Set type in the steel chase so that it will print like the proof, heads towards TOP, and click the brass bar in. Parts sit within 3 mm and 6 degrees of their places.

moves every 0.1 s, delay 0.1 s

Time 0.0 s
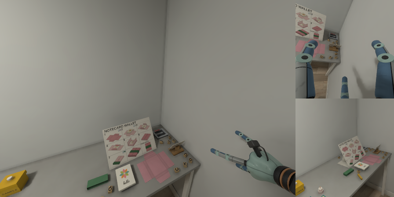C520 R592589338488536592599506511142t500418647i571541647m429541647e534519248 E487520

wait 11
B503500502
B511500506
B522500512
B534501519
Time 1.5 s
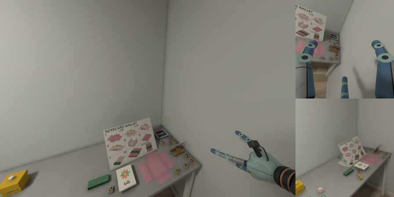C520 R592589338488536592599506511142t500418647i571541647m429541647e534519248 E487520

B544501525
B552501529
B557501532
B562502535
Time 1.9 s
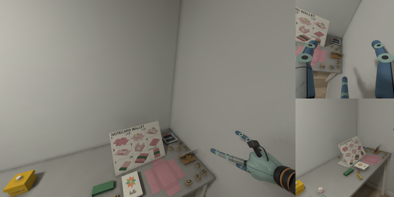C520 R592589338488536592599506511142t500418647i571541647m429541647e534519248 E487520

B565503537
B565503537
B564502536
B561502535
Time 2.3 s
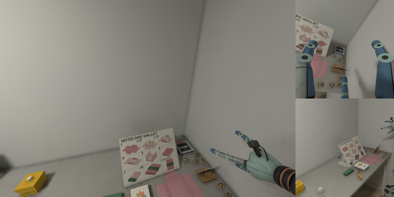C520 R592589338488537592599506511142t500418647i571541647m429541647e535519245 E487520

B556502532
B549501528
B540501523
B530500517
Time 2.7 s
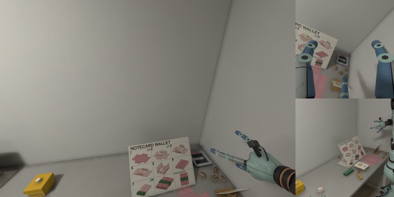C520 R592589338488537592599506511142t500418647i571541647m429541647e535519245 E487520

B519500511
B509500505
hold
hold
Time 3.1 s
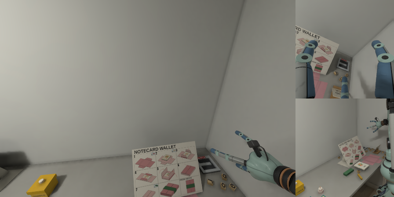C520 R592589338488537592599506511142t500418647i571541647m429541647e534519247 E487520

hold
hold
hold
hold
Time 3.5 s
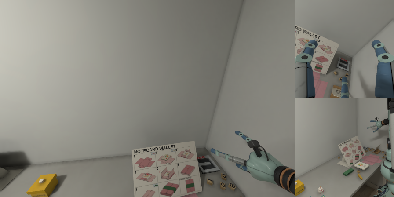C520 R592589338488536592599506511142t500418647i571541647m429541647e534519248 E487520

hold
R502503502497500500500t500509500i492495500m508495500
R505508506494500501500t500512500i490494500m510494500
R510515510490500501500t500511500i491495500m509495500
R514522513486501501500t500508499i491495499m509495499
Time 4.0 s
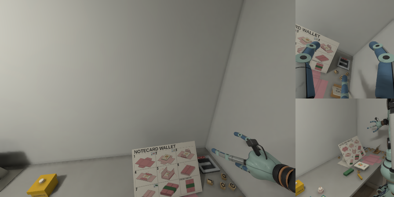C520 R593591339487540591599507511131t500426647i563536647m437536647e536519249 E487520

R516525515484502500500t500506500i491495500m509495500
R516527515483502499500t500505500i491495500m509495500
R516528515483502499500t500506500i490494500m510494500
R517528516484502499500t500507500i490494500m510494500
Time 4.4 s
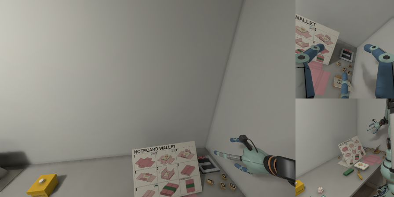C520 R599602345489560579599509507108t500436647i553530647m447530647e545518254 E487520

R516528516486502499500t500508500i490494500m510494500
R515528516486502499500t500508500i490494500m510494500
R515528516487502499500t500508500i490494500m510494500
R514528516488502499500t500508500i489494500m511494500
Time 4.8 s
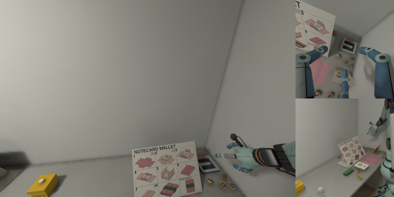C520 R606615352491576564600510503083t500445647i541523647m459523647e557520264 E487520

R513527515489502499500t500509500i490494500m510494500
R512525514490502499500t500512500i495497500m505497500
R510523512491502500500t500512500i496498500m504498500
R509522510492502500500t500512500
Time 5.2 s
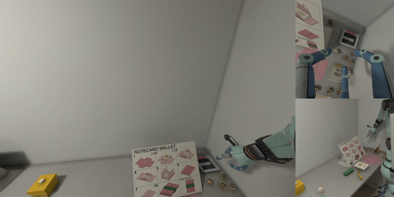C520 R612628359493586550600509498058t500457647i529517647m471517647e566524276 E487520

R510523510492502500500t500506498i489494496m511494496
R510525510491501500500t500504500i499500500m501500500
R510528511489502501500
R511530511489503501500
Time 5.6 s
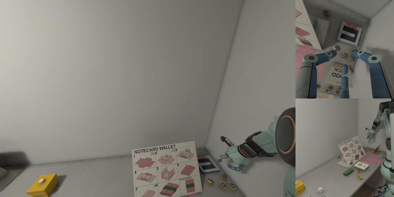C520 R616639363494592538599509495041t500468646i523513645m477513645e573530286 E487520

R511531510489503500500
R512531508489503499500i501500500
R512532507488504499500
R513532506489505498500
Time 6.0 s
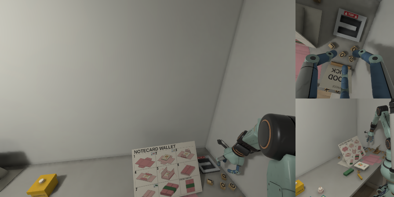C520 R620651367494597524599509490046t500469647i527516647m473516647e581540298 E487520

R512531505490504498500
R511528504491504497500
R510524502492504497500
R508520501494503497500
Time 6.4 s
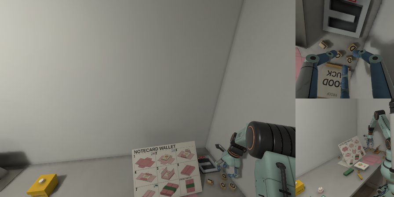C520 R626666369497600506598504482046t500469647i527516647m473516647e586552308 E487520

R505516501496501498500
R501512500
R500508500
R500504500
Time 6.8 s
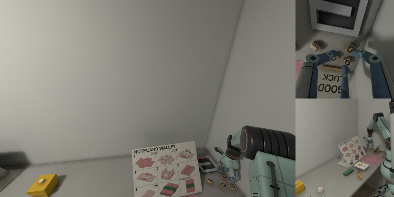C520 R628673369500600500598500479046t500469647i527516647m473516647e588558312 E487520

R500502500
hold
hold
hold
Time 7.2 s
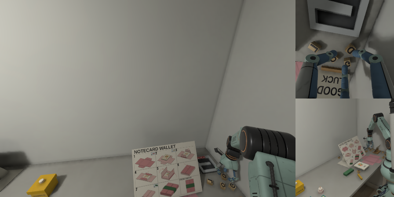C520 R628675369500600500598500479046t500469647i527516647m473516647e589559313 E487520

hold
E498509
E493532
E486565
E481593
E478606
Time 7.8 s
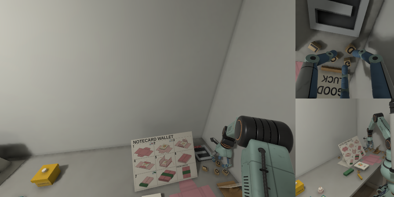C527 R625673373500600500598500482046t500469647i527516647m473516647e587557315 E486527

E479599
E484573
hold
hold
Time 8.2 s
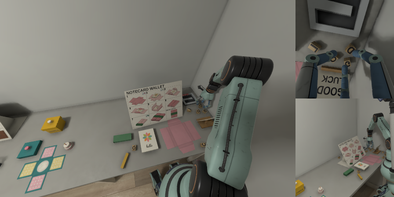C551 R612666386500600500600500490046t500469647i527516647m473516647e579550326 E481551

hold
hold
hold
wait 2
R500501503500501500500
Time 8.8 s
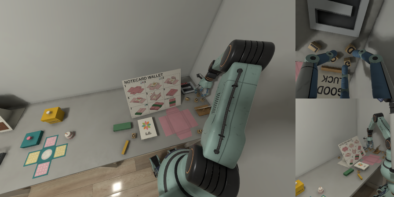C554 R610665388500600500600500492046t500469647i527516647m473516647e578549327 E480554

R500502505
R501504507500501500500
R501506508
R501509507500501500500
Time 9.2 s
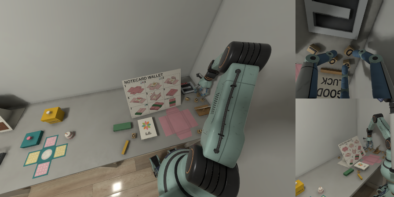C554 R611667391500600500600500490046t500469647i527516647m473516647e578551328 E480554

R500511505
R500512503501501500500
R500513500
R501512500
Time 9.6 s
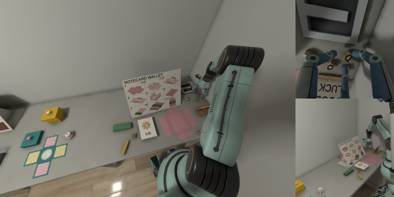C554 R611672392500600500599500489046t500469647i527516647m473516647e579555331 E480554

R500509500t500506500i494497500m505496500
R500506500t500513500i489494500m511493500
R500504500t500512500i489494500m511494500
Rt500503499i496498498m504498498
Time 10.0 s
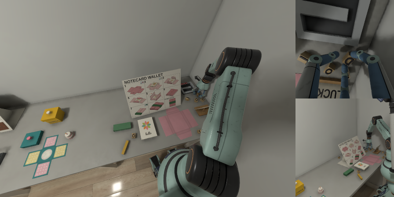C554 R611675392500600500599500489032t500478647i521512647m478512648e580557332 E480554

Rt500501498i493497496m507497496
Rt500501497i492497495m508497495
Rt500502498
hold
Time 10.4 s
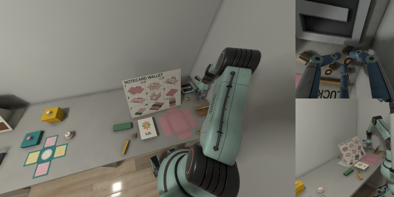C554 R611676392500600500599500489027t500481644i521509646m479509646e580558332 E480554

hold
Ri493499498
hold
hold
hold
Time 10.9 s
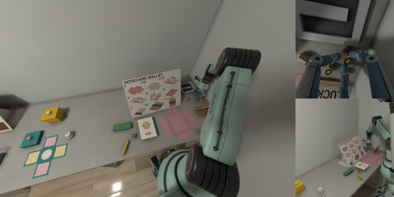C554 R611676392500600500599500489026t500482644i521509646m479509646e580558332 E480554

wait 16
R500496500
R500490500
R498483502500498500500
R495477505499497500500
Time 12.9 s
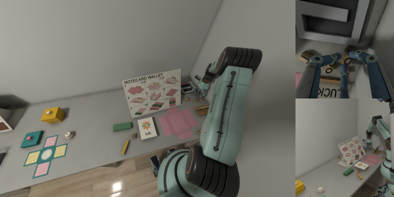C554 R611673392500600501599500489026t500482644i521509646m479509645e579556331 E480554

R489470511499493499500
R482468518500489499500
R472472526500486499500
R463479531499483500500
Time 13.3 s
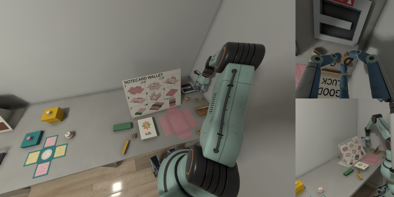C554 R606661397501600500600499499026t500482644i521509646m479509645e575552330 E480554

R459493532499482500500
R459506530500484501500
R464513525500488501500
R473516518500491501500
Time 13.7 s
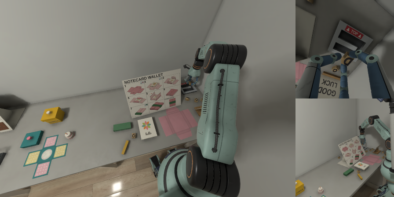C554 R589657410501600500597499525026t500482644i521509646m479509645e567556335 E480554

R484516510500494501500
R492514504
R498509502
R500505500501500500500
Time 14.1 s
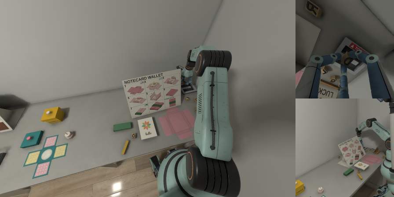C554 R580664416500600499594500534026t500482644i521509646m479509645e564563339 E480554

R500503500
hold
hold
hold
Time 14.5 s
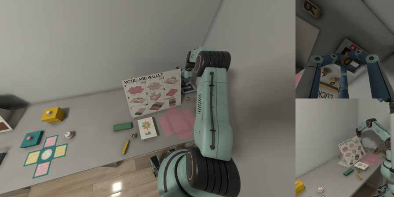C554 R580665416500600500594500534026t500482644i521509646m479509645e564564339 E480554

hold
R501503500
R501507500500501500500
R501510500
R500512500500501500500
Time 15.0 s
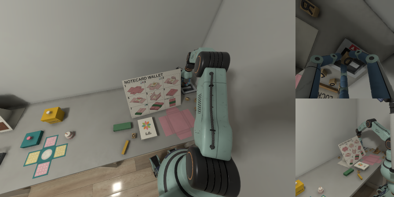C554 R580668416500600500594500533026t500482644i521509646m479509645e564565340 E480554

R500512500
R500510500
R500507500
R500506500
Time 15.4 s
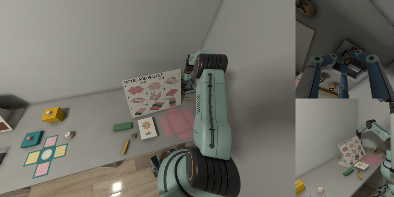C554 R580672416500600500595500532026t500482644i521509646m479509645e564567341 E480554

R500505500
R500504500
R499502500
R498501499
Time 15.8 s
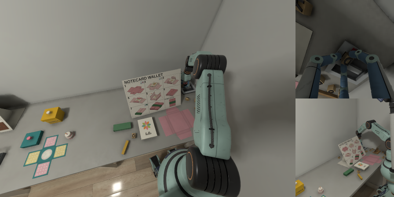C554 R580674416500600500595500532026t500482644i521509646m479509645e564569341 E480554

R497501499
hold
hold
R499501500
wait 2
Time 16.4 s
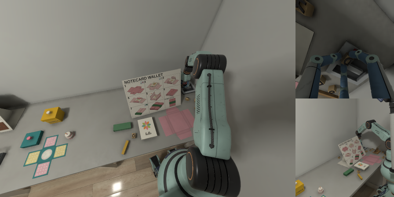C554 R579674416500600500595500532026t500482644i521509646m479509645e564568341 E480554

hold
R500500500t500499501m507499498
R500499500t500496501i497501499m503501499
Rt500493502i501504501m499504501
R500498500t500492502i503505501m498505501
Rm498504501
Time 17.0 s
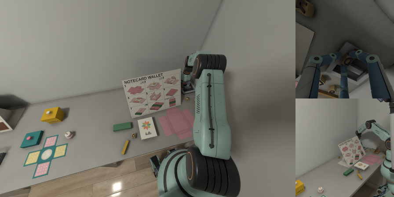C554 R579674416500600500595500532031t500478645i522510646m478510646e564568341 E480554

Ri502503500m498503500
Ri500501500m499501500
hold
Ri500499500m500499500
R500496500
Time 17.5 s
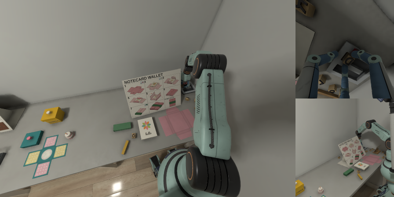C554 R579674416500600500595500532039t500473647i524514647m476514647e564568341 E480554

R501491500
R503484498500499499500
R505478495500498498500t500496500i503502500m497502500
R511473488500495497500
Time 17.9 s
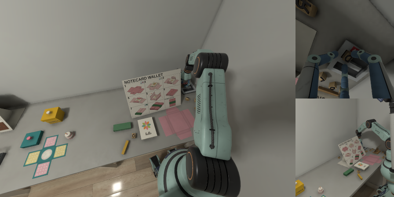C554 R580670415501600500594499533039t500473647i524514647m476514647e564565340 E480554

R518472482500492495500
R523473474499490493500
R526477467498489492500
R528487461497489493500
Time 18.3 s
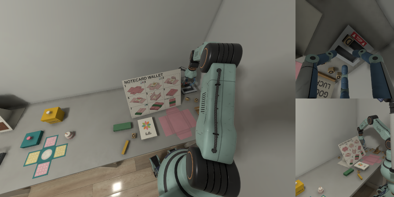C554 R587658408508600501590492543046t500469647i527515647m473515647e564552333 E480554

R529498458495490494500
R526506457494491495500
R522510459494492496500
R517511464494493497500
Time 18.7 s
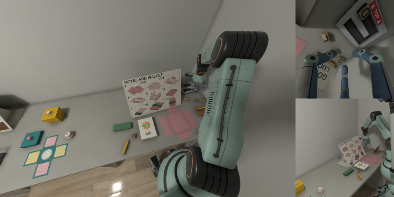C554 R600656390518598497581487557046t500469647i527515647m473516647e566542325 E480554

R513511471495495498500
R508512483497497499500
R503512492
R500509497499500500500
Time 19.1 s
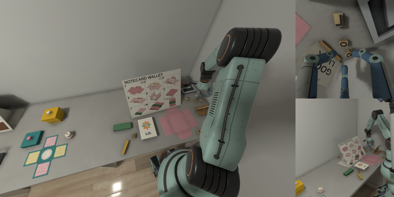C554 R606661377521597493576488564046t500469647i527515647m473516647e568540323 E480554

R500505499
hold
R500501501
hold
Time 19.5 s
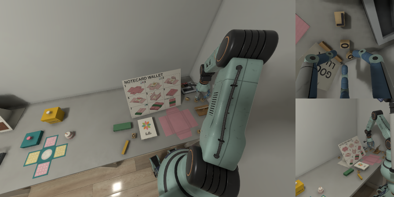C554 R606663376521597492576489564046t500469647i527515647m473516647e569541324 E480554

R500500500
hold
hold
R500505500
R500511500500499500500
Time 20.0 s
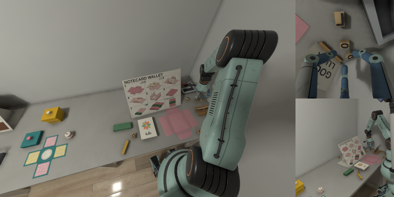C554 R606663376521597492576489564046t500469647i527515647m473516647e569541324 E480554

R500517500
R499519500
R499517500
R500515500t500506500i495497500m505497500
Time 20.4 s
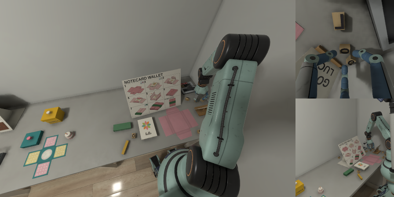C554 R606670376521597492575489565046t500469647i527515647m473516647e569545327 E480554

R500510500t500512500i490494500m510494500
R500505500t500512500i490494500m510494500
R500502500t500502499i497498499m503498499
Rt500503497i494495496m504498497
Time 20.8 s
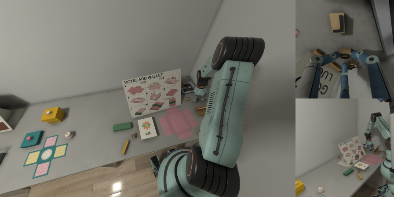C554 R606675376521597492575489565030t500477648i521514648m482510647e570547329 E480554

Rt500505497i493493495m504498497
Rt500508497i493493496m506497497
Rm504498499
Ri495492498
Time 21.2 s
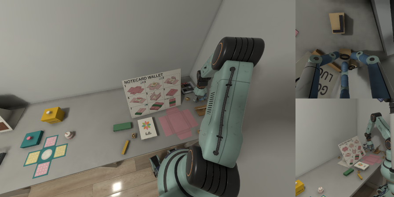C554 R606675376521597492575489565026t500476646i519513646m486508644e570547329 E480554

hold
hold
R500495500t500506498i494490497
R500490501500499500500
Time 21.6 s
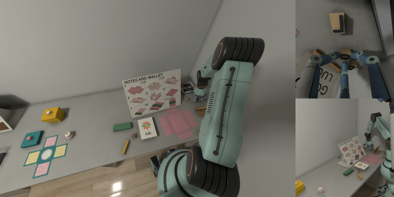C554 R606675376521597492575489565025t500477646i519514647m488507643e570547329 E480554

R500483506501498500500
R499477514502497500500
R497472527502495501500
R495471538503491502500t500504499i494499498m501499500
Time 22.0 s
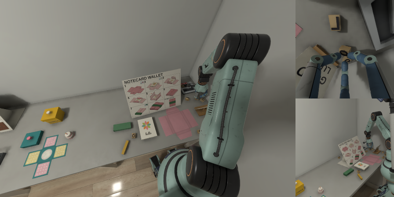C554 R606666381521598495573488568016t500482644i515506644m488507643e569544326 E480554

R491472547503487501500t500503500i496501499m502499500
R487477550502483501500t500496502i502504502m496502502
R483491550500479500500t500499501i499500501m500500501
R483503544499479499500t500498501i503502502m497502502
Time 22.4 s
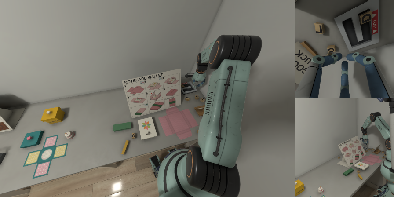C554 R601655401520598502556487581016t500482645i513507644m487508644e567546329 E480554

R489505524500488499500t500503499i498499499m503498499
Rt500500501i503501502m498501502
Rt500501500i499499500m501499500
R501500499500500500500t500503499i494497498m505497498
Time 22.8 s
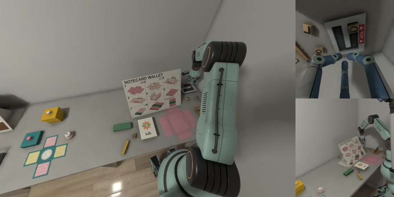C554 R597656410520598505543486589016t500483646i514508646m487508646e565553333 E480554

Rt500499501i501501501m498501501
hold
R501498497t500486501i515509502m485509502
R503494492500499499500t500486501i514508501m486508501
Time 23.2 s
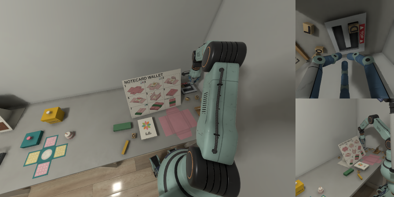C554 R597656410520598505543487589018t500482646i514508646m485508646e565552333 E480554

R507490483500497498500t500489500
R511487472499496497500
R515492464499498496500
R518504461499499497500
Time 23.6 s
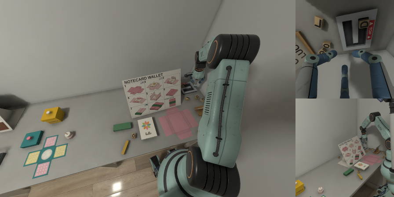C554 R601652401524597505539485591046t500469647i526515647m473516647e565545328 E480554

R518515463498501499500
R515519471498502500500
R511519481498502500500
R506517490
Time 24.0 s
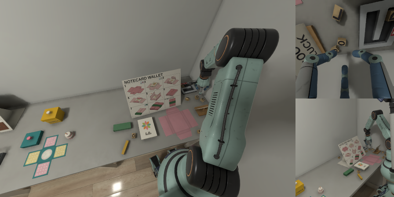C554 R608658386526597503540486591046t500469647i527515647m473516647e567540323 E480554

R502513496
R500508499
R500504500
R500502500
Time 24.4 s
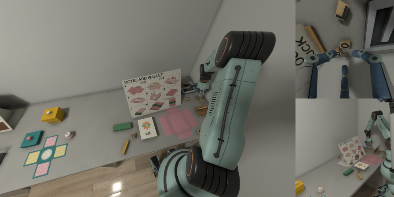C554 R610663384526597502541487590047t500469647i527515647m473516647e569542325 E480554

hold
hold
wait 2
R500505500
R500511500
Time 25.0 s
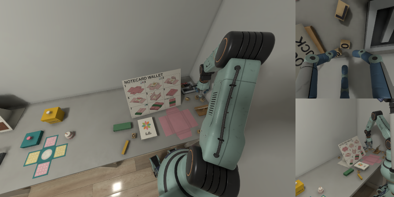C554 R610664384526597502541487590047t500469647i527515647m473516647e569542325 E480554

R500516501
R500518501
R500518500
R501514500t500506500i494496500m506497500
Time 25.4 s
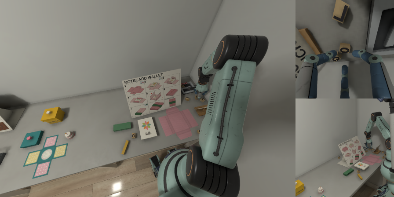C554 R610670384526597502541487590047t500469647i527515647m473516647e570546328 E480554

R500509500t500512500i489493500m511494500
R500504500t500512500m511494500
R500502500t500502499i496498498m503498498
Rt500503497i493494495m504498496
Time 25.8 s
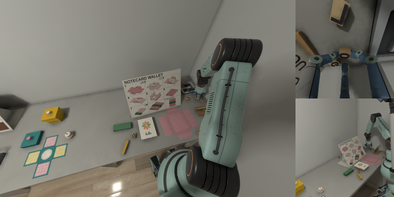C554 R610674384526597502541487590032t500476647i521513648m480512647e570549329 E480554

Rt500504497i493493495m504498497
Rt500507497i492492496m505497498
Rt500508498i494492497
hold
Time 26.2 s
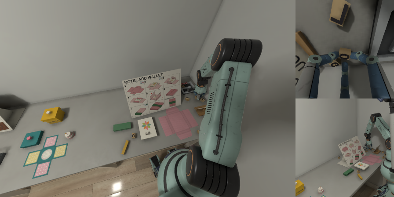C554 R610675384526597502541487590026t500475646i519513646m486508644e571549330 E480554

Rt500507498
hold
R500499500
R500496500
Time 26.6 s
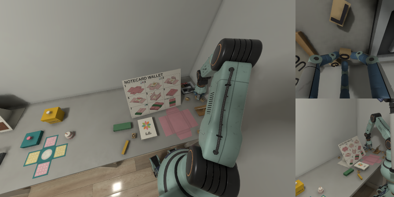C554 R610675384526597502541487590025t500476646i519513646m488507643e571549330 E480554

R500490501i494490497
R498482503500499500500
R496475507500498500500
R490470516500494499500
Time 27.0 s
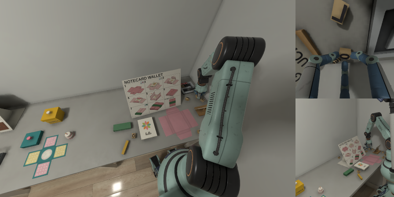C554 R609670385526597502540487591025t500476646i520513647m488507643e570546328 E480554

R485468526499491499500
R484472537500489500500
R484478545500488501500
R482492547500487501500
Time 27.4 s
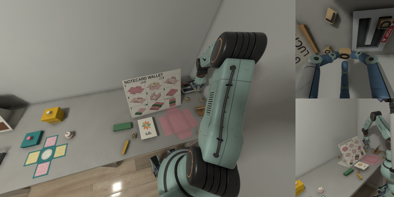C554 R604657396526596506528487595025t500476646i520513647m488507643e566543327 E480554

R479505546500487501500
R479515538500489500500
R482519527501492500500
R488519516501495500500
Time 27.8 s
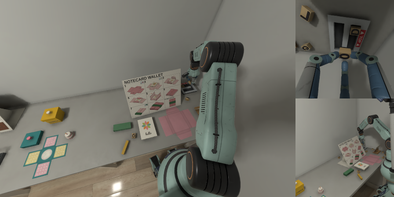C554 R595657415524597509511488599025t500476646i520513647m488507643e563554335 E480554

R495516507501497500500
R498511502
R499506500
R500503500
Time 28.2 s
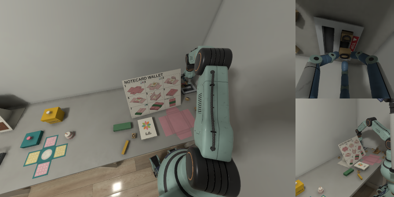C554 R591664420523597511505487599025t500476646i520513647m488507643e562560338 E480554

hold
hold
hold
Ri494490496
hold
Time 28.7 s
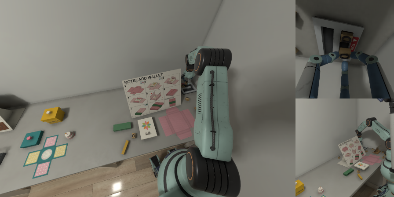C554 R591665420523597512505487599025t500476646i520513647m488507643e562561338 E480554

hold
R499503499
R498506498500501500500
R498508499
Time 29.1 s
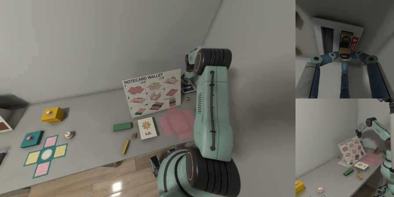C554 R591665420523597512505487599025t500476647i520512647m488507643e562561338 E480554

R498510499500501500500
R499510500
R500508500
R500506500
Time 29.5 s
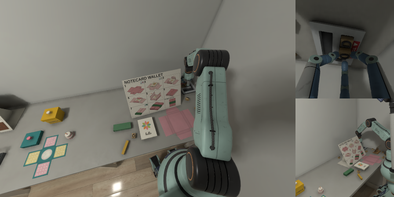C554 R590669419523597511507487599025t500476647i520512647m488507643e562563339 E480554

R500506500
R500506500
R500505500
R499503500
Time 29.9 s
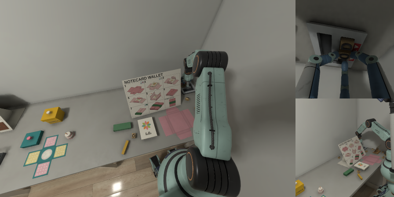C554 R590672419523597511507487599025t500476647i520512647m488507643e562564340 E480554

R497501499
R496500499
R497500499
R497500499
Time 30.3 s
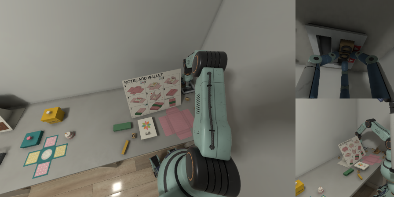C554 R589673419523597511507487599025t500475647i520512647m488507643e561564340 E480554

R496500499
R496500499
R497500500
R498500500
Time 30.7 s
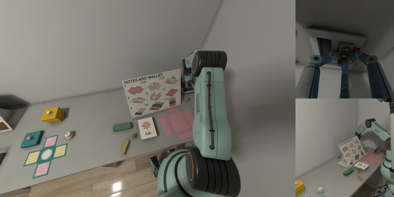C554 R588673418523597511507487599025t500476647i520512647m488507643e561564340 E480554

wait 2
Rt500504499i498495499
R500500499t500501500i500499500
R500499499t500498500i502501500m498501500
R500499500t500496500i503501500m496502501
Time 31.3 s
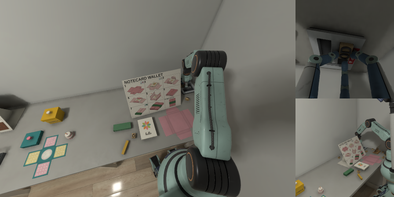C554 R588673418523597511507487599026t500475647i520513647m488507643e560563340 E480554

R500499500m497502500
Rt500499500
Rt500501500
hold
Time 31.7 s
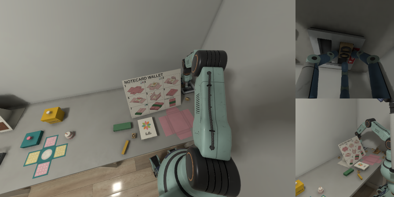C554 R588672418523597511507487599032t500471647i522514647m485509643e560563340 E480554

R500499500
R500496500
R500491499i501500500m497502501
R503483496501502501500m494503502
R508476492503504502500t500496500i504502500m490505503
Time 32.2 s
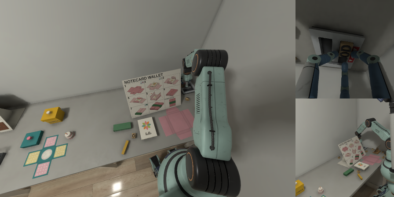C554 R588670418523597511507487599032t500473647i523514647m484510643e560562339 E480554

R514473483505507502500m491505502
R519471474506511503500
R521472467507513504500m497502501
R521474462507513503500
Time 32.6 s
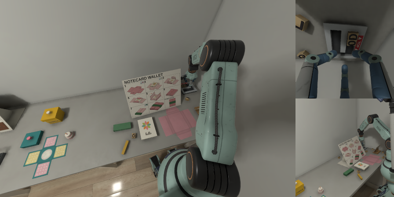C554 R594659411521596516518480596045t500469647i526516647m474515646e563549331 E480554

R520476458507514502500
R518479455506515502500
R516482452505515502500
R514484450504514501500
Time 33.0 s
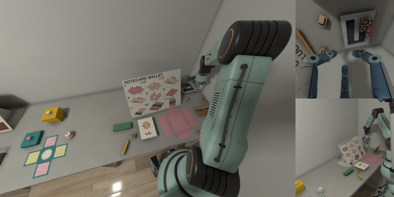C554 R603648393522595522539471587046t500469647i527516647m473516647e564533317 E480554

R512485448503514500500
R511485446502514499500
R512486444501514499500
R512489443500513498500
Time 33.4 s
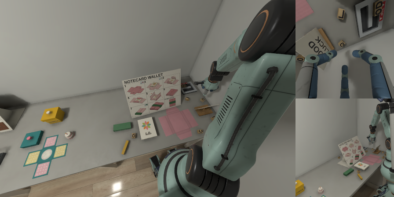C554 R609641370526594523557466575046t500469647i527516647m473516647e562521301 E480554

R511495442498512497500
R510502443496511497500
R508512444493509498500
R506521446490507499500
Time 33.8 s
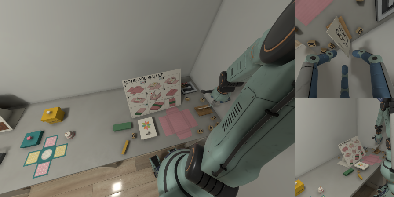C554 R614639345532593516568465564046t500469647i527516647m473516647e559515289 E480554

R504530451488505500500
R502534458487503500500
R500532467488501500500
R499528476490500500500
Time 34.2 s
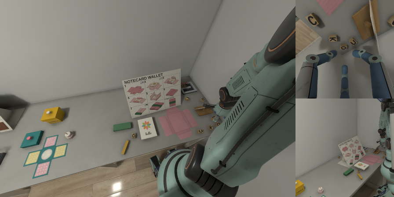C554 R615651322533594499573475563046t500469647i527516647m473516647e564516292 E480554

R499523486493499501500
R500517494496499501500
R500511498
R500506500
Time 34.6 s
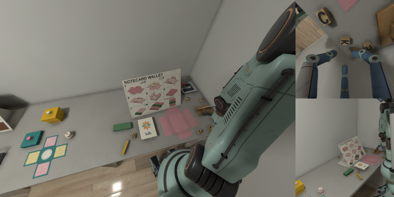C554 R615661315532594489573483566046t500469647i527516647m473516647e570522300 E480554

hold
R500501500
hold
hold
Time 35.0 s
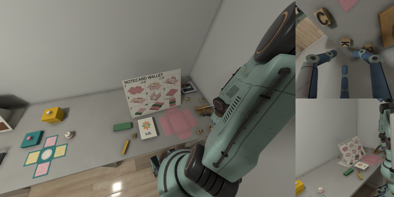C554 R615663315532594489573483566046t500469647i527516647m473516647e571523301 E480554

hold
R500505501500501499500
R500511502
R500517502500501500500
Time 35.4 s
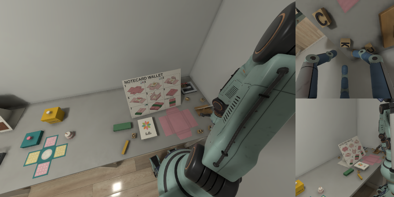C554 R615665315533594488573483566046t500469647i527516647m473516647e571523302 E480554

R500519501501501500500
R500518501
R500514501t500507500i494496500m505497500
R500509500t500513500i489493500m511494500
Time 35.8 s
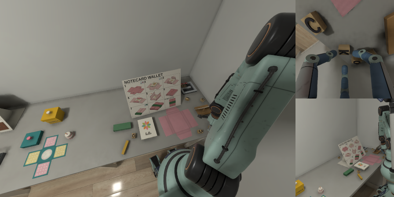C554 R615672315532594488574483565046t500469647i526516647m473516647e575529308 E480554

R500505500t500512500m511494500
Rt500503498i496497497m504498498
Rt500504497i493493495m504497497
Rt500505497i493492495m503498497
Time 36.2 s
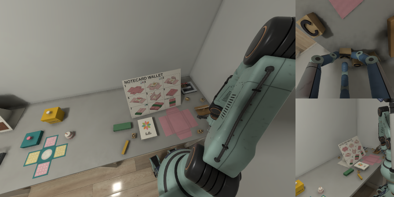C554 R615674315532594488574483565029t500477647i520514647m483510646e576531311 E480554

Rt500508497i492491496m505497498
hold
Ri493491497
hold
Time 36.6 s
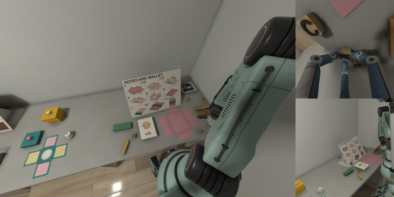C554 R615674315532594488574483565024t500477647i519513646m488507643e576531310 E480554

hold
R500496500
R500491500500501500500
R499482501502503499500
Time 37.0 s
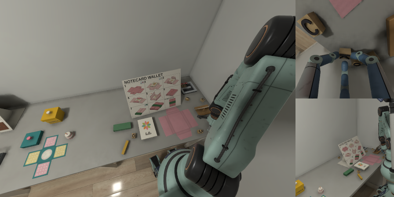C554 R615673315532594488574483565024t500477647i519513647m488507643e576530310 E480554

R498474504504506499500i494490496
R497467510509512499500
R497462516514517498500
R497460520516521498500
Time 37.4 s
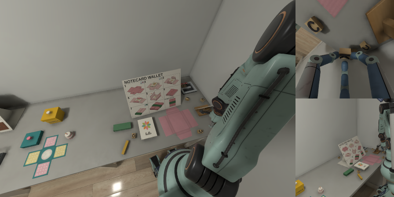C554 R614661319533594494582475552024t500477647i519513647m488507643e570523301 E480554

R497462523517524499500
R496466527517526500500
R496471530517526502500i495489496
R495476534516526504500
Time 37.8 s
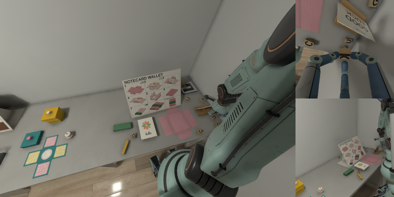C554 R613644330534594506593466511024t500477647i519513647m488507643e560515289 E480554

R494482538515527506500
R491490543514527508500
R489497546512526509500
R487505548509526510500
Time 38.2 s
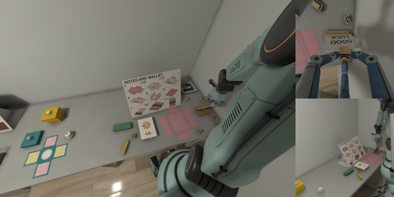C554 R609637348528595513591478465025t500476647i520512647m488507643e558514288 E480554

R485511547506526511500
R483514546504526511500
R483515544503526511500
R483516541502527512500
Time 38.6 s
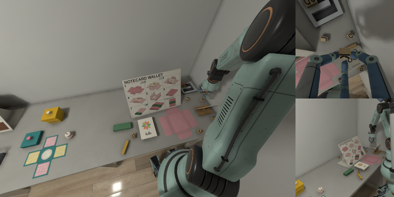C554 R602642369517598512572496431025t500476647i520512647m488507643e562521301 E480554

R484516538500527512500
R485515536498526512500
R485515534497526513500
R486515532496526513500
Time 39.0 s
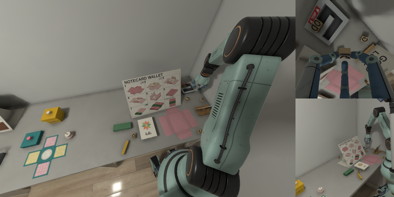C554 R594649385502600505538504408025t500476647i520512647m488507643e565532316 E480554

R487515529495525512500
R487515526493524512500
R488516523491523513500
R490516519491521512500
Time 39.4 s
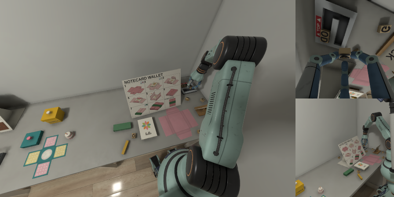C554 R587656397483599498501498400025t500476647i520512647m488507643e570546328 E480554

R492516516491519511500
R494516510493514508500
R497515505496507504500
R499510502498503502500
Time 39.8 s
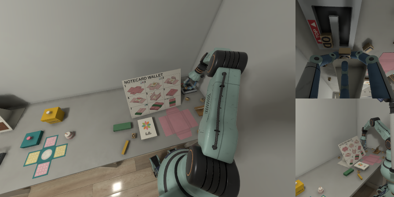C554 R583663403468594491478484404025t500476647i520512647m488507643e575562336 E480554

R500506500
R500503500
R500501500
hold
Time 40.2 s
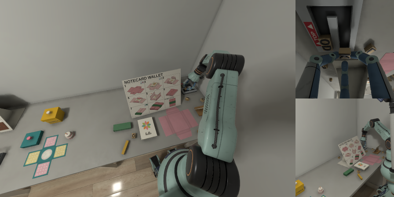C554 R583665403467594491477482404025t500476647i520512647m488507643e576565337 E480554

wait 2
R501503501
R502505501
R503507501
R502508501
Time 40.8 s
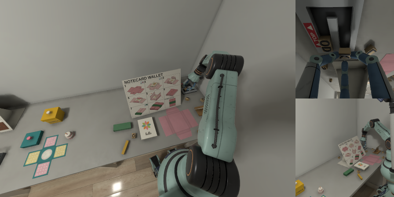C554 R584666403467594491477482404025t500476647i520512647m488507643e577566338 E480554

R501509501
R500508500
R500506500
R500505500
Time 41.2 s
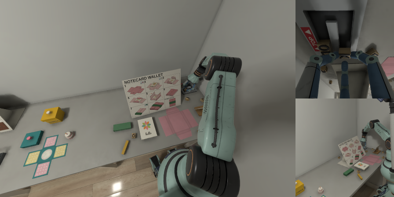C554 R584670404467594491477482404025t500476647i520512647m488507643e577569338 E480554

R500505500
R500505500
R499503500
R498501500
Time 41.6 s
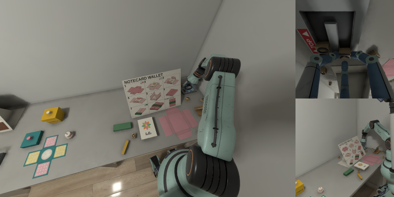C554 R584672404467594491477483404025t500476647i520512647m488507643e577570339 E480554

R498500499
R498500499
R498500500
R499500500
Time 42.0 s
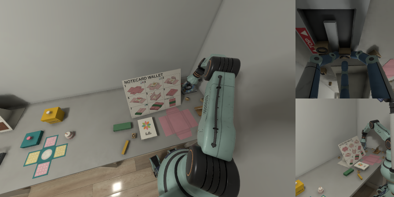C554 R584672404467594491477483404025t500477647i520512647m488507643e577570339 E480554

hold
hold
Rt500504499i497495498
Rt500499500i499500500
Rt500498500i502501500m498501500
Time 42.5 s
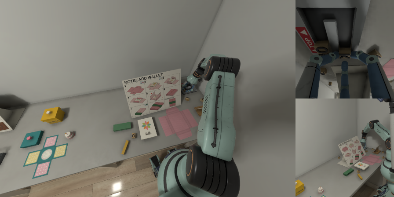C554 R583672404467594491477483404025t500476647i521512647m488507643e577570339 E480554

Rt500496500i504502500m496502501
hold
Rm498501500
Rm499501500
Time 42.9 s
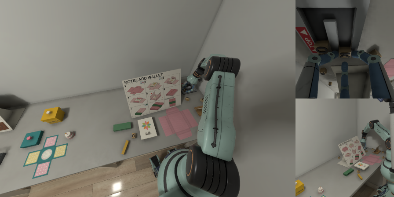C554 R583672404467594491477483404033t500473647i525515647m485509644e577570339 E480554

hold
R500500500t500499500
R500499500t500498500
Rt500499500
Rt500501500i499499500m496502501
Rm494503502
Rm494503502
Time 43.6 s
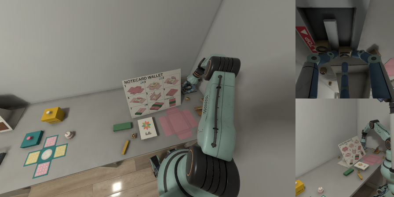C554 R583672403467594491477483404035t500472647i525515647m484510644e577569339 E480554

Rm495503502
R500497500
R500493500
R500486497500498499500
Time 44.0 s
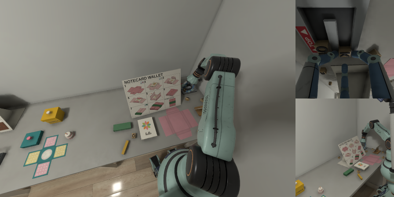C554 R583672403467594491477483404038t500473647i524514647m477513646e577569339 E480554

R501478493501495498500
R502471485502491495500t500496500i503502499m496502500
R505467475502486492500
R506467466501481491500m497502500
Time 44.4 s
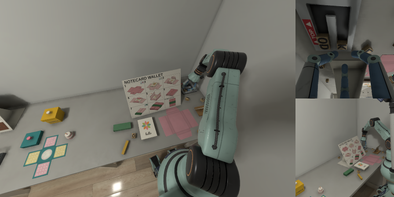C554 R584663400472595490483485403040t500472647i524514647m476514647e574560335 E480554

R507470461501479491500
R508474459501479492500
R509477456500479493500
R509480452500479494500
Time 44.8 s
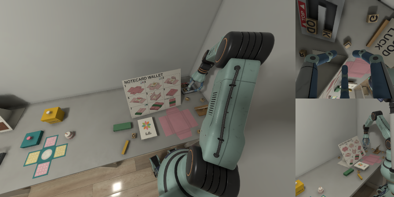C554 R588650384488598488511489401046t500469647i527516646m473516647e568540324 E480554

R509484450499479495500
R509488448499479496500
R508492447499480497500
R507495444499480498500
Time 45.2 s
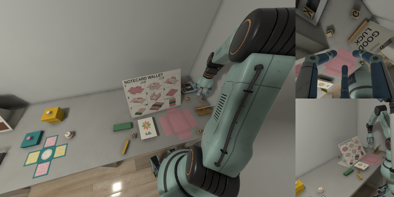C554 R592643365499599486537488408046t500469647i527516646m473516647e564526309 E480554

R505500444498479500500
R503508445496478501500
R501518445495477502500
R498525448495479504500
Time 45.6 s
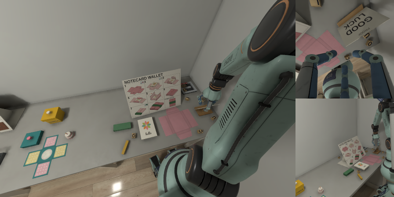C554 R595643338506599486567485427046t500469647i527516646m473516647e560517295 E480554

R495530450495482506500
R494530454495485506500
R494525462496489506500
R495520474497493504500
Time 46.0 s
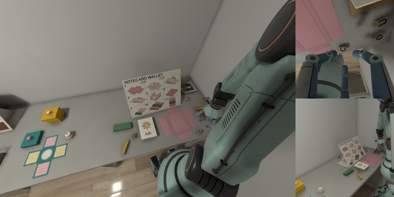C554 R593655315504598481586486450046t500469647i527516646m473516647e563518295 E480554

R497517486498496502500
R499513494
R500508498
R500504500
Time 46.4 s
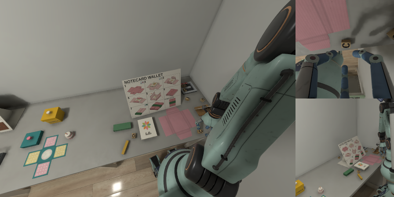C554 R592663307502598478590489457046t500469647i527516646m473516647e567521299 E480554

hold
R500500500
hold
R500500500
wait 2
R501505500500500501500
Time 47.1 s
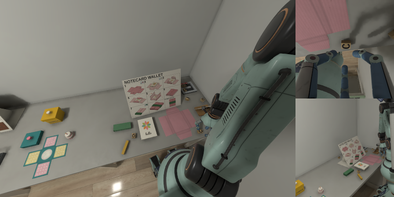C554 R592664307502598478589488457046t500469647i527516646m473516647e568521300 E480554

R502511500
R503516500
R502518500
R501517500
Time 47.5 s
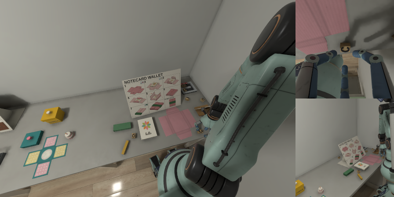C554 R593669307501597478590489457046t500469647i527516646m473516647e571524303 E480554

R500514500t500506500i496497500m505497500
R500509500500500500500t500512500i491494500m510494500
R500505500t500512500i491494500m510494500
Rt500506500i492495500m505497500
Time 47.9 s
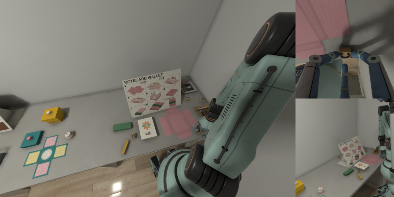C554 R593674307501597478589489457036t500475647i523513646m477513647e574529309 E480554

Rt500502499i499498499
Rt500505497i495495497m504498498
Rt500509496i491492495m508495496
hold
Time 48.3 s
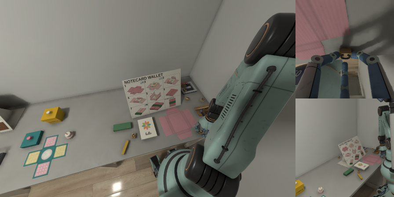C554 R593675307501597478589489457028t500478647i521514647m484509646e575529309 E480554

Ri492491496
Rm501499499
Ri493490496
R500499500
R500496500
R500491500
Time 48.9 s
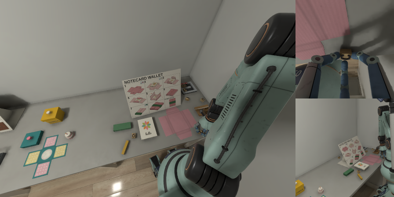C554 R593675307501597478589489457022t500479647i520515647m490506643e574529309 E480554

R502483503501498500500
R504475508503496499500
R508469516505491498500
R511464524507486497500
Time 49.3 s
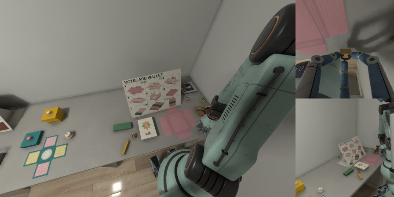C554 R594667309502598480591489459022t500479647i520515647m490506643e570524303 E480554

R513460531509481495500
R513459534509479495500i494489496
R513460538508477495500
R512465542506475494500
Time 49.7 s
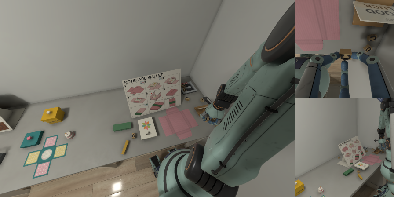C554 R599650322512599494598487483023t500479647i520515647m490506643e560515290 E480554

R510474547504475495500
R509484552503475496500
R507496555501475497500
R506504556499475497500
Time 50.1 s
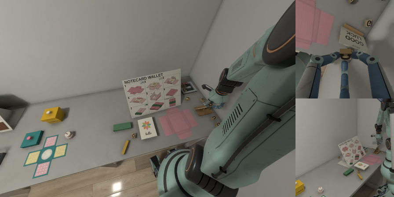C554 R604638343519598507596480519023t500479647i521514647m490506643e558514288 E480554

R504510554498476498500
R501513553497477498500
R499515552496477498500
R497518551495476498500
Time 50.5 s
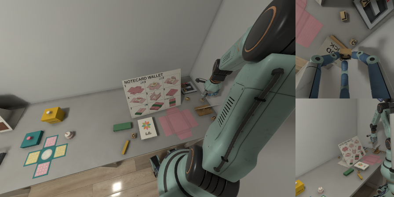C554 R605641367520597511582478553023t500479647i521514647m490506643e563522303 E480554

R494520549494476498500
R491521547494477498500
R489523545494478497500
R487525542494478497500
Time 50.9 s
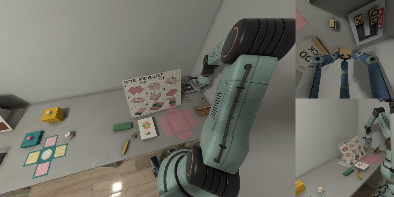C554 R602650389519598508557482581023t500479647i521514647m490506643e565535319 E480554

R486524536495480497500
R488522528496484498500
R492519517497490499500
R496515508499495499500
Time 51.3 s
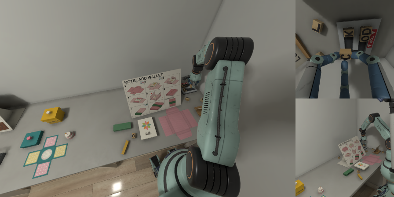C554 R597660404521598506529488595023t500479647i521514647m490506643e564550331 E480554

R498510503
R499505500
R500502499
hold
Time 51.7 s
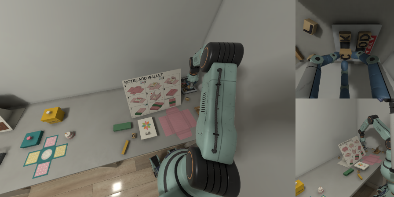C554 R595665407522597505525489596023t500479647i521514647m490506643e564553334 E480554

hold
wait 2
R498503500
R496506499
R495508498
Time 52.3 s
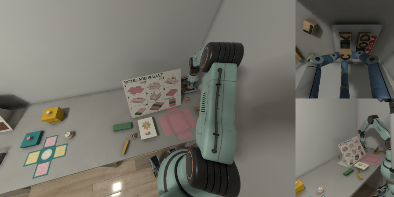C554 R595666406522597506525489596023t500479647i521514647m490506643e564554334 E480554

R496509499500499500500
R498509499
R500508500
R500507500
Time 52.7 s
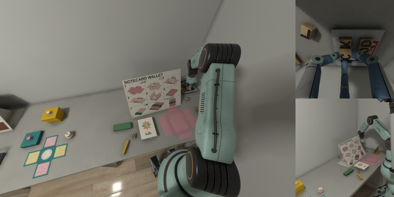C554 R594669406522597506524489596023t500479647i521514647m490506643e563555335 E480554

R500506500
R500505500
R499504500
R498503500
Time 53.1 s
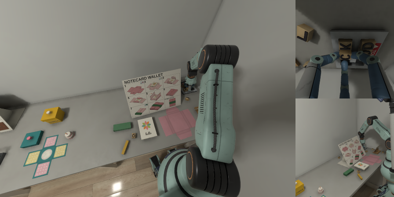C554 R594672406522597506524489596023t500478647i520514646m490506643e564556336 E480554

R498500500
R497499499
R496500499
R497500499
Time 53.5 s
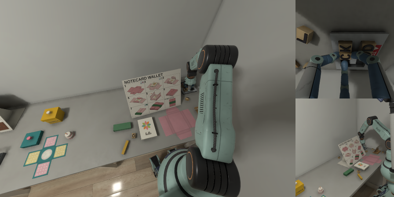C554 R593673406522597506524489596023t500478647i520514647m490506643e563556336 E480554

R497500500
R498500500
hold
hold
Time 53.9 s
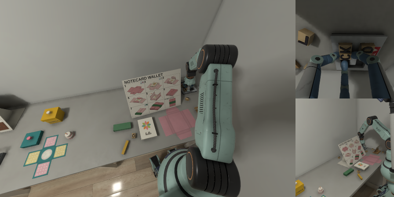C554 R591673405522597506524489596023t500478647i520514647m490506643e562556336 E480554

Rt500503499i497494498
R500500500t500501500i500500501
R500499500t500498500i502501500m498501500
R500498500t500496500i504502500m496502501
Rt500496499m496503500
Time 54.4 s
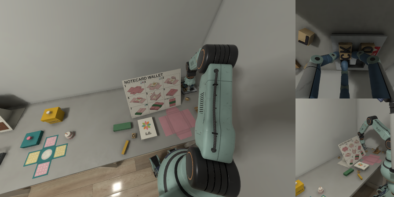C554 R592672405522597506524489596026t500477647i522515647m489506643e562556336 E480554

Rt500497500m495503501
Rt500498500i499498500m493504502
Ri499498500m493504503
Rm494504503
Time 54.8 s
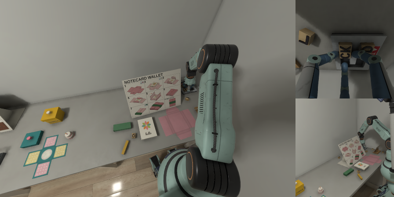C554 R592672405522597506524489596035t500473647i524515647m482510644e562556336 E480554

R500496500
R500491500i500499500m497502501
R503484497501502501500
R506477492502504501500t500496500i504501500m495503500
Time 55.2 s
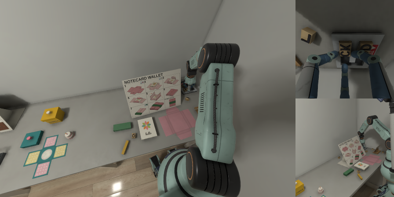C554 R592670405522597506524489596038t500472647i524514647m478513647e562555335 E480554

R512472483504508501500
R517469475505512502500
R520468467506515502500
R521469462507516502500
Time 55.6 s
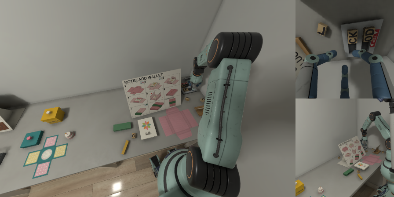C554 R598657397520597510539483591047t500469647i527515647m473516647e564543327 E480554

R520471458506516502500
R519474455506517501500
R518478453505517501500
R517481450505517501500
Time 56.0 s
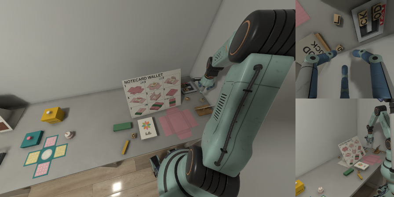C554 R606646381521597514558476578047t500469647i527515647m473516647e565528311 E480554

R517486448504518500500
R517491447502518500500
R518496446500517500500
R519502447497516500500
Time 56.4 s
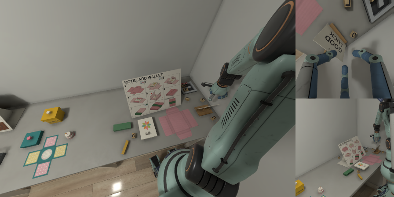C554 R615639355524596514578472556047t500469647i527515647m473516647e563519296 E480554

R519512449494513500500
R519521451491510500500
R519530458489507501500
R518535465488504501500
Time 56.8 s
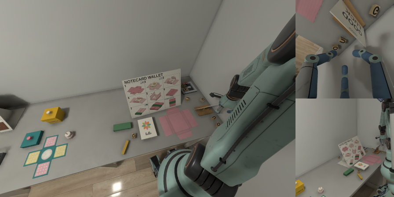C554 R623645332525597501587477543047t500469647i527515647m473516647e566517292 E480554

R516534473488501501500
R512528482490500501500
R507522490494500501500
R503516496497499501500
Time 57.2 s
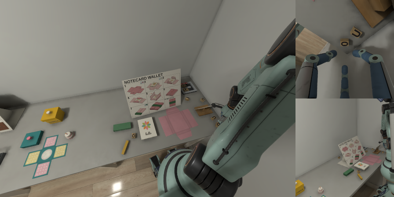C554 R629659321523596486589485544047t500469647i527515647m473516647e577524300 E480554

R501510498
R500506499
R500503500
hold
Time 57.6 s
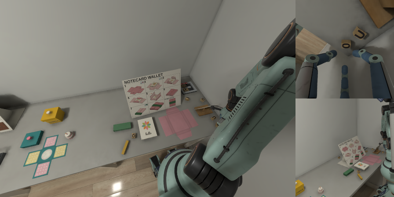C554 R630663320522596484589487545047t500469647i527515647m473516647e581527303 E480554

hold
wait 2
R501505501
R502511501500501499500
R503516501
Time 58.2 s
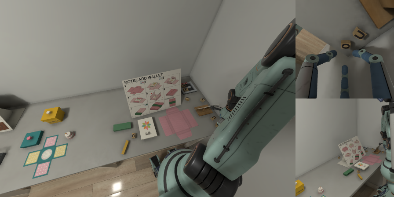C554 R630664321522596484588487545047t500469647i527515647m473516647e582528304 E480554

R502519501
R501518501
R500514500t500506500i494497500m505497500
R500509500501500500500t500512500i489494500m511494500
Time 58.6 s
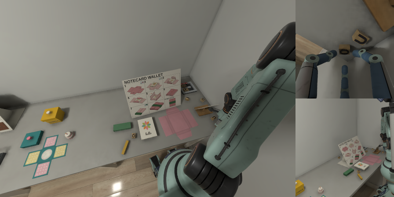C554 R631672321523596484589486544047t500469647i527515647m473516647e585533308 E480554

R500505500t500513500i489494500m511494500
Rt500503499i496498498m503498499
Rt500503497i493494495m504498497
Rt500504497i493491495m504498497
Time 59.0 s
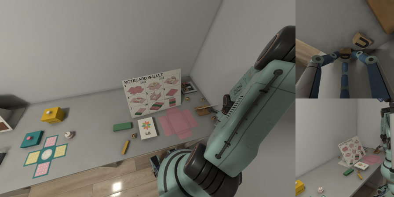C554 R631674321523596485589486544029t500477648i520514648m482511647e587535309 E480554

Rt500508497i492491496m506497497
Ri494492497
Rm502498499
Ri494491497
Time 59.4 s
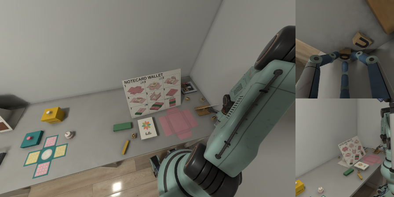C554 R631675321523596485589486544025t500477646i519513646m487508643e587535309 E480554

hold
hold
R500496500
R500490500
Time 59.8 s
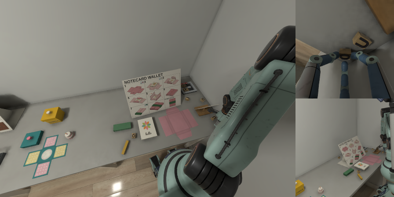C554 R631674321523596485589486544024t500477646i519513647m488507643e587535309 E480554

R499482501501501500500i494490496
R496475502503501499500
R492467507506502498500
R489460512509502497500
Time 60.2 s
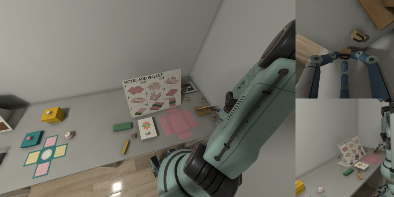C554 R630667321523596487589484543024t500477646i519513647m488507643e582529305 E480554

R487456519511501497500
R486455527512499496500i495489496
R486459535512497497500
R486464543511495498500
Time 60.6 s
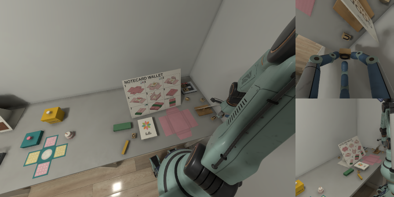C554 R625648330529596502588473538025t500477646i519513647m488507643e568518294 E480554

R487473549508493498500
R486482553506491499500
R485492555503490500500
R484500555500489501500
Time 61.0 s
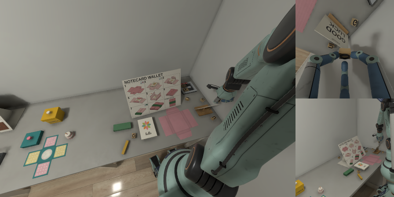C554 R619635352530594517583465543025t500477647i520512647m488507643e561516291 E480554

R483508554497487501500
R484513552495487501500
R484517550494486501500
R485519547494486500500
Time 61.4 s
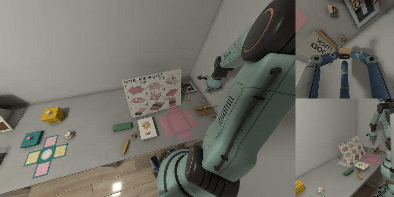C554 R611638375526595518575469559025t500477647i521512647m488507643e563523304 E480554

R486521545493485499500
R487521543493485499500
R488521541493485499500
R488520540494484498500
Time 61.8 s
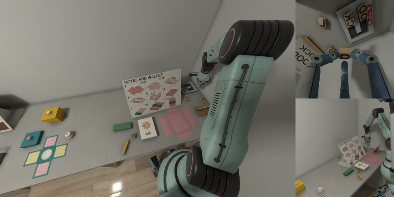C554 R604647395523596512559476577025t500477647i521512647m488507643e565536320 E480554

R489521538494484497500
R489521536494484497500
R490521532495486497500
R492519526496488497500
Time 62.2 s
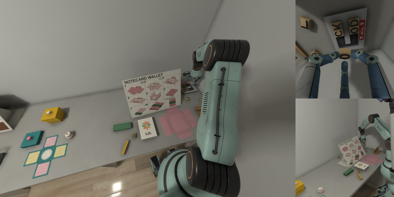C554 R599656412524597508538483591025t500477647i521512647m488507643e564553333 E480554

R494517517497491498500
R497514508499495499500
R499510503
R500506501
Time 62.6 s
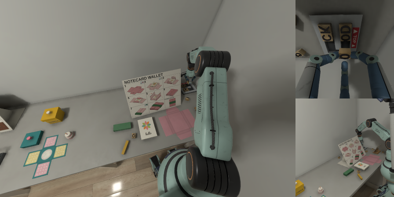C554 R596664420526596506524487596025t500477647i521512647m488507643e564564339 E480554

hold
hold
R500500500
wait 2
R499502500
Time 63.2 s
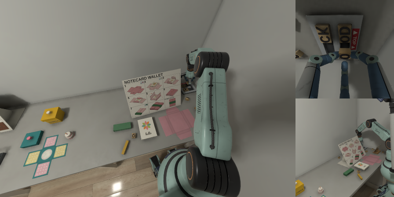C554 R596665420526596507524486596025t500477647i521512647m488507643e564565340 E480554

R497505499
R497508499
R498510500
R499510500
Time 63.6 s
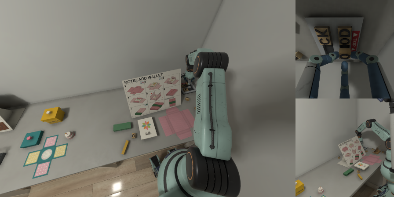C554 R595667420526596507524486596025t500477647i521512647m488507643e563565340 E480554

R500508500
R500506500
R500506500
R500505500
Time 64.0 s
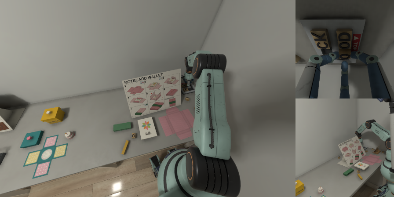C554 R595671420526596507524487596025t500477647i521512647m488507643e563568341 E480554

R499505500
R498503500
R497501499
R496500499i494491497
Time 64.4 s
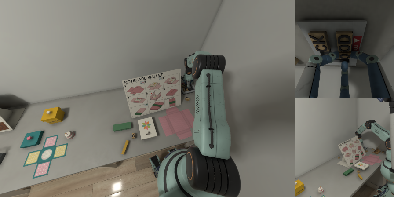C554 R594673420526596507524486596025t500476647i520512646m488507643e563569342 E480554

R496500499
hold
R500501500
hold
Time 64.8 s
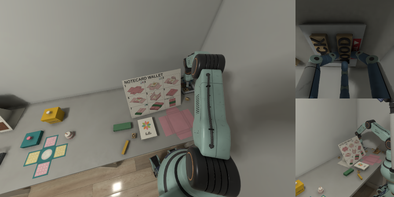C554 R593673420526596507524486596025t500477647i521512647m488507643e562568341 E480554

hold
R500500500t500504498i497495498
Rt500499500i500499500
R500499500t500498500i502501500m498501500
R500498500t500497500i503502500m496502500
Ri503501500
Rt500498500
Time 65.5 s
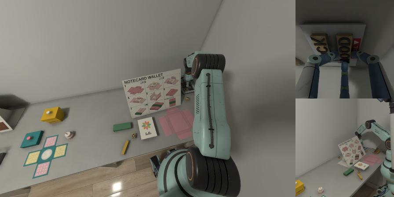C554 R593673419526596507524486596031t500473647i523514647m485508643e563568341 E480554

Rt500499500i501500500m495503502
Rm494504503
R500499500m494504503
R500496500
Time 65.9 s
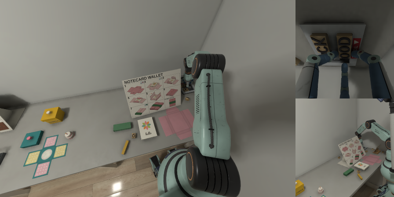C554 R593672419526596507524486596037t500472647i524514647m480511645e563568341 E480554

R500491499
R501482496500503499500m499501501
R502475492500508499500t500501500i498499499m501500500
R505469483500517498500i499499500m499500500
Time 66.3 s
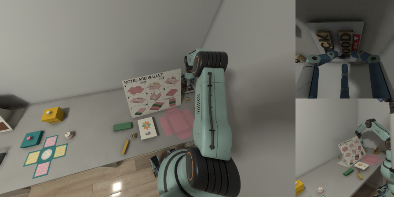C554 R594667418527596506528486595039t500472647i524514647m477513647e562565340 E480554

R510467474500524497500
R514469468499529496500m499500500
R517476463498533494500
R522487460497535492500
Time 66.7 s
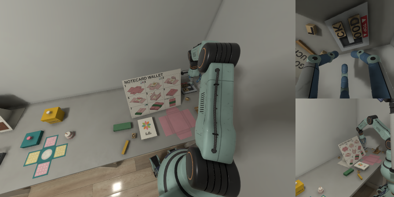C554 R599653406532595495560484579038t500473647i523513647m477513646e562554335 E480554

R527497458495536490500
R529508460493533489500
R530515462492528488500
R526518467492522489500
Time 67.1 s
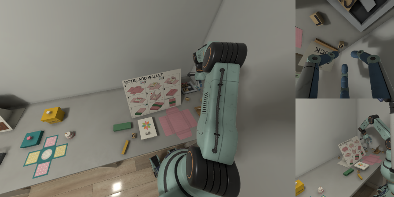C554 R609652390535590473587479545038t500473647i523513647m477513646e566553334 E480554

R520517474494517491500
R513516484496511494500
R507514493498505497500
R503510497
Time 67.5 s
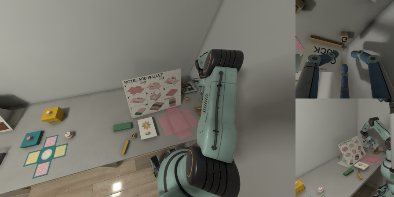C554 R618661377537581455593471523038t500473647i523513647m477513646e571561337 E480554

R501506499
hold
hold
hold
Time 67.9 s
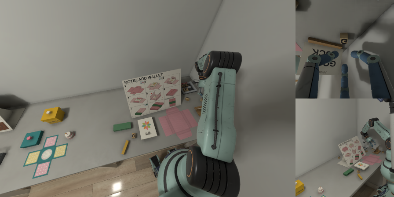C554 R619663377537581454593470522038t500473647i523513647m477513646e572563337 E480554

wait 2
R499506500
R498513500499500500500
R498518500
R499520500500499501500
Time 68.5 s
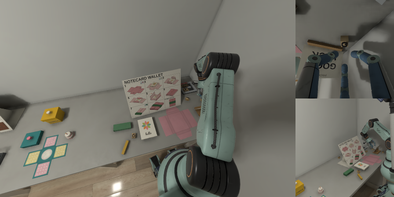C554 R618666377537580454593470522038t500473647i523513647m477513646e572565338 E480554

R500518500
R500515500t500506500i494497500m505497500
R500511500t500512500i489494500m510494500
R500506501t500512500i489494500m510494500
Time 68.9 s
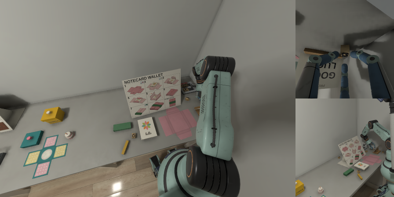C554 R618673377537581454593471523035t500475647i522513647m478513647e573570340 E480554

Rt500502499i497498498m503499499
Rt500503497i495494495m503498497
Rt500505496i494491494m504498496
Ri494493496
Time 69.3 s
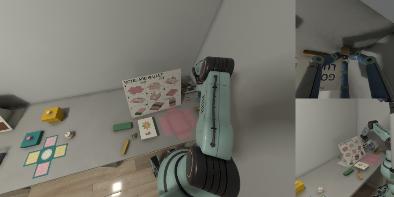C554 R618675377537581454593471523020t500481646i515511646m486508645e573571340 E480554

Rt500507497i494492497m504498499
hold
hold
hold
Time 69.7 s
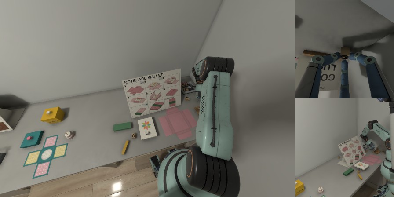C554 R618675377537581454593471523016t500481646i515511646m491505643e573571340 E480554

R500496500
R499491500500499500500
R497486501501494500500t500507498i495491497
R495484504503488501500
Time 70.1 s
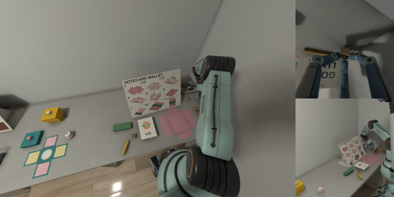C554 R618672377538581455592471525016t500481646i515511646m491505643e572569340 E480554

R493487505504480502500
R491492506505474501500
R490494505505471501500
R489495504503471501500
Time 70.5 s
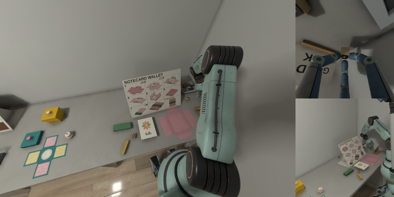C554 R615667380548584475580469551016t500481647i515511647m491505643e567557335 E480554

R491495503502471499500
R494496503501471498500i495490496
R496498503499470497500
R498501504498470496500
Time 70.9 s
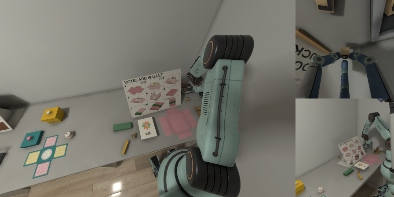C554 R612665382555583501549467580016t500481647i516510647m491505643e562546329 E480554

R496504503497472496500
R495505502496474497500
R495508501497479498500
R496509500498487499500
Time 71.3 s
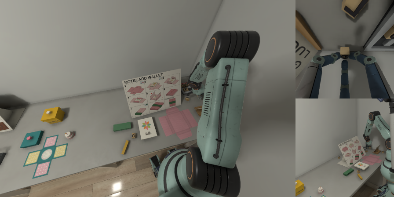C554 R610667383555581520511469595016t500481647i516510647m491505643e561543327 E480554

R498508501499493499500
R499506501
R500509500500500500500
R500512500
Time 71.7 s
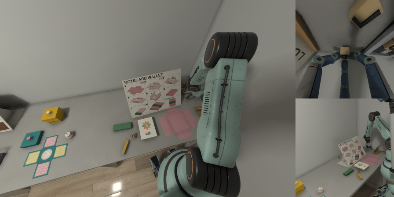C554 R609671383554581524502471596016t500481647i516510647m491505643e561544328 E480554

R500510501
R500506500
R500503500
hold
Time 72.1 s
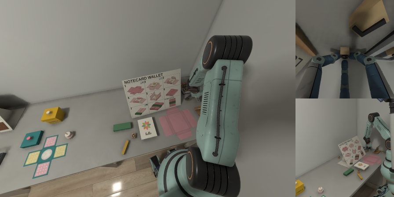C554 R609675383554581523502471596016t500481647i516510647m491505643e562547330 E480554

hold
R500500500t500505498i496494498
Rt500502499i499498499
R500499500t500499500i501500500m499501500
Rt500497500i503501500m497502500
R500499500t500495500i504502500m495503501
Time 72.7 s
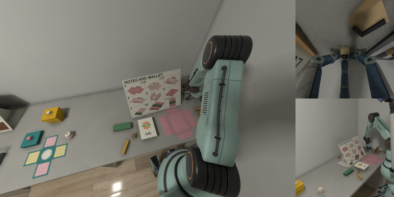C554 R609674383554581523502471596019t500479647i517511647m491506643e562547330 E480554

Rt500492499i507503499m490505502
Rt500495500i505502500m490506503
Rt500498500i503501500m492505502
R500499500
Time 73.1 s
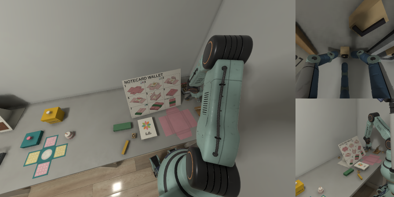C554 R609674383554581523502471596035t500472647i523514647m481511645e562546330 E480554

R500496500t500501500m497501501
R500491499500501500500m498501501
R500487499501505502500
R501485498502511504500t500495500i504502500m495503500
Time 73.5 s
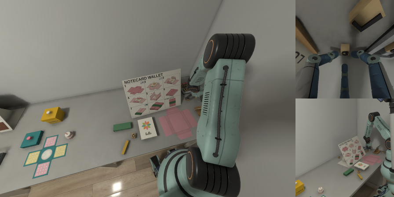C554 R609671383554581523504471595037t500473647i523514647m477513647e562545329 E480554

R503487498504518505500
R504492498506524507500m497502500
R504495500506527507500t500499500
R503496500506528508500
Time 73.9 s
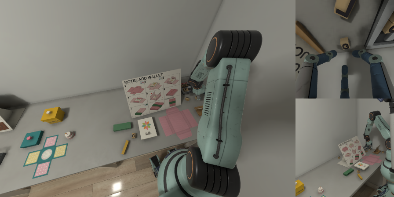C554 R610667383552584513534465587046t500468647i527515647m473515647e562542326 E480554

R502496500506531508500
R502496500506535508500
R502496500504535508500
R503495499501533507500
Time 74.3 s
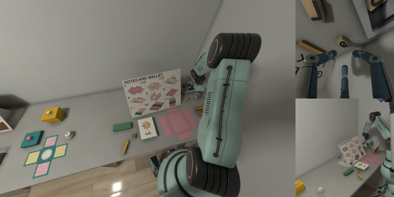C554 R611665382544590497575466557047t500468647i527516647m473516647e564544328 E480554

R502495498499532507500
R499495499499531507500
R497494499497529507500
R496494499496526506500
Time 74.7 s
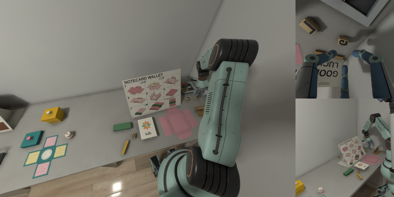C554 R611662382527594478596476515047t500468647i527516647m473516647e569549330 E480554

R496499499497519505500
R498505499498511503500
R499506500
R500505500
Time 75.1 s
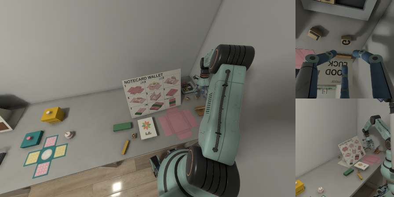C554 R609663381514594468598482492047t500468647i527516647m473516647e573555333 E480554

R500502500500500500500
hold
hold
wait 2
R501506502500501500500
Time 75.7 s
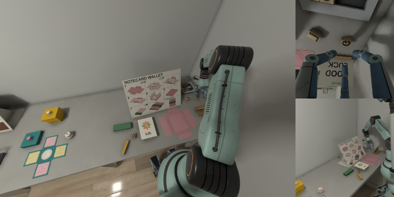C554 R609664381514594468598482492047t500468647i527516647m473516647e573556333 E480554

R502512503
R502517503500501501500
R501519503
R501518502
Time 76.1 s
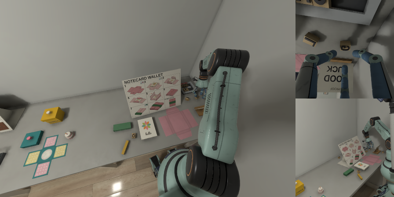C554 R609669382513594468598483490047t500468647i527516647m473516647e574560335 E480554

R500514500t500506500i495497500m505497500
R500510499t500512500i489494500m510494500
R500505500t500512500i489494500m510494500
R500502500t500503499i496498499m504498499
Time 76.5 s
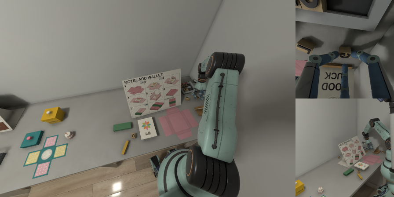C554 R610675382513594468598483490033t500476647i521513647m479512647e575564337 E480554

Rt500503497i494494496m504497497
Rt500504497i494492495m504498497
Rt500508497i493491496m506497497
Ri495492497
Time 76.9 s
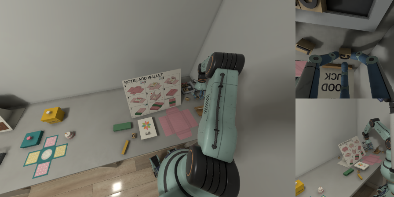C554 R610675382513594468598483490027t500476646i518513646m485509644e575564337 E480554

Ri495491497
Rm501499500
hold
R500499500
R500496500
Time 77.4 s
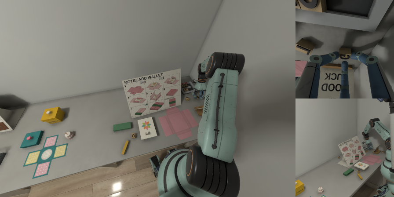C554 R610675382513594468598483490024t500477646i518513646m488507643e575564337 E480554

R500491501
R498485505501497500500i495490497
R496480511503492500500
R493479520504483500500
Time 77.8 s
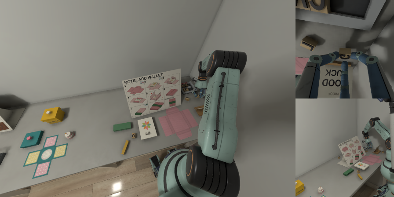C554 R609671383514594469598483492024t500477646i519513646m488507643e574562336 E480554

R490480529505476500500
R488482533505472499500
R489484533504471499500
R489486532503471499500
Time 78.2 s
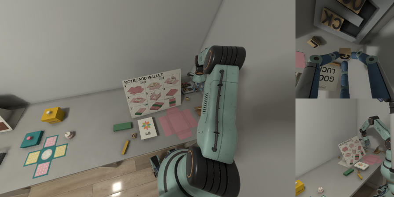C554 R605662397524596484594482529024t500477646i519513647m488507643e569557335 E480554

R491489529502472499500
R492494527500471499500
R495499525499471499500i495489496
R497503523498471498500
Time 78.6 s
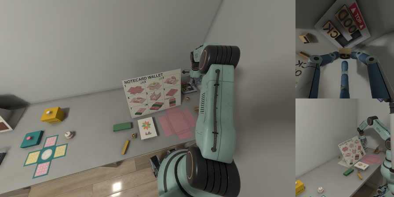C554 R601658410530596497573479566024t500477646i519513647m488507643e565557336 E480554

R499505521497471497500
R500507519496471497500
R500509517496473497500
R500512512497482498500
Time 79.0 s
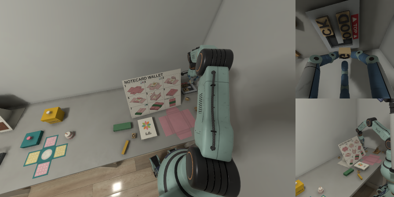C554 R601660419533594506537481591024t500476646i521512647m488507643e564561338 E480554

R500513507498490499500
R500510503
R500505501
hold
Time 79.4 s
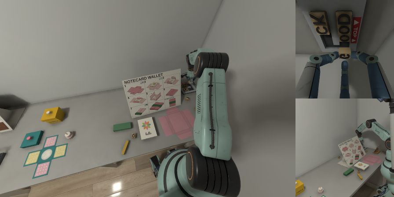C554 R601665422533594509523483596024t500476646i521512647m488507643e564566340 E480554

R500501499
hold
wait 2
R500503500
R499506500
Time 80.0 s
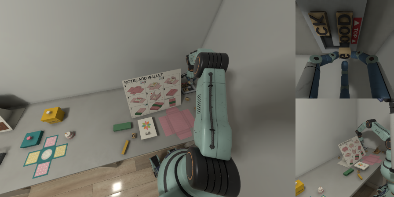C554 R601665422533594509524483596024t500476646i521512647m488507643e564566340 E480554

R499509500
R500510500
R500509500
R500508500
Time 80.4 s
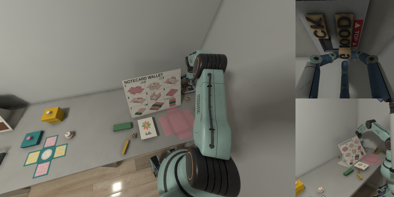C554 R601669421533594509524483596024t500476646i521512647m488507643e564568341 E480554

R500507500
R500506500
R500505500
R499504500
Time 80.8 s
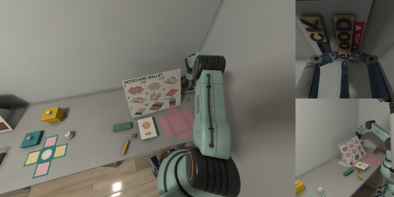C554 R601672421533594509524483596024t500476646i521512647m488507643e564570342 E480554

R498502500
R497501499
R496500499
R496500499
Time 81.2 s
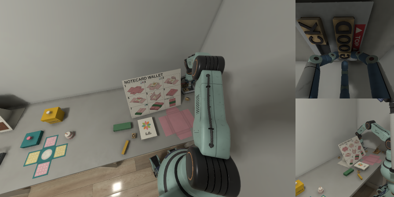C554 R600673421533594509524483596024t500476646i520512647m488507643e564570342 E480554

hold
hold
hold
Rt500504499i496495498
Rt500499500i499500500
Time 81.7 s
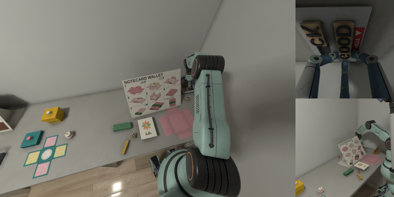C554 R599673421533594509524483596024t500476646i521512647m488507643e563569342 E480554

Rt500498500i502501500m498501500
Rt500497500i504501500m496502500
hold
Rt500498500
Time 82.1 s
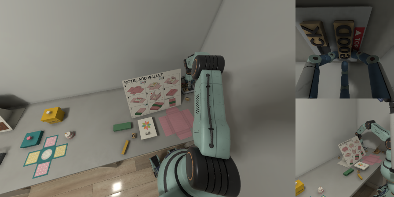C554 R599673421533594509524483596028t500474647i522513647m487507643e563569342 E480554

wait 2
R500500500i502501500
R500499500
Ri502501500
Rt500501500i500500501m496502501
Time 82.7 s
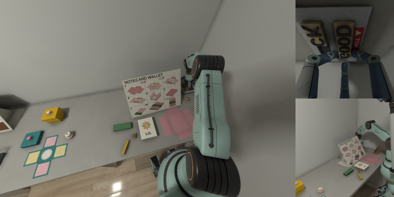C554 R599673421533594509524483596033t500472647i524514646m485509643e563569342 E480554

Ri499499500m494504502
Rm494504503
Rm495503502
R500497500
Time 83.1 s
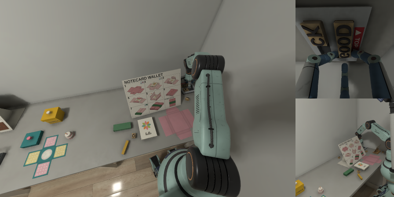C554 R599673421533594509524483596036t500473647i524514647m480512645e563569342 E480554

R500493500m498501501
R500487498501498500500
R501481495502496499500
R502477489503495498500
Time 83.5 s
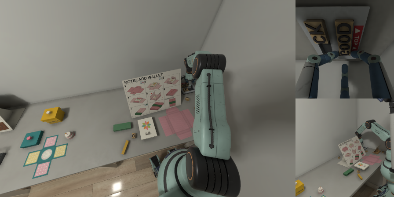C554 R599670421533594510523482596038t500473647i524514647m477514646e563566341 E480554

R504477483503493498500
R506477477503491497500
R508477471503492496500
R510476467502493495500
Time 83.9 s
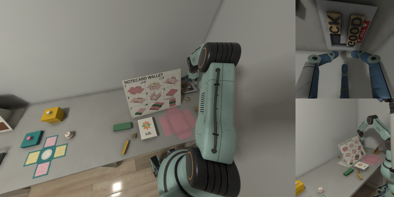C554 R601659414535592518511476597039t500473647i524514647m476514647e562551333 E480554

R511475463501493495500
R512475460501493495500
R513476456501495495500
R514477454500496495500
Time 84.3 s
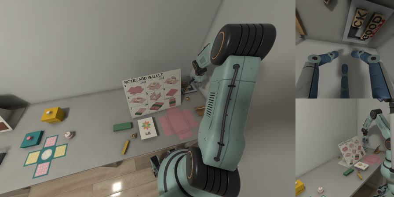C554 R606648398540588526499473596039t500473647i524514647m476514647e561535320 E480554

R515477452500497495500
R515478450500499496500
R515480448500500496500
R516484446500502496500
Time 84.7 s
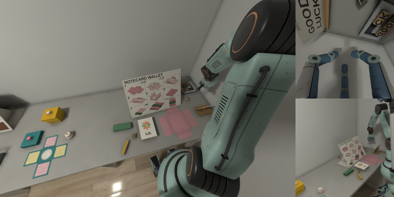C554 R612638377544585529492472596039t500473647i524514647m476514647e560522304 E480554

R515490446501504496500
R514497448501506497500
R512506451500506499500
R510515458499506500500
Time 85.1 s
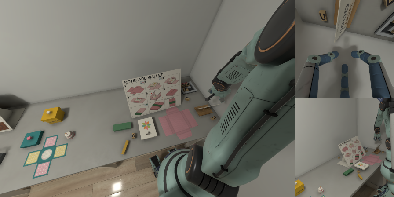C554 R619633354550582528496470595039t500473647i524514647m476514647e557515289 E480554

R508521464498506500500
R507525471498505500500
R507526478498503499500
R507527484498501499500
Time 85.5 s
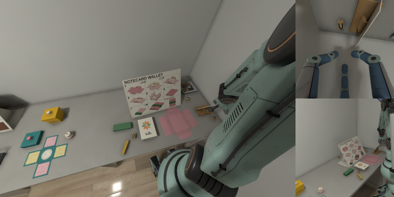C554 R623642337552583522504473596039t500473647i524514647m476514647e560515289 E480554

R507527489
R507526496501498499500
R505526502503496499500
R503523505503496500500
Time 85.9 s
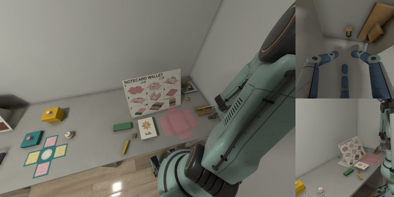C554 R626653331553582520503474597039t500473647i524514647m476514647e569520298 E480554

R501519505502498501500
R500514504502499501500
R500508502501499500500
R500504500
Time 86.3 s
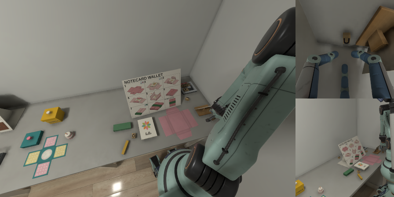C554 R627662333552582525500471596038t500473647i524514647m476514647e575526305 E480554

hold
hold
R500500500
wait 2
R499506502
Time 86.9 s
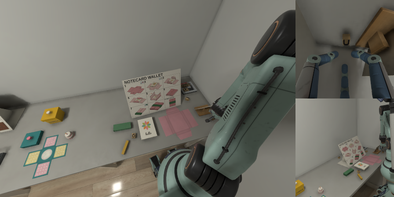C554 R627663333552582525499471596038t500473647i524514647m476514647e576527306 E480554

R499512503
R499516502
R499518502500501500500
R499518501
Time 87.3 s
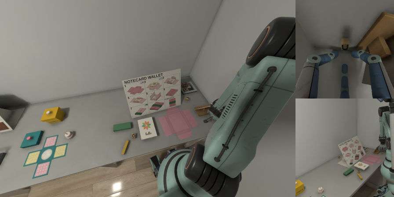C554 R627668334552582525499471596038t500473647i524514647m476514647e578531310 E480554

R499515500t500506500i495497500m505497500
R499510500t500512500i490494500m511494500
R500505500t500512500i490494500m511494500
R500503500t500502499i497499499m503498499
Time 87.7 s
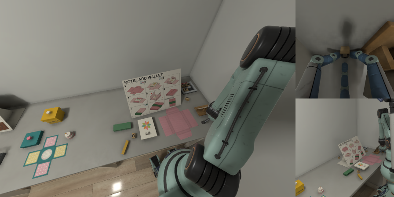C554 R626674334552582524500471596024t500481647i518511647m483510647e581537315 E480554

Rt500502497i495495496m503498497
Rt500504497i494492495m504497496
Ri495493496
Rt500507498m504498499
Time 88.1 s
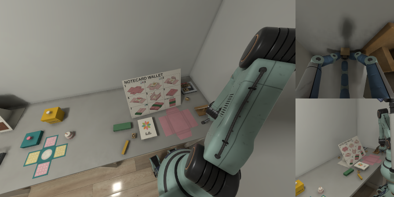C554 R626675334552582524500471596018t500481646i515511646m488507644e581537315 E480554

Ri496493498
hold
Ri495492497
R500499500
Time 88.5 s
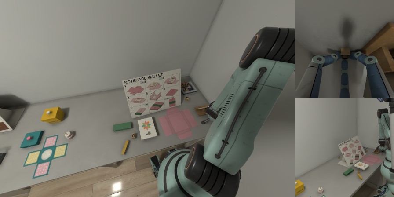C554 R626675334552582524500471596016t500482646i516511646m491505643e581537316 E480554

R500495500
R500490499
R500483494499503501500
R500477489498508502500
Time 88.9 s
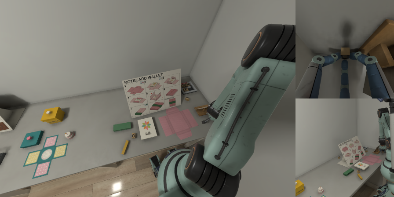C554 R626672333552582524501471596016t500482646i516511646m491505643e580535314 E480554

R498474486499513502500
R497472486501517502500
R496472491503519503500
R496472497506519503500
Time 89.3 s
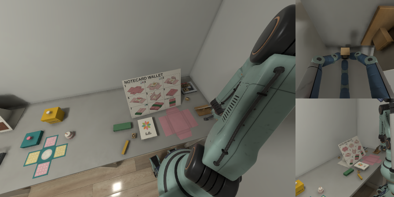C554 R625660328553584513522471593016t500482646i516511646m491505643e572525304 E480554

R498472504509519502500i495491497
R499471510511519501500
R500471516511519501500
R500472521511520500500
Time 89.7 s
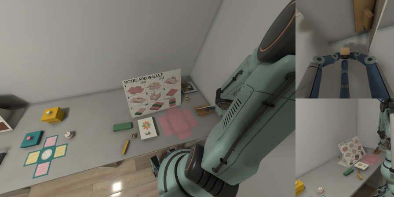C554 R624649330553584511545461581016t500482646i517511646m491505643e564518295 E480554

R499476528511521500500
R496482535509520501500
R493490541506519502500
R491499544503518502500
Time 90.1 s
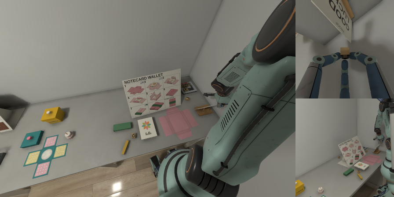C554 R623637345556583506568450554016t500482646i517511646m491505643e560517294 E480554

R490507544500516503500
R489513542499515504500
R488518539498515504500
R489520534496514503500
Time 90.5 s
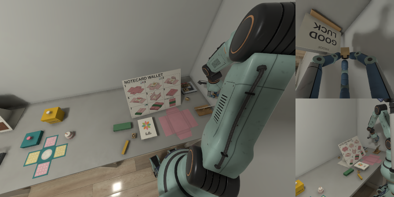C554 R618641364551586492582454535016t500482646i517510647m491505643e562525308 E480554

R490522530495514503500
R490524526495514504500
R491524522495514504500
R492524519494514504500
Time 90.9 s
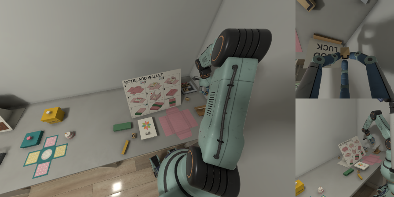C554 R614650374544587477589461522016t500482646i517510647m491505643e565540324 E480554

R493524515493514504500
R494524512493514503500
R495522508493514503500
R496521504492513503500
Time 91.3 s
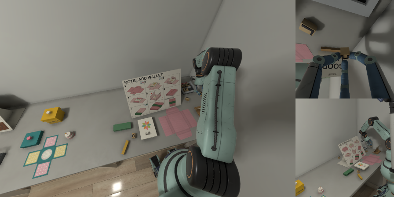C554 R609662381530585457595468504016t500482646i517510647m491505643e568559336 E480554

R498518501494510503500
R499514499496507502500
R500509499498504501500
R500507500
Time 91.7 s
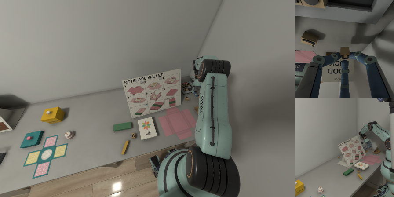C554 R608669381520582447596472493016t500482646i517510647m491505643e572574342 E480554

R500509500
R500512500
R500510500
R500507500
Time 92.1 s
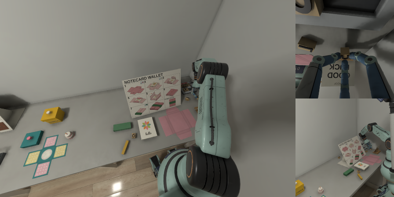C554 R608673381520582446596472493016t500482646i517510647m491505643e573578343 E480554

hold
hold
hold
Rt500503499i498495499
R499499499t500499500i499500500
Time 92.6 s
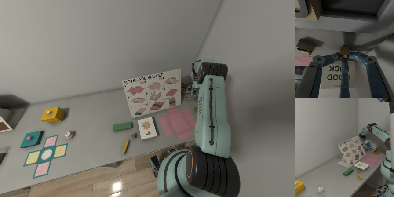C554 R608674381520582446596472493016t500482646i517510647m491505643e573579343 E480554

R499498499t500498500i502501500m498501500
R500498500t500496499i503502499m496502500
Rt500493499i507503499m490506501
Rt500494500m489506502
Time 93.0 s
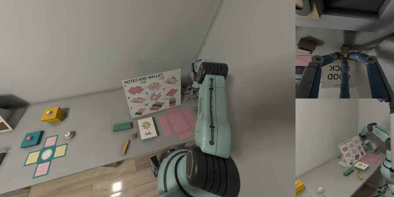C554 R608674381520582446596472493021t500479646i519512647m490506643e573578343 E480554

Ri503501501m491505503
Rm494503502
R500499500i499499500
R500496500
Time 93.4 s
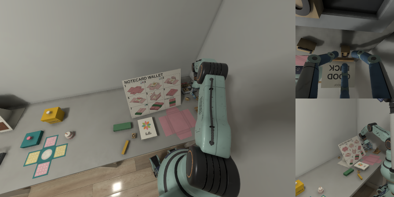C554 R608674381520582446596472493037t500473646i524514647m479512646e573578343 E480554

R500491500500499500500
R501487501502495501500
R502485502504489503500t500495500i504502500m495503500
R502489502506482505500
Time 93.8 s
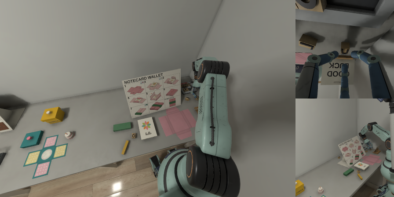C554 R608670381521583448596473496037t500473646i523513646m477513646e572575342 E480554

R502494502508477506500t500497500
R501495502508474507500
R500494501507471507500
R499494500505468507500
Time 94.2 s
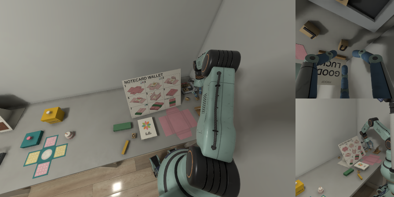C554 R609667383528590466595480525046t500469646i527515647m473515646e570560337 E480554

R499494500504465507500
R499494499503465506500
R500494498502467505500
R500494499501468504500
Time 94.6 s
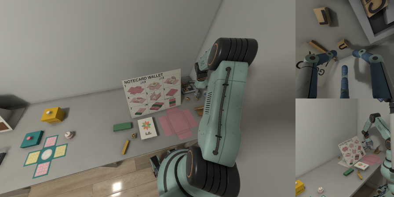C554 R609664384532594488572484567047t500469646i527515647m473516646e567547329 E480554

R501494499501469503500
R502495498500470502500
R502496498500472501500
R502501499500480500500
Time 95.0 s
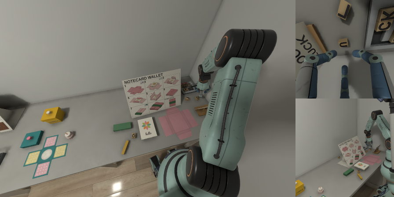C554 R610661384530595505534485593047t500469646i527515647m473516646e567540323 E480554

R501505500500488500500
R500507500500495500500
R500505500
hold
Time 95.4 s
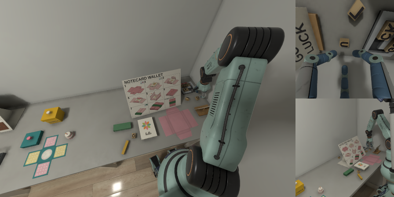C554 R610663383528595511513485598047t500469646i527515647m473516646e568539322 E480554

R500501500
hold
hold
hold
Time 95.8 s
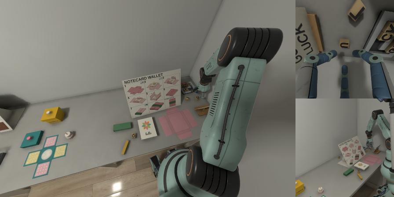C554 R610664383528595511514485598047t500469646i527515647m473516646e568539322 E480554

R500505499500503500500
R501511499500506499500
R501517499500507499500
R500519499500505500500
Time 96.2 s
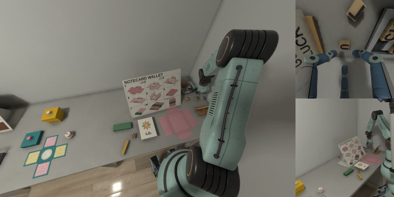C554 R610667383530595509519485597047t500469646i527515647m473516646e569541324 E480554

R500517499500503500500
R500515500t500505500i495497500m504498500
R500510500t500512500i490494500m510495500
R501505500t500512500i490494500m510495500
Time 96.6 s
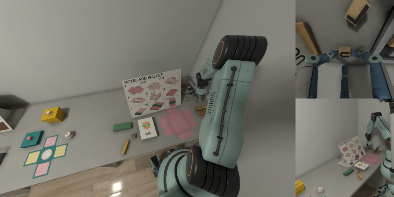C554 R610673383530595508523485596045t500470646i526515647m473515646e570546328 E480554

Rt500502500i498499500m509495500
R500501500t500501498i496496497m501499498
Rt500504497i492492495m502498497
Ri493493496m502499498
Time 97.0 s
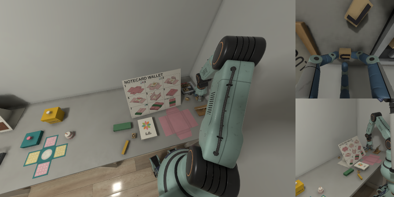C554 R610675383530595508523485596029t500476646i520513647m483510645e570547328 E480554

Rt500508498i493493497m503498499
Ri494493497
Ri494492497
Ri494491497
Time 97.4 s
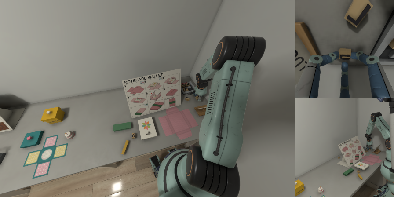C554 R610675383530595508523485596026t500477647i519514646m486508644e570547328 E480554

R500499500
R500495500
R500490500
R498481503500499499500
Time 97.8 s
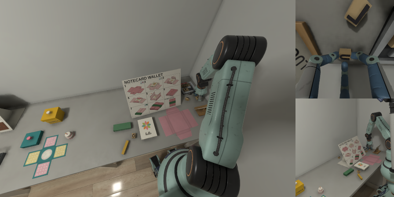C554 R610673383530595508523485596026t500477647i519513646m486508644e570546328 E480554

R495473507499497499500
R490466516499496498500
R486464527499495498500i495490497
R485473538500498499500
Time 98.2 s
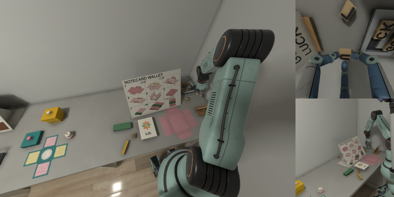C554 R607661388532594509518485597026t500477647i519513647m486508644e566541324 E480554

R487486544501502500500
R487505538501504501500
R486520528501505502500
R490523516
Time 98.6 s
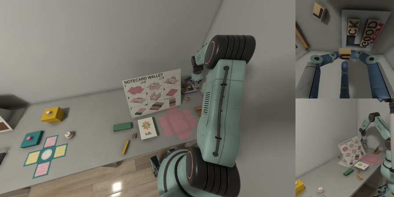C554 R601658404531595508521485597026t500477647i520513647m486508644e563546329 E480554

R495518507501501501500
R499511502
R500506500
R500503499
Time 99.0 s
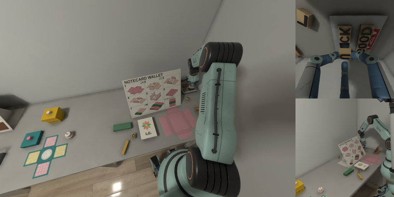C554 R599665408530595508523484596026t500477647i520513647m486508644e563553334 E480554

hold
hold
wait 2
R500502500
R499505500
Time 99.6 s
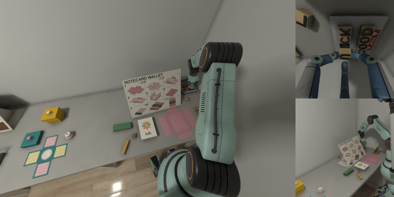C554 R599665407530595508523484596026t500477647i520513647m486508644e563553334 E480554

R499508500
R499509500
R500509500500499500500
R500508500
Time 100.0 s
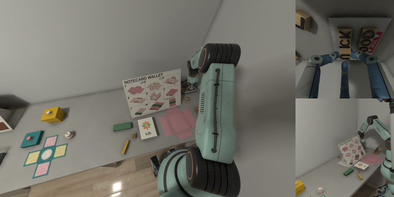C554 R598668407530595508523484596026t500477647i520513647m486508644e563555335 E480554

R500507500
R500505500
R500504500
R500504500
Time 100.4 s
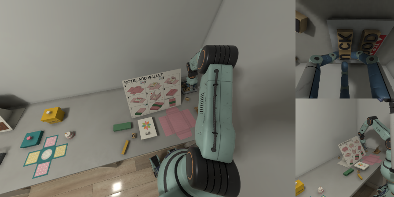C554 R598671407530595509522484596026t500477647i520513647m486508644e563557336 E480554

R498503500
R497501499
R496500499
R496500499
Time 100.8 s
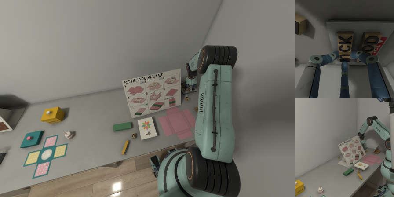C554 R598673407530595509522484596026t500477647i520513647m486508644e563557336 E480554

hold
hold
hold
Rt500503499i497495499
R500499500t500499500i499500500
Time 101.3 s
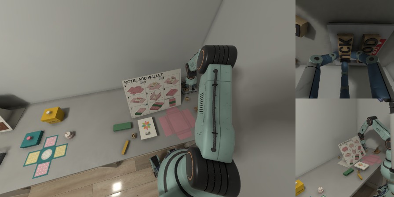C554 R597673407530595509522484596026t500477647i520513647m486508644e563557336 E480554

Rt500498500i502501500m498501500
R500498500t500496500i503502500m496502501
Rm496502500
Ri502500500
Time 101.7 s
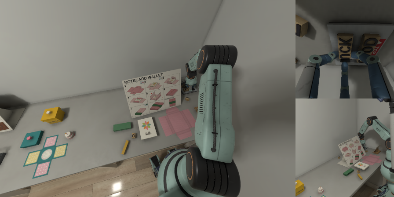C554 R597672407530595509522484596031t500474647i522514647m484509644e563557336 E480554

Ri501499499m496503501
Rm495503502
Rt500501500
R501496500m497502502
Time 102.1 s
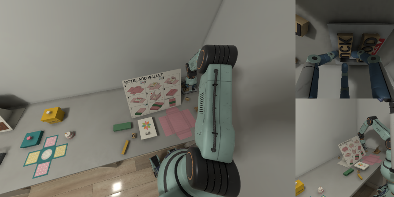C554 R597672407530595509522484596036t500472647i524514647m480512645e563557336 E480554

R501490500
R501482499500497501500
R502476498500493502500t500496500i503502500m496502500
R504470495501486503500m496502500
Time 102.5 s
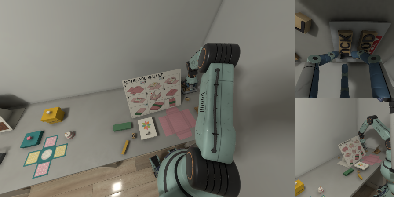C554 R597668407529595509521484597038t500473647i524514646m477513647e563554334 E480554

R505468492502480503500
R503471488502476503500
R501477485501475502500i501500500
R496487480499474501500
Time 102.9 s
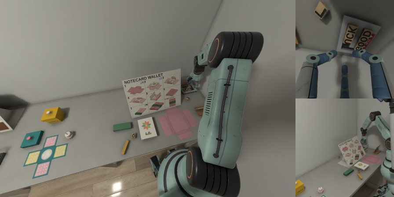C554 R599654404522596519494482598046t500469647i527516646m473515647e564542326 E480554

R490498476496472500500
R486509473495472501500
R483516471494474501500
R483518472494477501500
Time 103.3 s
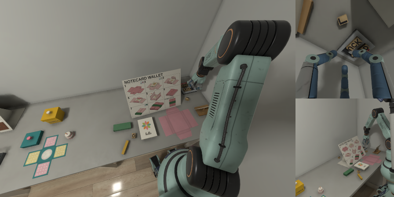C554 R595652394513596523456485588046t500469647i527515646m473515647e564534318 E480554

R484518476494481501500
R489516484496488501500
R494514493498495501500
R498510498499498501500
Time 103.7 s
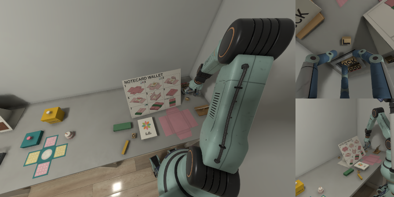C554 R589660384507598519433490574046t500469647i527515646m473515647e563533318 E480554

R500506499
hold
hold
R500500501
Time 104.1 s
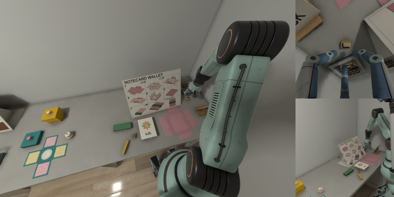C554 R588663383506598518432491573046t500469647i527515646m473515647e564535319 E480554

hold
hold
hold
R499506500500501500500
R497512499
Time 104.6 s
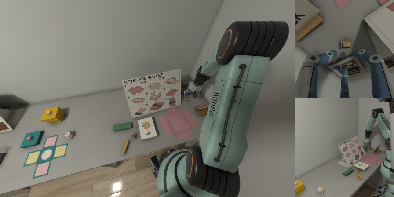C554 R588663383506598518432491573046t500469647i527515646m473515647e564535319 E480554

R497516500501501500500
R498519500
R499518500
R499515500t500507500i495497500m505497500
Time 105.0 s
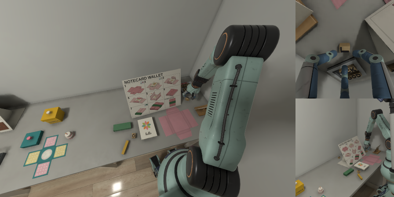C554 R587670383506598519433490574046t500469647i527515646m473515647e564538323 E480554

R499510500t500513500i490494500m511494500
R500505500i490494500m511494500
R500502500t500501500i499500500m505497500
Rt500504498i497497498m501499499
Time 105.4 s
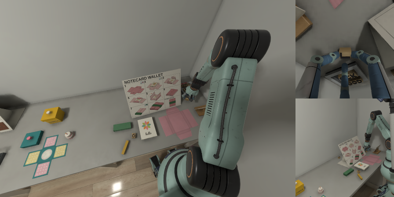C554 R587674383506598519433490574030t500478648i522514648m481511647e565541325 E480554

Rt500507497i493494497m504498498
Rt500510496i490492495m507496496
Rt500509497i490491496
Ri492490496
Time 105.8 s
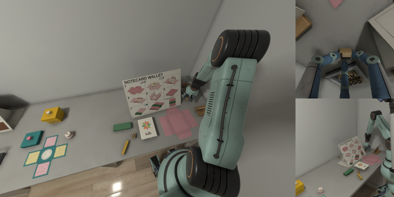C554 R587675383506598519433490574026t500479647i520515647m486508645e565541325 E480554

hold
hold
R500496500
R501491500
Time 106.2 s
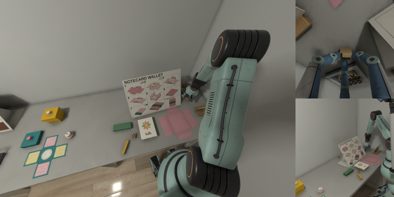C554 R587675383506598519433490574023t500479647i520515647m490506643e565541325 E480554

R501484503500502500500
R502478507500506501500
R505473516501512501500
R509472523502518502500i493488496
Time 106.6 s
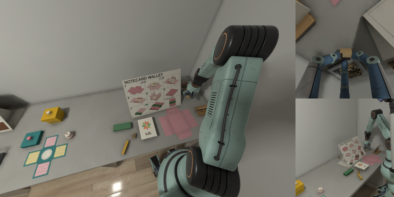C554 R588667385506598519438489578023t500479647i520515647m490506643e564538322 E480554

R512473527502522502500
R514476527501524502500
R515485527500526501500
R516496524499526500500
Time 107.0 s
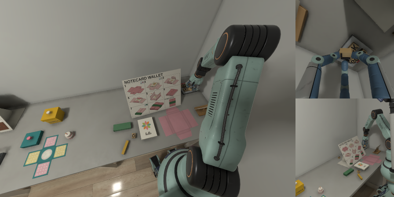C554 R593655397509598518468486594023t500479647i520514647m490506643e565538322 E480554

R517505522498526499500
R518509520498526499500
R518513517498525498500
R517515513498522497500
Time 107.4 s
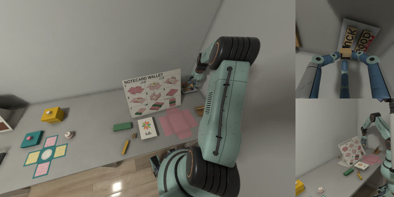C554 R600658406514598510506489599023t500479647i520514647m490506643e567547329 E480554

R511516508499515497500
R505514504500507498500
R501510501500503499500
R500506500
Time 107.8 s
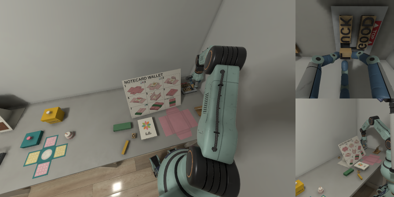C554 R605664409519598504525491596023t500479647i521514647m490506643e570557335 E480554

hold
hold
R500500500
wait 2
R500502500500499500500
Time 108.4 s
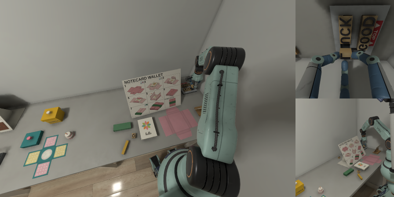C554 R605665409519598504525491596023t500479647i521514647m490506643e570558335 E480554

R500505500
R500508500500499500500
R499509500
R499509500
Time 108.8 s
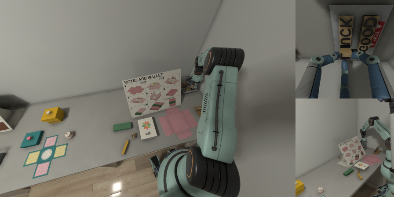C554 R605667409519598505524491597023t500479647i521514647m490506643e570559336 E480554

R500508500
R500507500
R500505500
R500504500
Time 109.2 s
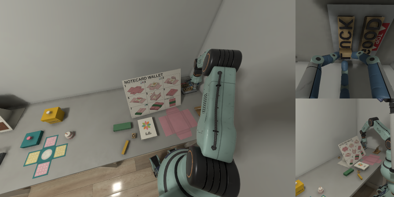C554 R604671409519598505524491597023t500479647i521514647m490506643e570561337 E480554

R499504500
R498504500
R497501499
R496500499
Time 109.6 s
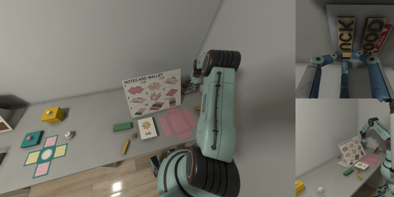C554 R604673409519598505524491597023t500479647i520514647m490506643e570562337 E480554

R496500499
hold
Ri493488496
hold
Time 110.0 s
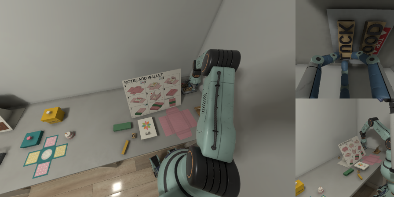C554 R603673408519598505524491597023t500479647i520514647m490506643e569561337 E480554

hold
Rt500504498i496494498
Rt500499500i499500500
Rt500498500i502501500m498501500
Rt500496500i504502500m496502501
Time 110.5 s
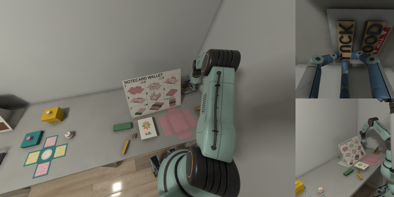C554 R603673408519598505524491597023t500478647i520515647m490506643e569561337 E480554

Rt500494499i506501499m492505501
Rt500496499i504500499m491505502
Ri500498500m492505503
Rm494503502
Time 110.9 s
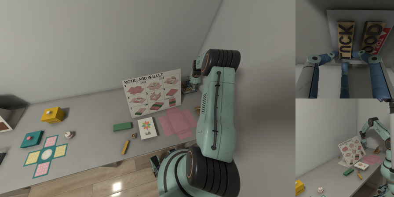C554 R603673408519598505524491597036t500472647i525516647m483510644e569561337 E480554

R500499500t500501500
Rm498501501
R500499500
hold
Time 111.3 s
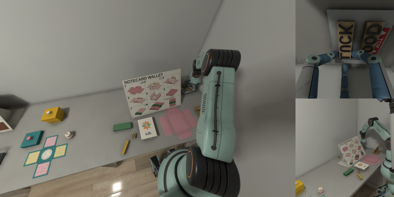C554 R603672408519598505524491597039t500473646i524514647m476513647e569561337 E480554

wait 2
R501495500
R501490499
R500484494499499500500
R499479486498497499500t500494500i505502500m495503500
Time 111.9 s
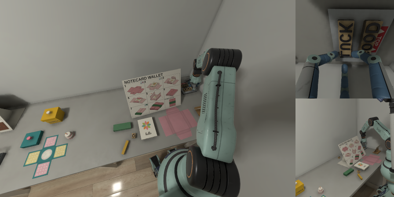C554 R603670408519598505524491597039t500473646i524514647m476513647e569560336 E480554

R498473475497494498500t500482500i515508500m485509500
R497471466496492497500t500472500i525514500m475515500
R494470462496490496500t500473500i524514499m476514500
R490470460497489496500i516509499
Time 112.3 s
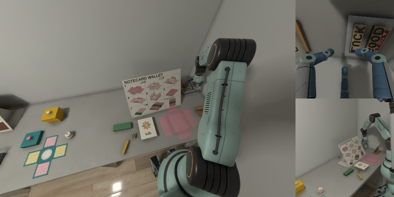C554 R602661400521598503517493598061t500460647i533519647m467519647e567547329 E480554

R486472461498488497500
R482474463499487497500
R477476464500486497500
R473479465502486498500
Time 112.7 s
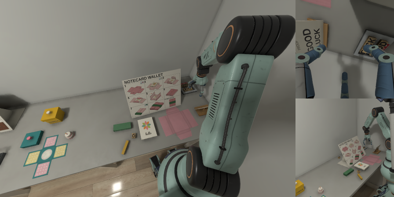C554 R597647381526596506497495600106t500439647i553530647m448530647e560530314 E480554

R467483466503486499500
R462488467503485500500
R455496470503485501500
R450502471502486503500
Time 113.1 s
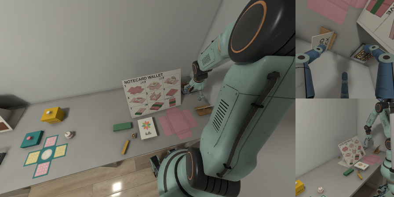C554 R583639366527595516474491596106t500438647i553530647m447530647e551517296 E480554

R448507472500487504500
R446512473499488505500
R445515473497489505500
R447516473495490505500
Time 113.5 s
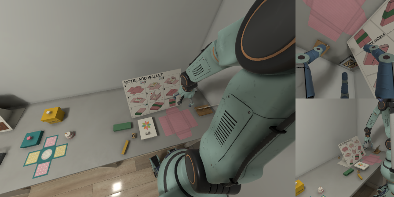C554 R560641354519596523456487589106t500438647i553530647m447530647e546513285 E480554

R448517473494490505500
R448517472493490504500
R449517470493490503500
R450516469492489502500
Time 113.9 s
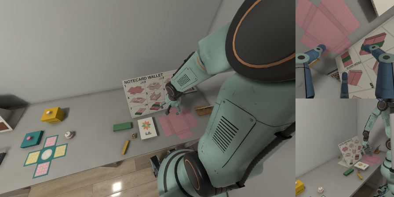C554 R536648341510598517443491582106t500438647i553530647m447530647e541513285 E480554

R452514468492488502500
R452513467493488501500
R453511466493488500500
R454510465493487500500
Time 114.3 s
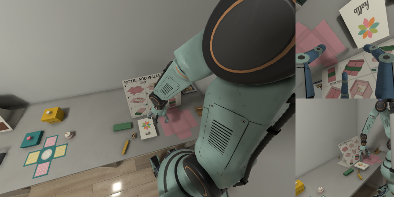C554 R518654328507599510432498573106t500438647i553530647m447530647e534515287 E480554

R454509463494487500500
R455508462494487500500
R456506461495486500500
R457505460496486500500
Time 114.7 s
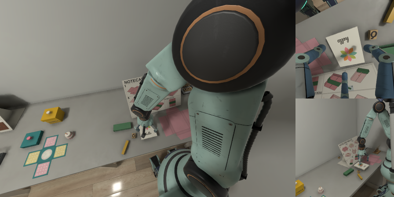C554 R496658309508600502417505556106t500438647i553530647m447530647e523517286 E480554

R459504459496486500500
R461503460497487501500
R466502464497488502500
R474502471498491502500
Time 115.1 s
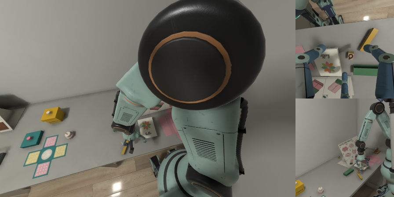C554 R478659291508600500407507537106t500438647i553530647m447530647e513520282 E480554

R483505481499494501500
R491508490499497501500
R496508496
R498506499
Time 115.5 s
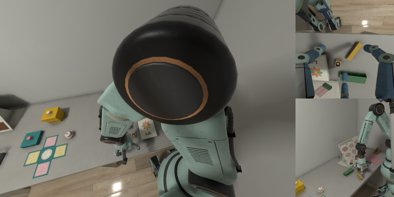C554 R471661282507600499404507527106t500438647i553530647m447530647e507521279 E480554

hold
hold
hold
hold
hold
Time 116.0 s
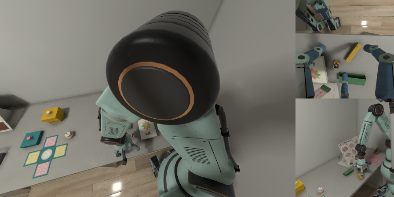C554 R470663282506600498404506527106t500438647i553530647m447530647e506522279 E480554

R499506499
R498512497500501499500
R497517497
R498519497
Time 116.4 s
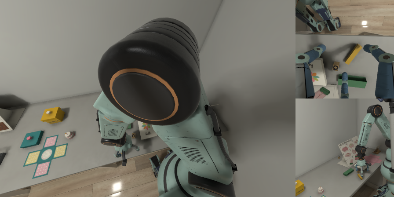C554 R469666281507600498404507528106t500438647i553530647m447530647e503524280 E480554

R499518498499500500500
R500515499t500508500i495497500m504498500
R500510500t500514500i490494500m510495500
R500505500i490494500m510494500
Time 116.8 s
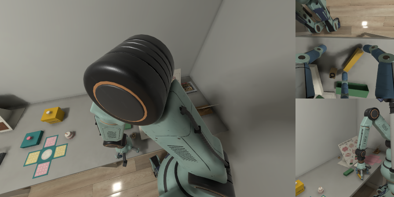C554 R469674280507600497404508528100t500443647i550529647m449529647e496529281 E480554

Rt500497500i499500500m501500500
Rt500496500i496498500m504498500
Rt500501500i491496500m508496500
Rt500504500
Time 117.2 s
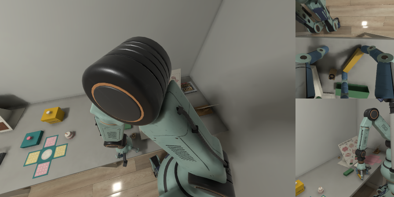C554 R469674280507600498404507528092t500446647i547526647m452527647e495530282 E480554

Rt500507499i488494499m512494499
hold
hold
Rt500501500
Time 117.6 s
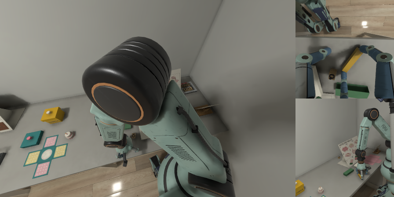C554 R469674280507600498404507528085t500453646i546523646m453524647e495530282 E480554

hold
hold
hold
hold
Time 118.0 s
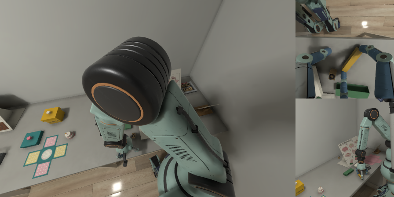C554 R469674280507600497404507528084t500454646i546522646m453523647e495530282 E480554

hold
R500496500
R500491501
R500484506501502502500
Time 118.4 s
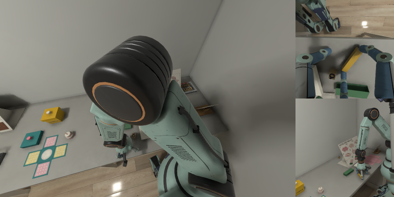C554 R469673280507600497404507528084t500454646i546522646m453523647e496530282 E480554

R501478513501506503500
R503474526502511506500
R506473537504515509500
R510472543505518510500
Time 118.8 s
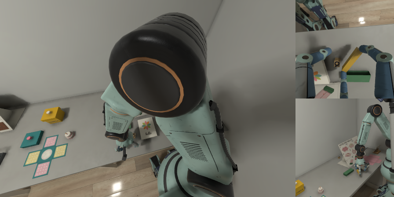C554 R470664289500600500408500540084t500454646i546522646m453523647e506523282 E480554

R514471546505519509500
R518471546506519509500
R523472545506520508500
R527473543506521507500
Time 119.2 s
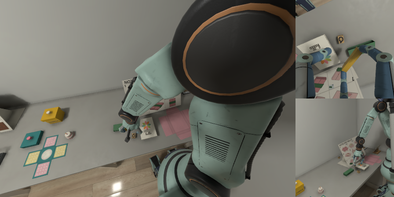C554 R475652307488599508422486561084t500454646i546522646m453523647e523516282 E480554

R530473542507521507500
R534473541507521506500
R537474538507521505500
R539476535507521504500
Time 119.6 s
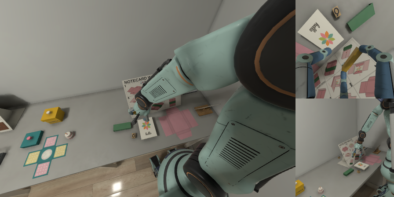C554 R490639328481596523450471582084t500454646i546522646m453523647e537511276 E480554

R542477533506522504500
R545477531506522503500
R548478529506522502500
R549480527504523502500
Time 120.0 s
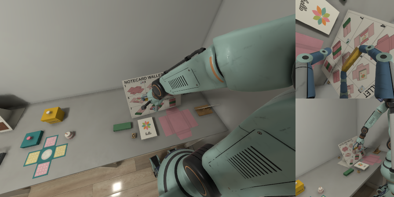C554 R509629343485592536481461590084t500454646i546522646m453523647e545509268 E480554

R550481525503524502500
R551482523502524501500
R552484522501524500500
R552486522500525500500
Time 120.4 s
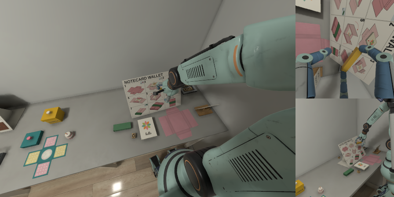C554 R531621354496590542515459590083t500454646i546522646m453522647e546508262 E480554

R552488523499525501500
R552490525497525501500
R550493526495525502500
R548497529494525502500
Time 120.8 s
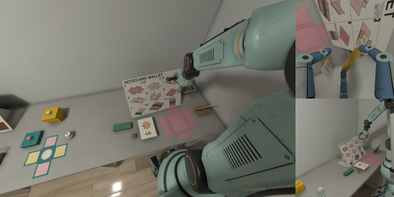C554 R551617363507592539544462581083t500454646i546522646m453522647e545509267 E480554

R544501532494523502500
R540505533493520503500
R536508533493518504500
R532512534494516504500
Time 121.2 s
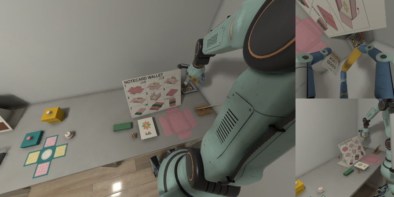C554 R573618378513596524573474563083t500454646i546522646m453522647e549513286 E480554

R529516534495515504500
R526520533495514504500
R524523532495512504500
R522526531496510504500
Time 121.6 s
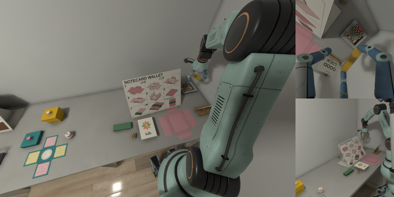C554 R585626392510599512587485547083t500454646i546522646m453522647e556524307 E480554

R520529530496509505500
R518532528496508505500
R515536526497508505500
R513539523497507505500
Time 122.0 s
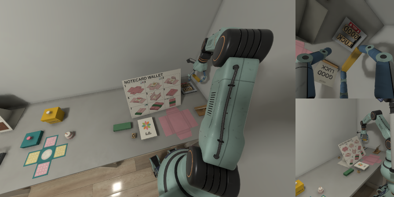C554 R593640405503600503593496536083t500454646i546522646m453522647e565541324 E480554

R511541521497506505500
R509539517498505505500
R506533512499504504500
R503526507500502503500
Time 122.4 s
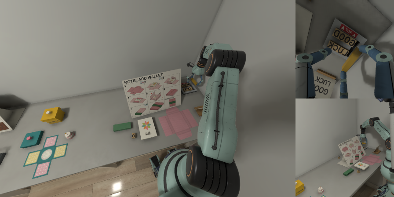C554 R597657413495600498596505527083t500454646i546522646m453522647e573561336 E480554

R501518503
R500510501
R500505500
hold
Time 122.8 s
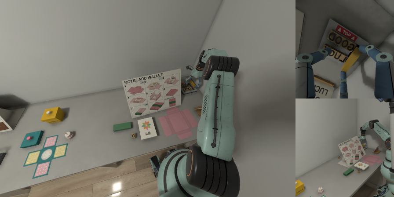C554 R598664414493600499596507526083t500454646i546522646m453522647e575569339 E480554

R500500500
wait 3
R502501501500501500500
R505504501
R505506501
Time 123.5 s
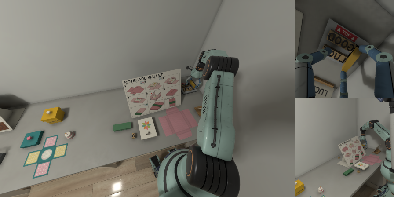C554 R598665415493600499596507526083t500454646i546522646m453522647e576570339 E480554

R504507501
R502507501
R500506500
R497505499
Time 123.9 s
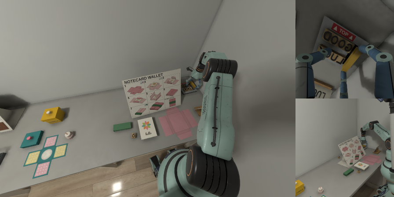C554 R600668415493600499596507525083t500454646i546522646m453522647e577573340 E480554

R496504499
R498504500
R500504500
R500505500
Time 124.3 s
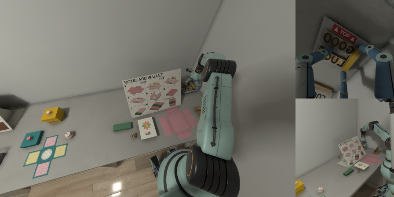C554 R599671415493600499596507525083t500454646i546522646m453522647e576573340 E480554

R500504500
R500502500
R500501500
hold
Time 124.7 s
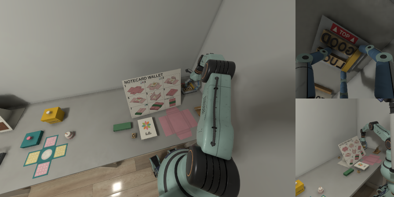C554 R599673415493600499596507525083t500454646i546522646m453522647e576574341 E480554

hold
hold
Rt500499500i491498499m510498499
Rt500495501i496502500m505501500
Rt500490500i502505500m499504500
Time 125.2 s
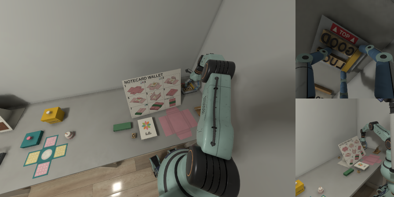C554 R599673415493600499596507525084t500453646i546522646m453523647e576574341 E480554

Rt500490500i504506500m497505500
Ri503506500m498505500
Ri502504500m499505500
Ri501502500m500502500
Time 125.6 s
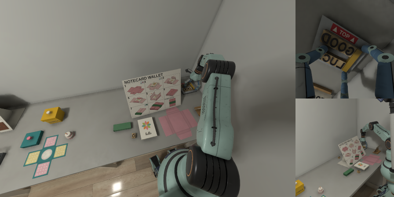C554 R599673415493600499596507525098t500443646i549528647m450528647e576574341 E480554

hold
R500499499m500499500
hold
R500499500
hold
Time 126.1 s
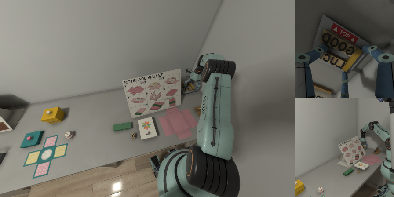C554 R599672415493600499596507525099t500443646i550529647m450529647e576574340 E480554

hold
R496493499
R493488498499500500500t500506500i495497500m505497500
R495491498t500512500i490494500m511494500
Ri490494500
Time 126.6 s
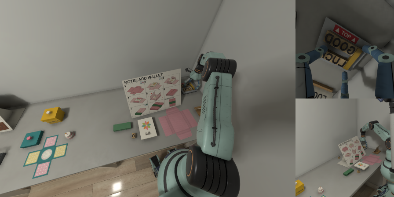C554 R597670414493600498596507525097t500444646i549529647m451528647e575572340 E480554

R502500501t500507500i490494500m510494500
Rt500502500i497498500m504498500
R501501500t500513498i484491497m516491497
Rt500504500i496497500m504498500
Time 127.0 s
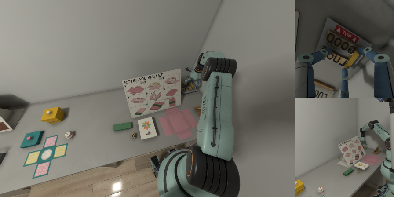C554 R597669414493600498596507525072t500455646i538522647m462522647e575572340 E480554

Ri499499500
R501500500t500499501
R502500501
R502500501
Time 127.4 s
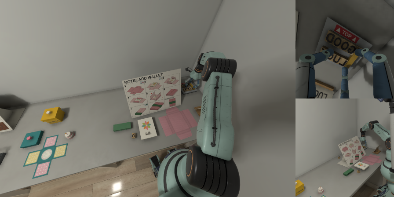C554 R598669414493600498596507525062t500460646i533519646m467519647e576572340 E480554

R502501500
R502501500
R501502500
R500505500
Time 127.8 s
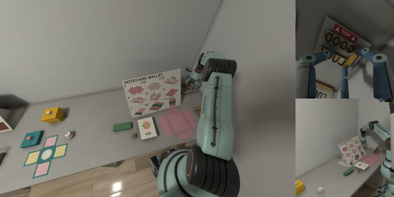C554 R599669414493600498596507525062t500461646i534519646m467519647e576572340 E480554

R500508500
R500509500
R499511500
R499515500i501501501
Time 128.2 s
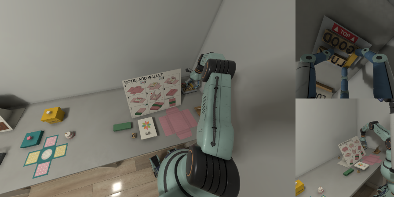C554 R599671415493600498596507525061t500461646i533519646m466519646e576573341 E480554

R499517499i501501502
R498518499i502502503
R498519499m502502502
Ri503503503m503503502
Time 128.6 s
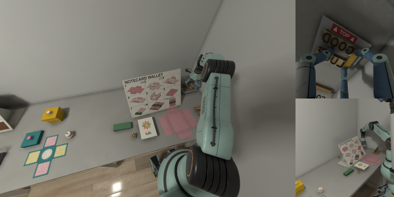C554 R599671416495600499597505525061t500461646i532518645m464518645e576574342 E480554

R498520498i503503504
Ri504504504m504503503
Rm504504503
Ri505504504m505504503
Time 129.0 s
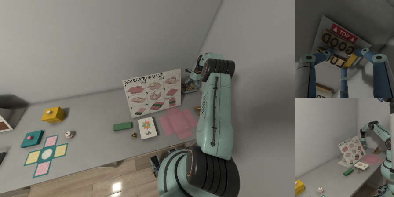C554 R599671416496600500597504525061t500461646i532518645m464518645e576573342 E480554

Ri505505505
R499522499m505504503
R499524499
Ri506506504m506505502
Ri507506504
Rm506506502
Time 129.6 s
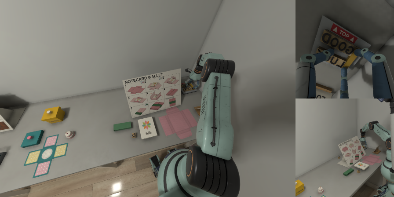C554 R599671416497600500597503525061t500461646i532518646m465518646e576573342 E480554

Ri508507504
Rm507506502
R499519499i509508504
R499514499m507507502
R500509499
R501503500i509507503m507506501
R501500500i509507502
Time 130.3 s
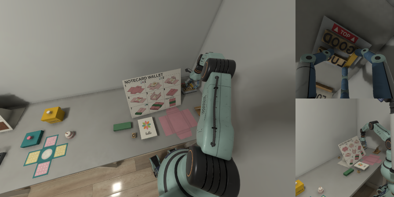C554 R599671415496600499597504525061t500461646i532519647m466520648e576572341 E480554

R501498500t500496500i513509501m496501499
R501498500t500484500i524515498m482503499
R501499500t500481500i521512496m478505498
Ri507503498m484504499
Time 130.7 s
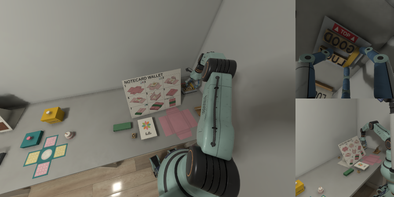C554 R599670414493600498596507525078t500455647i546528649m466525648e576573340 E480554

R499500500i498497499
Ri495495500
R499500499
R499500499i498499500
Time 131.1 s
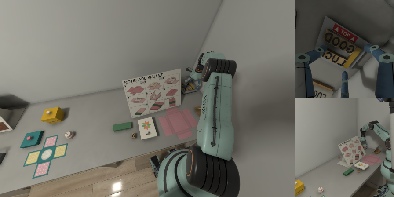C554 R599669415493600498596507525102t500441647i553531647m450529647e576573340 E480554

hold
R499501500
R499501500
R499500500
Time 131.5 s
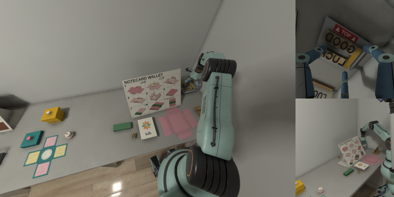C554 R598670414493600498596507525101t500441647i551530647m450529647e576572340 E480554

R499500499
R498500499
hold
R499500500
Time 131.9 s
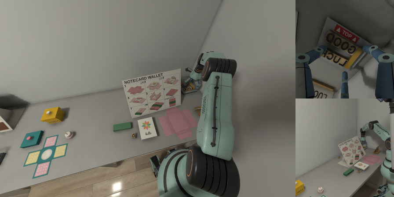C554 R598669414493600498596507525101t500441647i551530647m450529647e576572340 E480554

R499501500
R499505500
R500509500t500506500i495497500m504497500
R500509500t500501500i498499500m501499500
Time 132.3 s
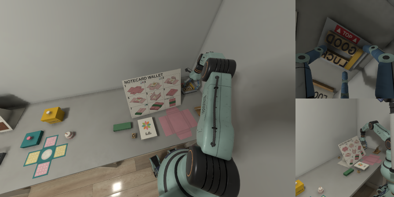C554 R597671414493600498596507525101t500442647i551530647m450529647e575572340 E480554

R500506500t500504500i494496500m506496500
R500503499t500508500m504498500
Ri499500500m499501500
Rt500499500i495498500m504498500
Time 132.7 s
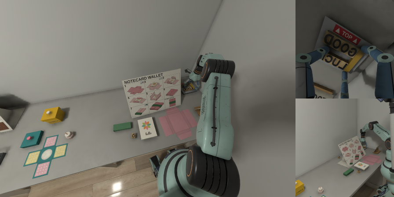C554 R597673414493600498596507525090t500449647i548527646m453527647e576574341 E480554

R500501500t500499500i490495500m509495500
R501501500t500501500i488494499m511494499
R502501500
R502500500
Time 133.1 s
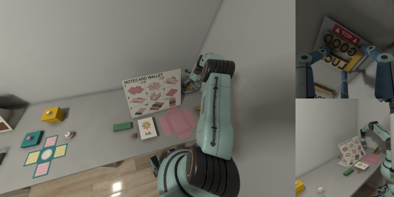C554 R598673414493600498596507525088t500450647i547525646m454525647e576574341 E480554

R501499500i489496500
R500498500
hold
R500498500
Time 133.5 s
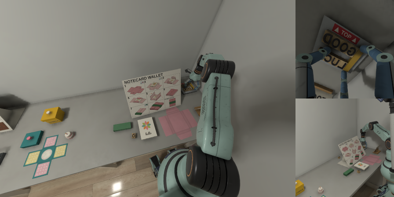C554 R598672414493600498596507525086t500451647i547524647m454524646e576574340 E480554

hold
hold
Rt500497500i493499499m504500500
hold
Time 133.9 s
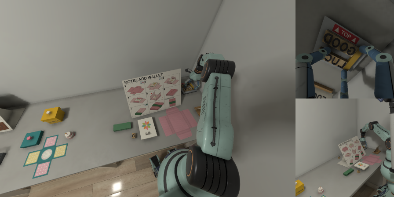C554 R598672414493600498596507525082t500451647i545523647m457522646e576574341 E480554

Rt500498500i495500500
Rt500506499i489496499m509497499
R500501500t500503500i493499500m505499500
R500500500t500495501i501503501m497504501
R500499500t500489500i507507500m492507500
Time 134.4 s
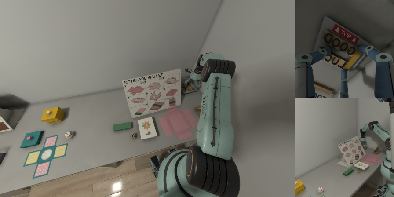C554 R598672414493600498596507525080t500453646i544523646m457522646e576574341 E480554

Rt500490500i508507500m491507500
Ri507506500
Ri503502500m498502500
hold
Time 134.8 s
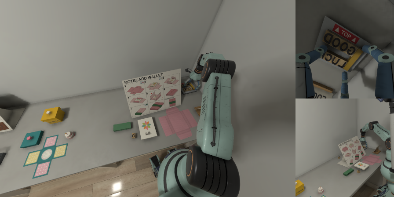C554 R598671414493600498596507525101t500441647i551530647m449529647e576573340 E480554

Ri499499500
R500499500
R500495500
R500490500
R499483499501500500500
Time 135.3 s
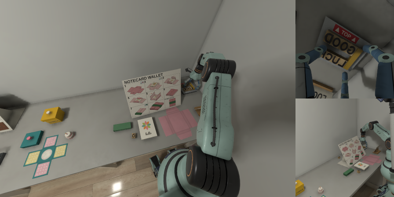C554 R598670414493600498596507525102t500441647i551530647m449530647e576573340 E480554

R498476498503499499500
R497474495506499499500
R495475492508499499500
R494477488509499498500
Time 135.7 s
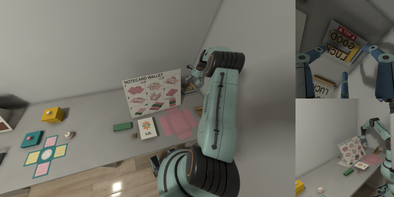C554 R597660413494600505596504527102t500441647i551530647m449530647e574563337 E480554

R493478485509500497500
R493478482508500497500
R493479480508500497500
R494480477508500497500
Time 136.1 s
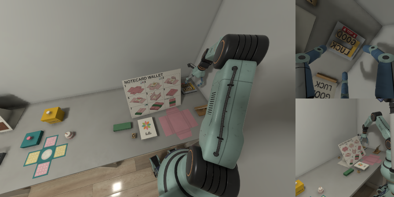C554 R595650407499598518596496527102t500441647i551530647m449530647e569545327 E480554

R494481474508500497500
R494484475506501497500
R495486477505501497500
R496490482504501498500
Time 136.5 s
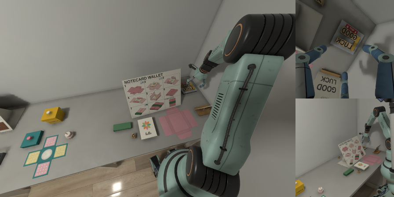C554 R592642396504596529596488525102t500441647i551530647m449530647e564531315 E480554

R497493485503501498500
R498496490
R499497495
R499499498500500500500
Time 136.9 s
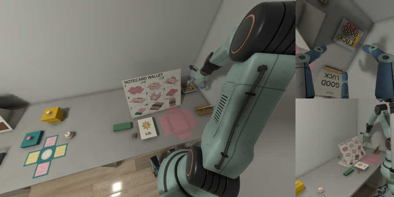C554 R592639391507594533596485523102t500441647i551530647m449530647e561525308 E480554

hold
hold
hold
hold
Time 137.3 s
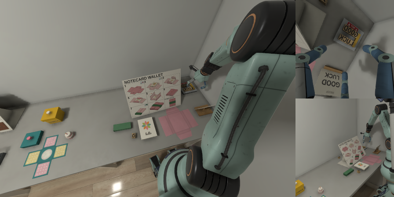C554 R591639390507594533596485523102t500441647i551530647m449530647e561524307 E480554

hold
hold
hold
hold
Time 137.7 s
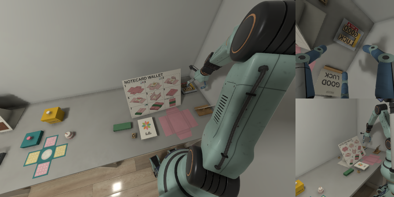C554 R591639390507594533596485523102t500441647i551530647m449530647e561524307 E480554

hold
hold
hold
hold
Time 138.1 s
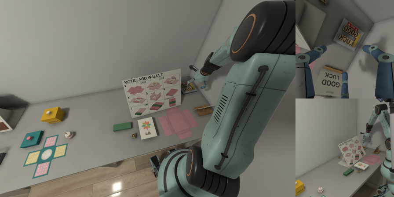C554 R591639390507594533596485523102t500441647i551530647m449530647e561524307 E480554

done
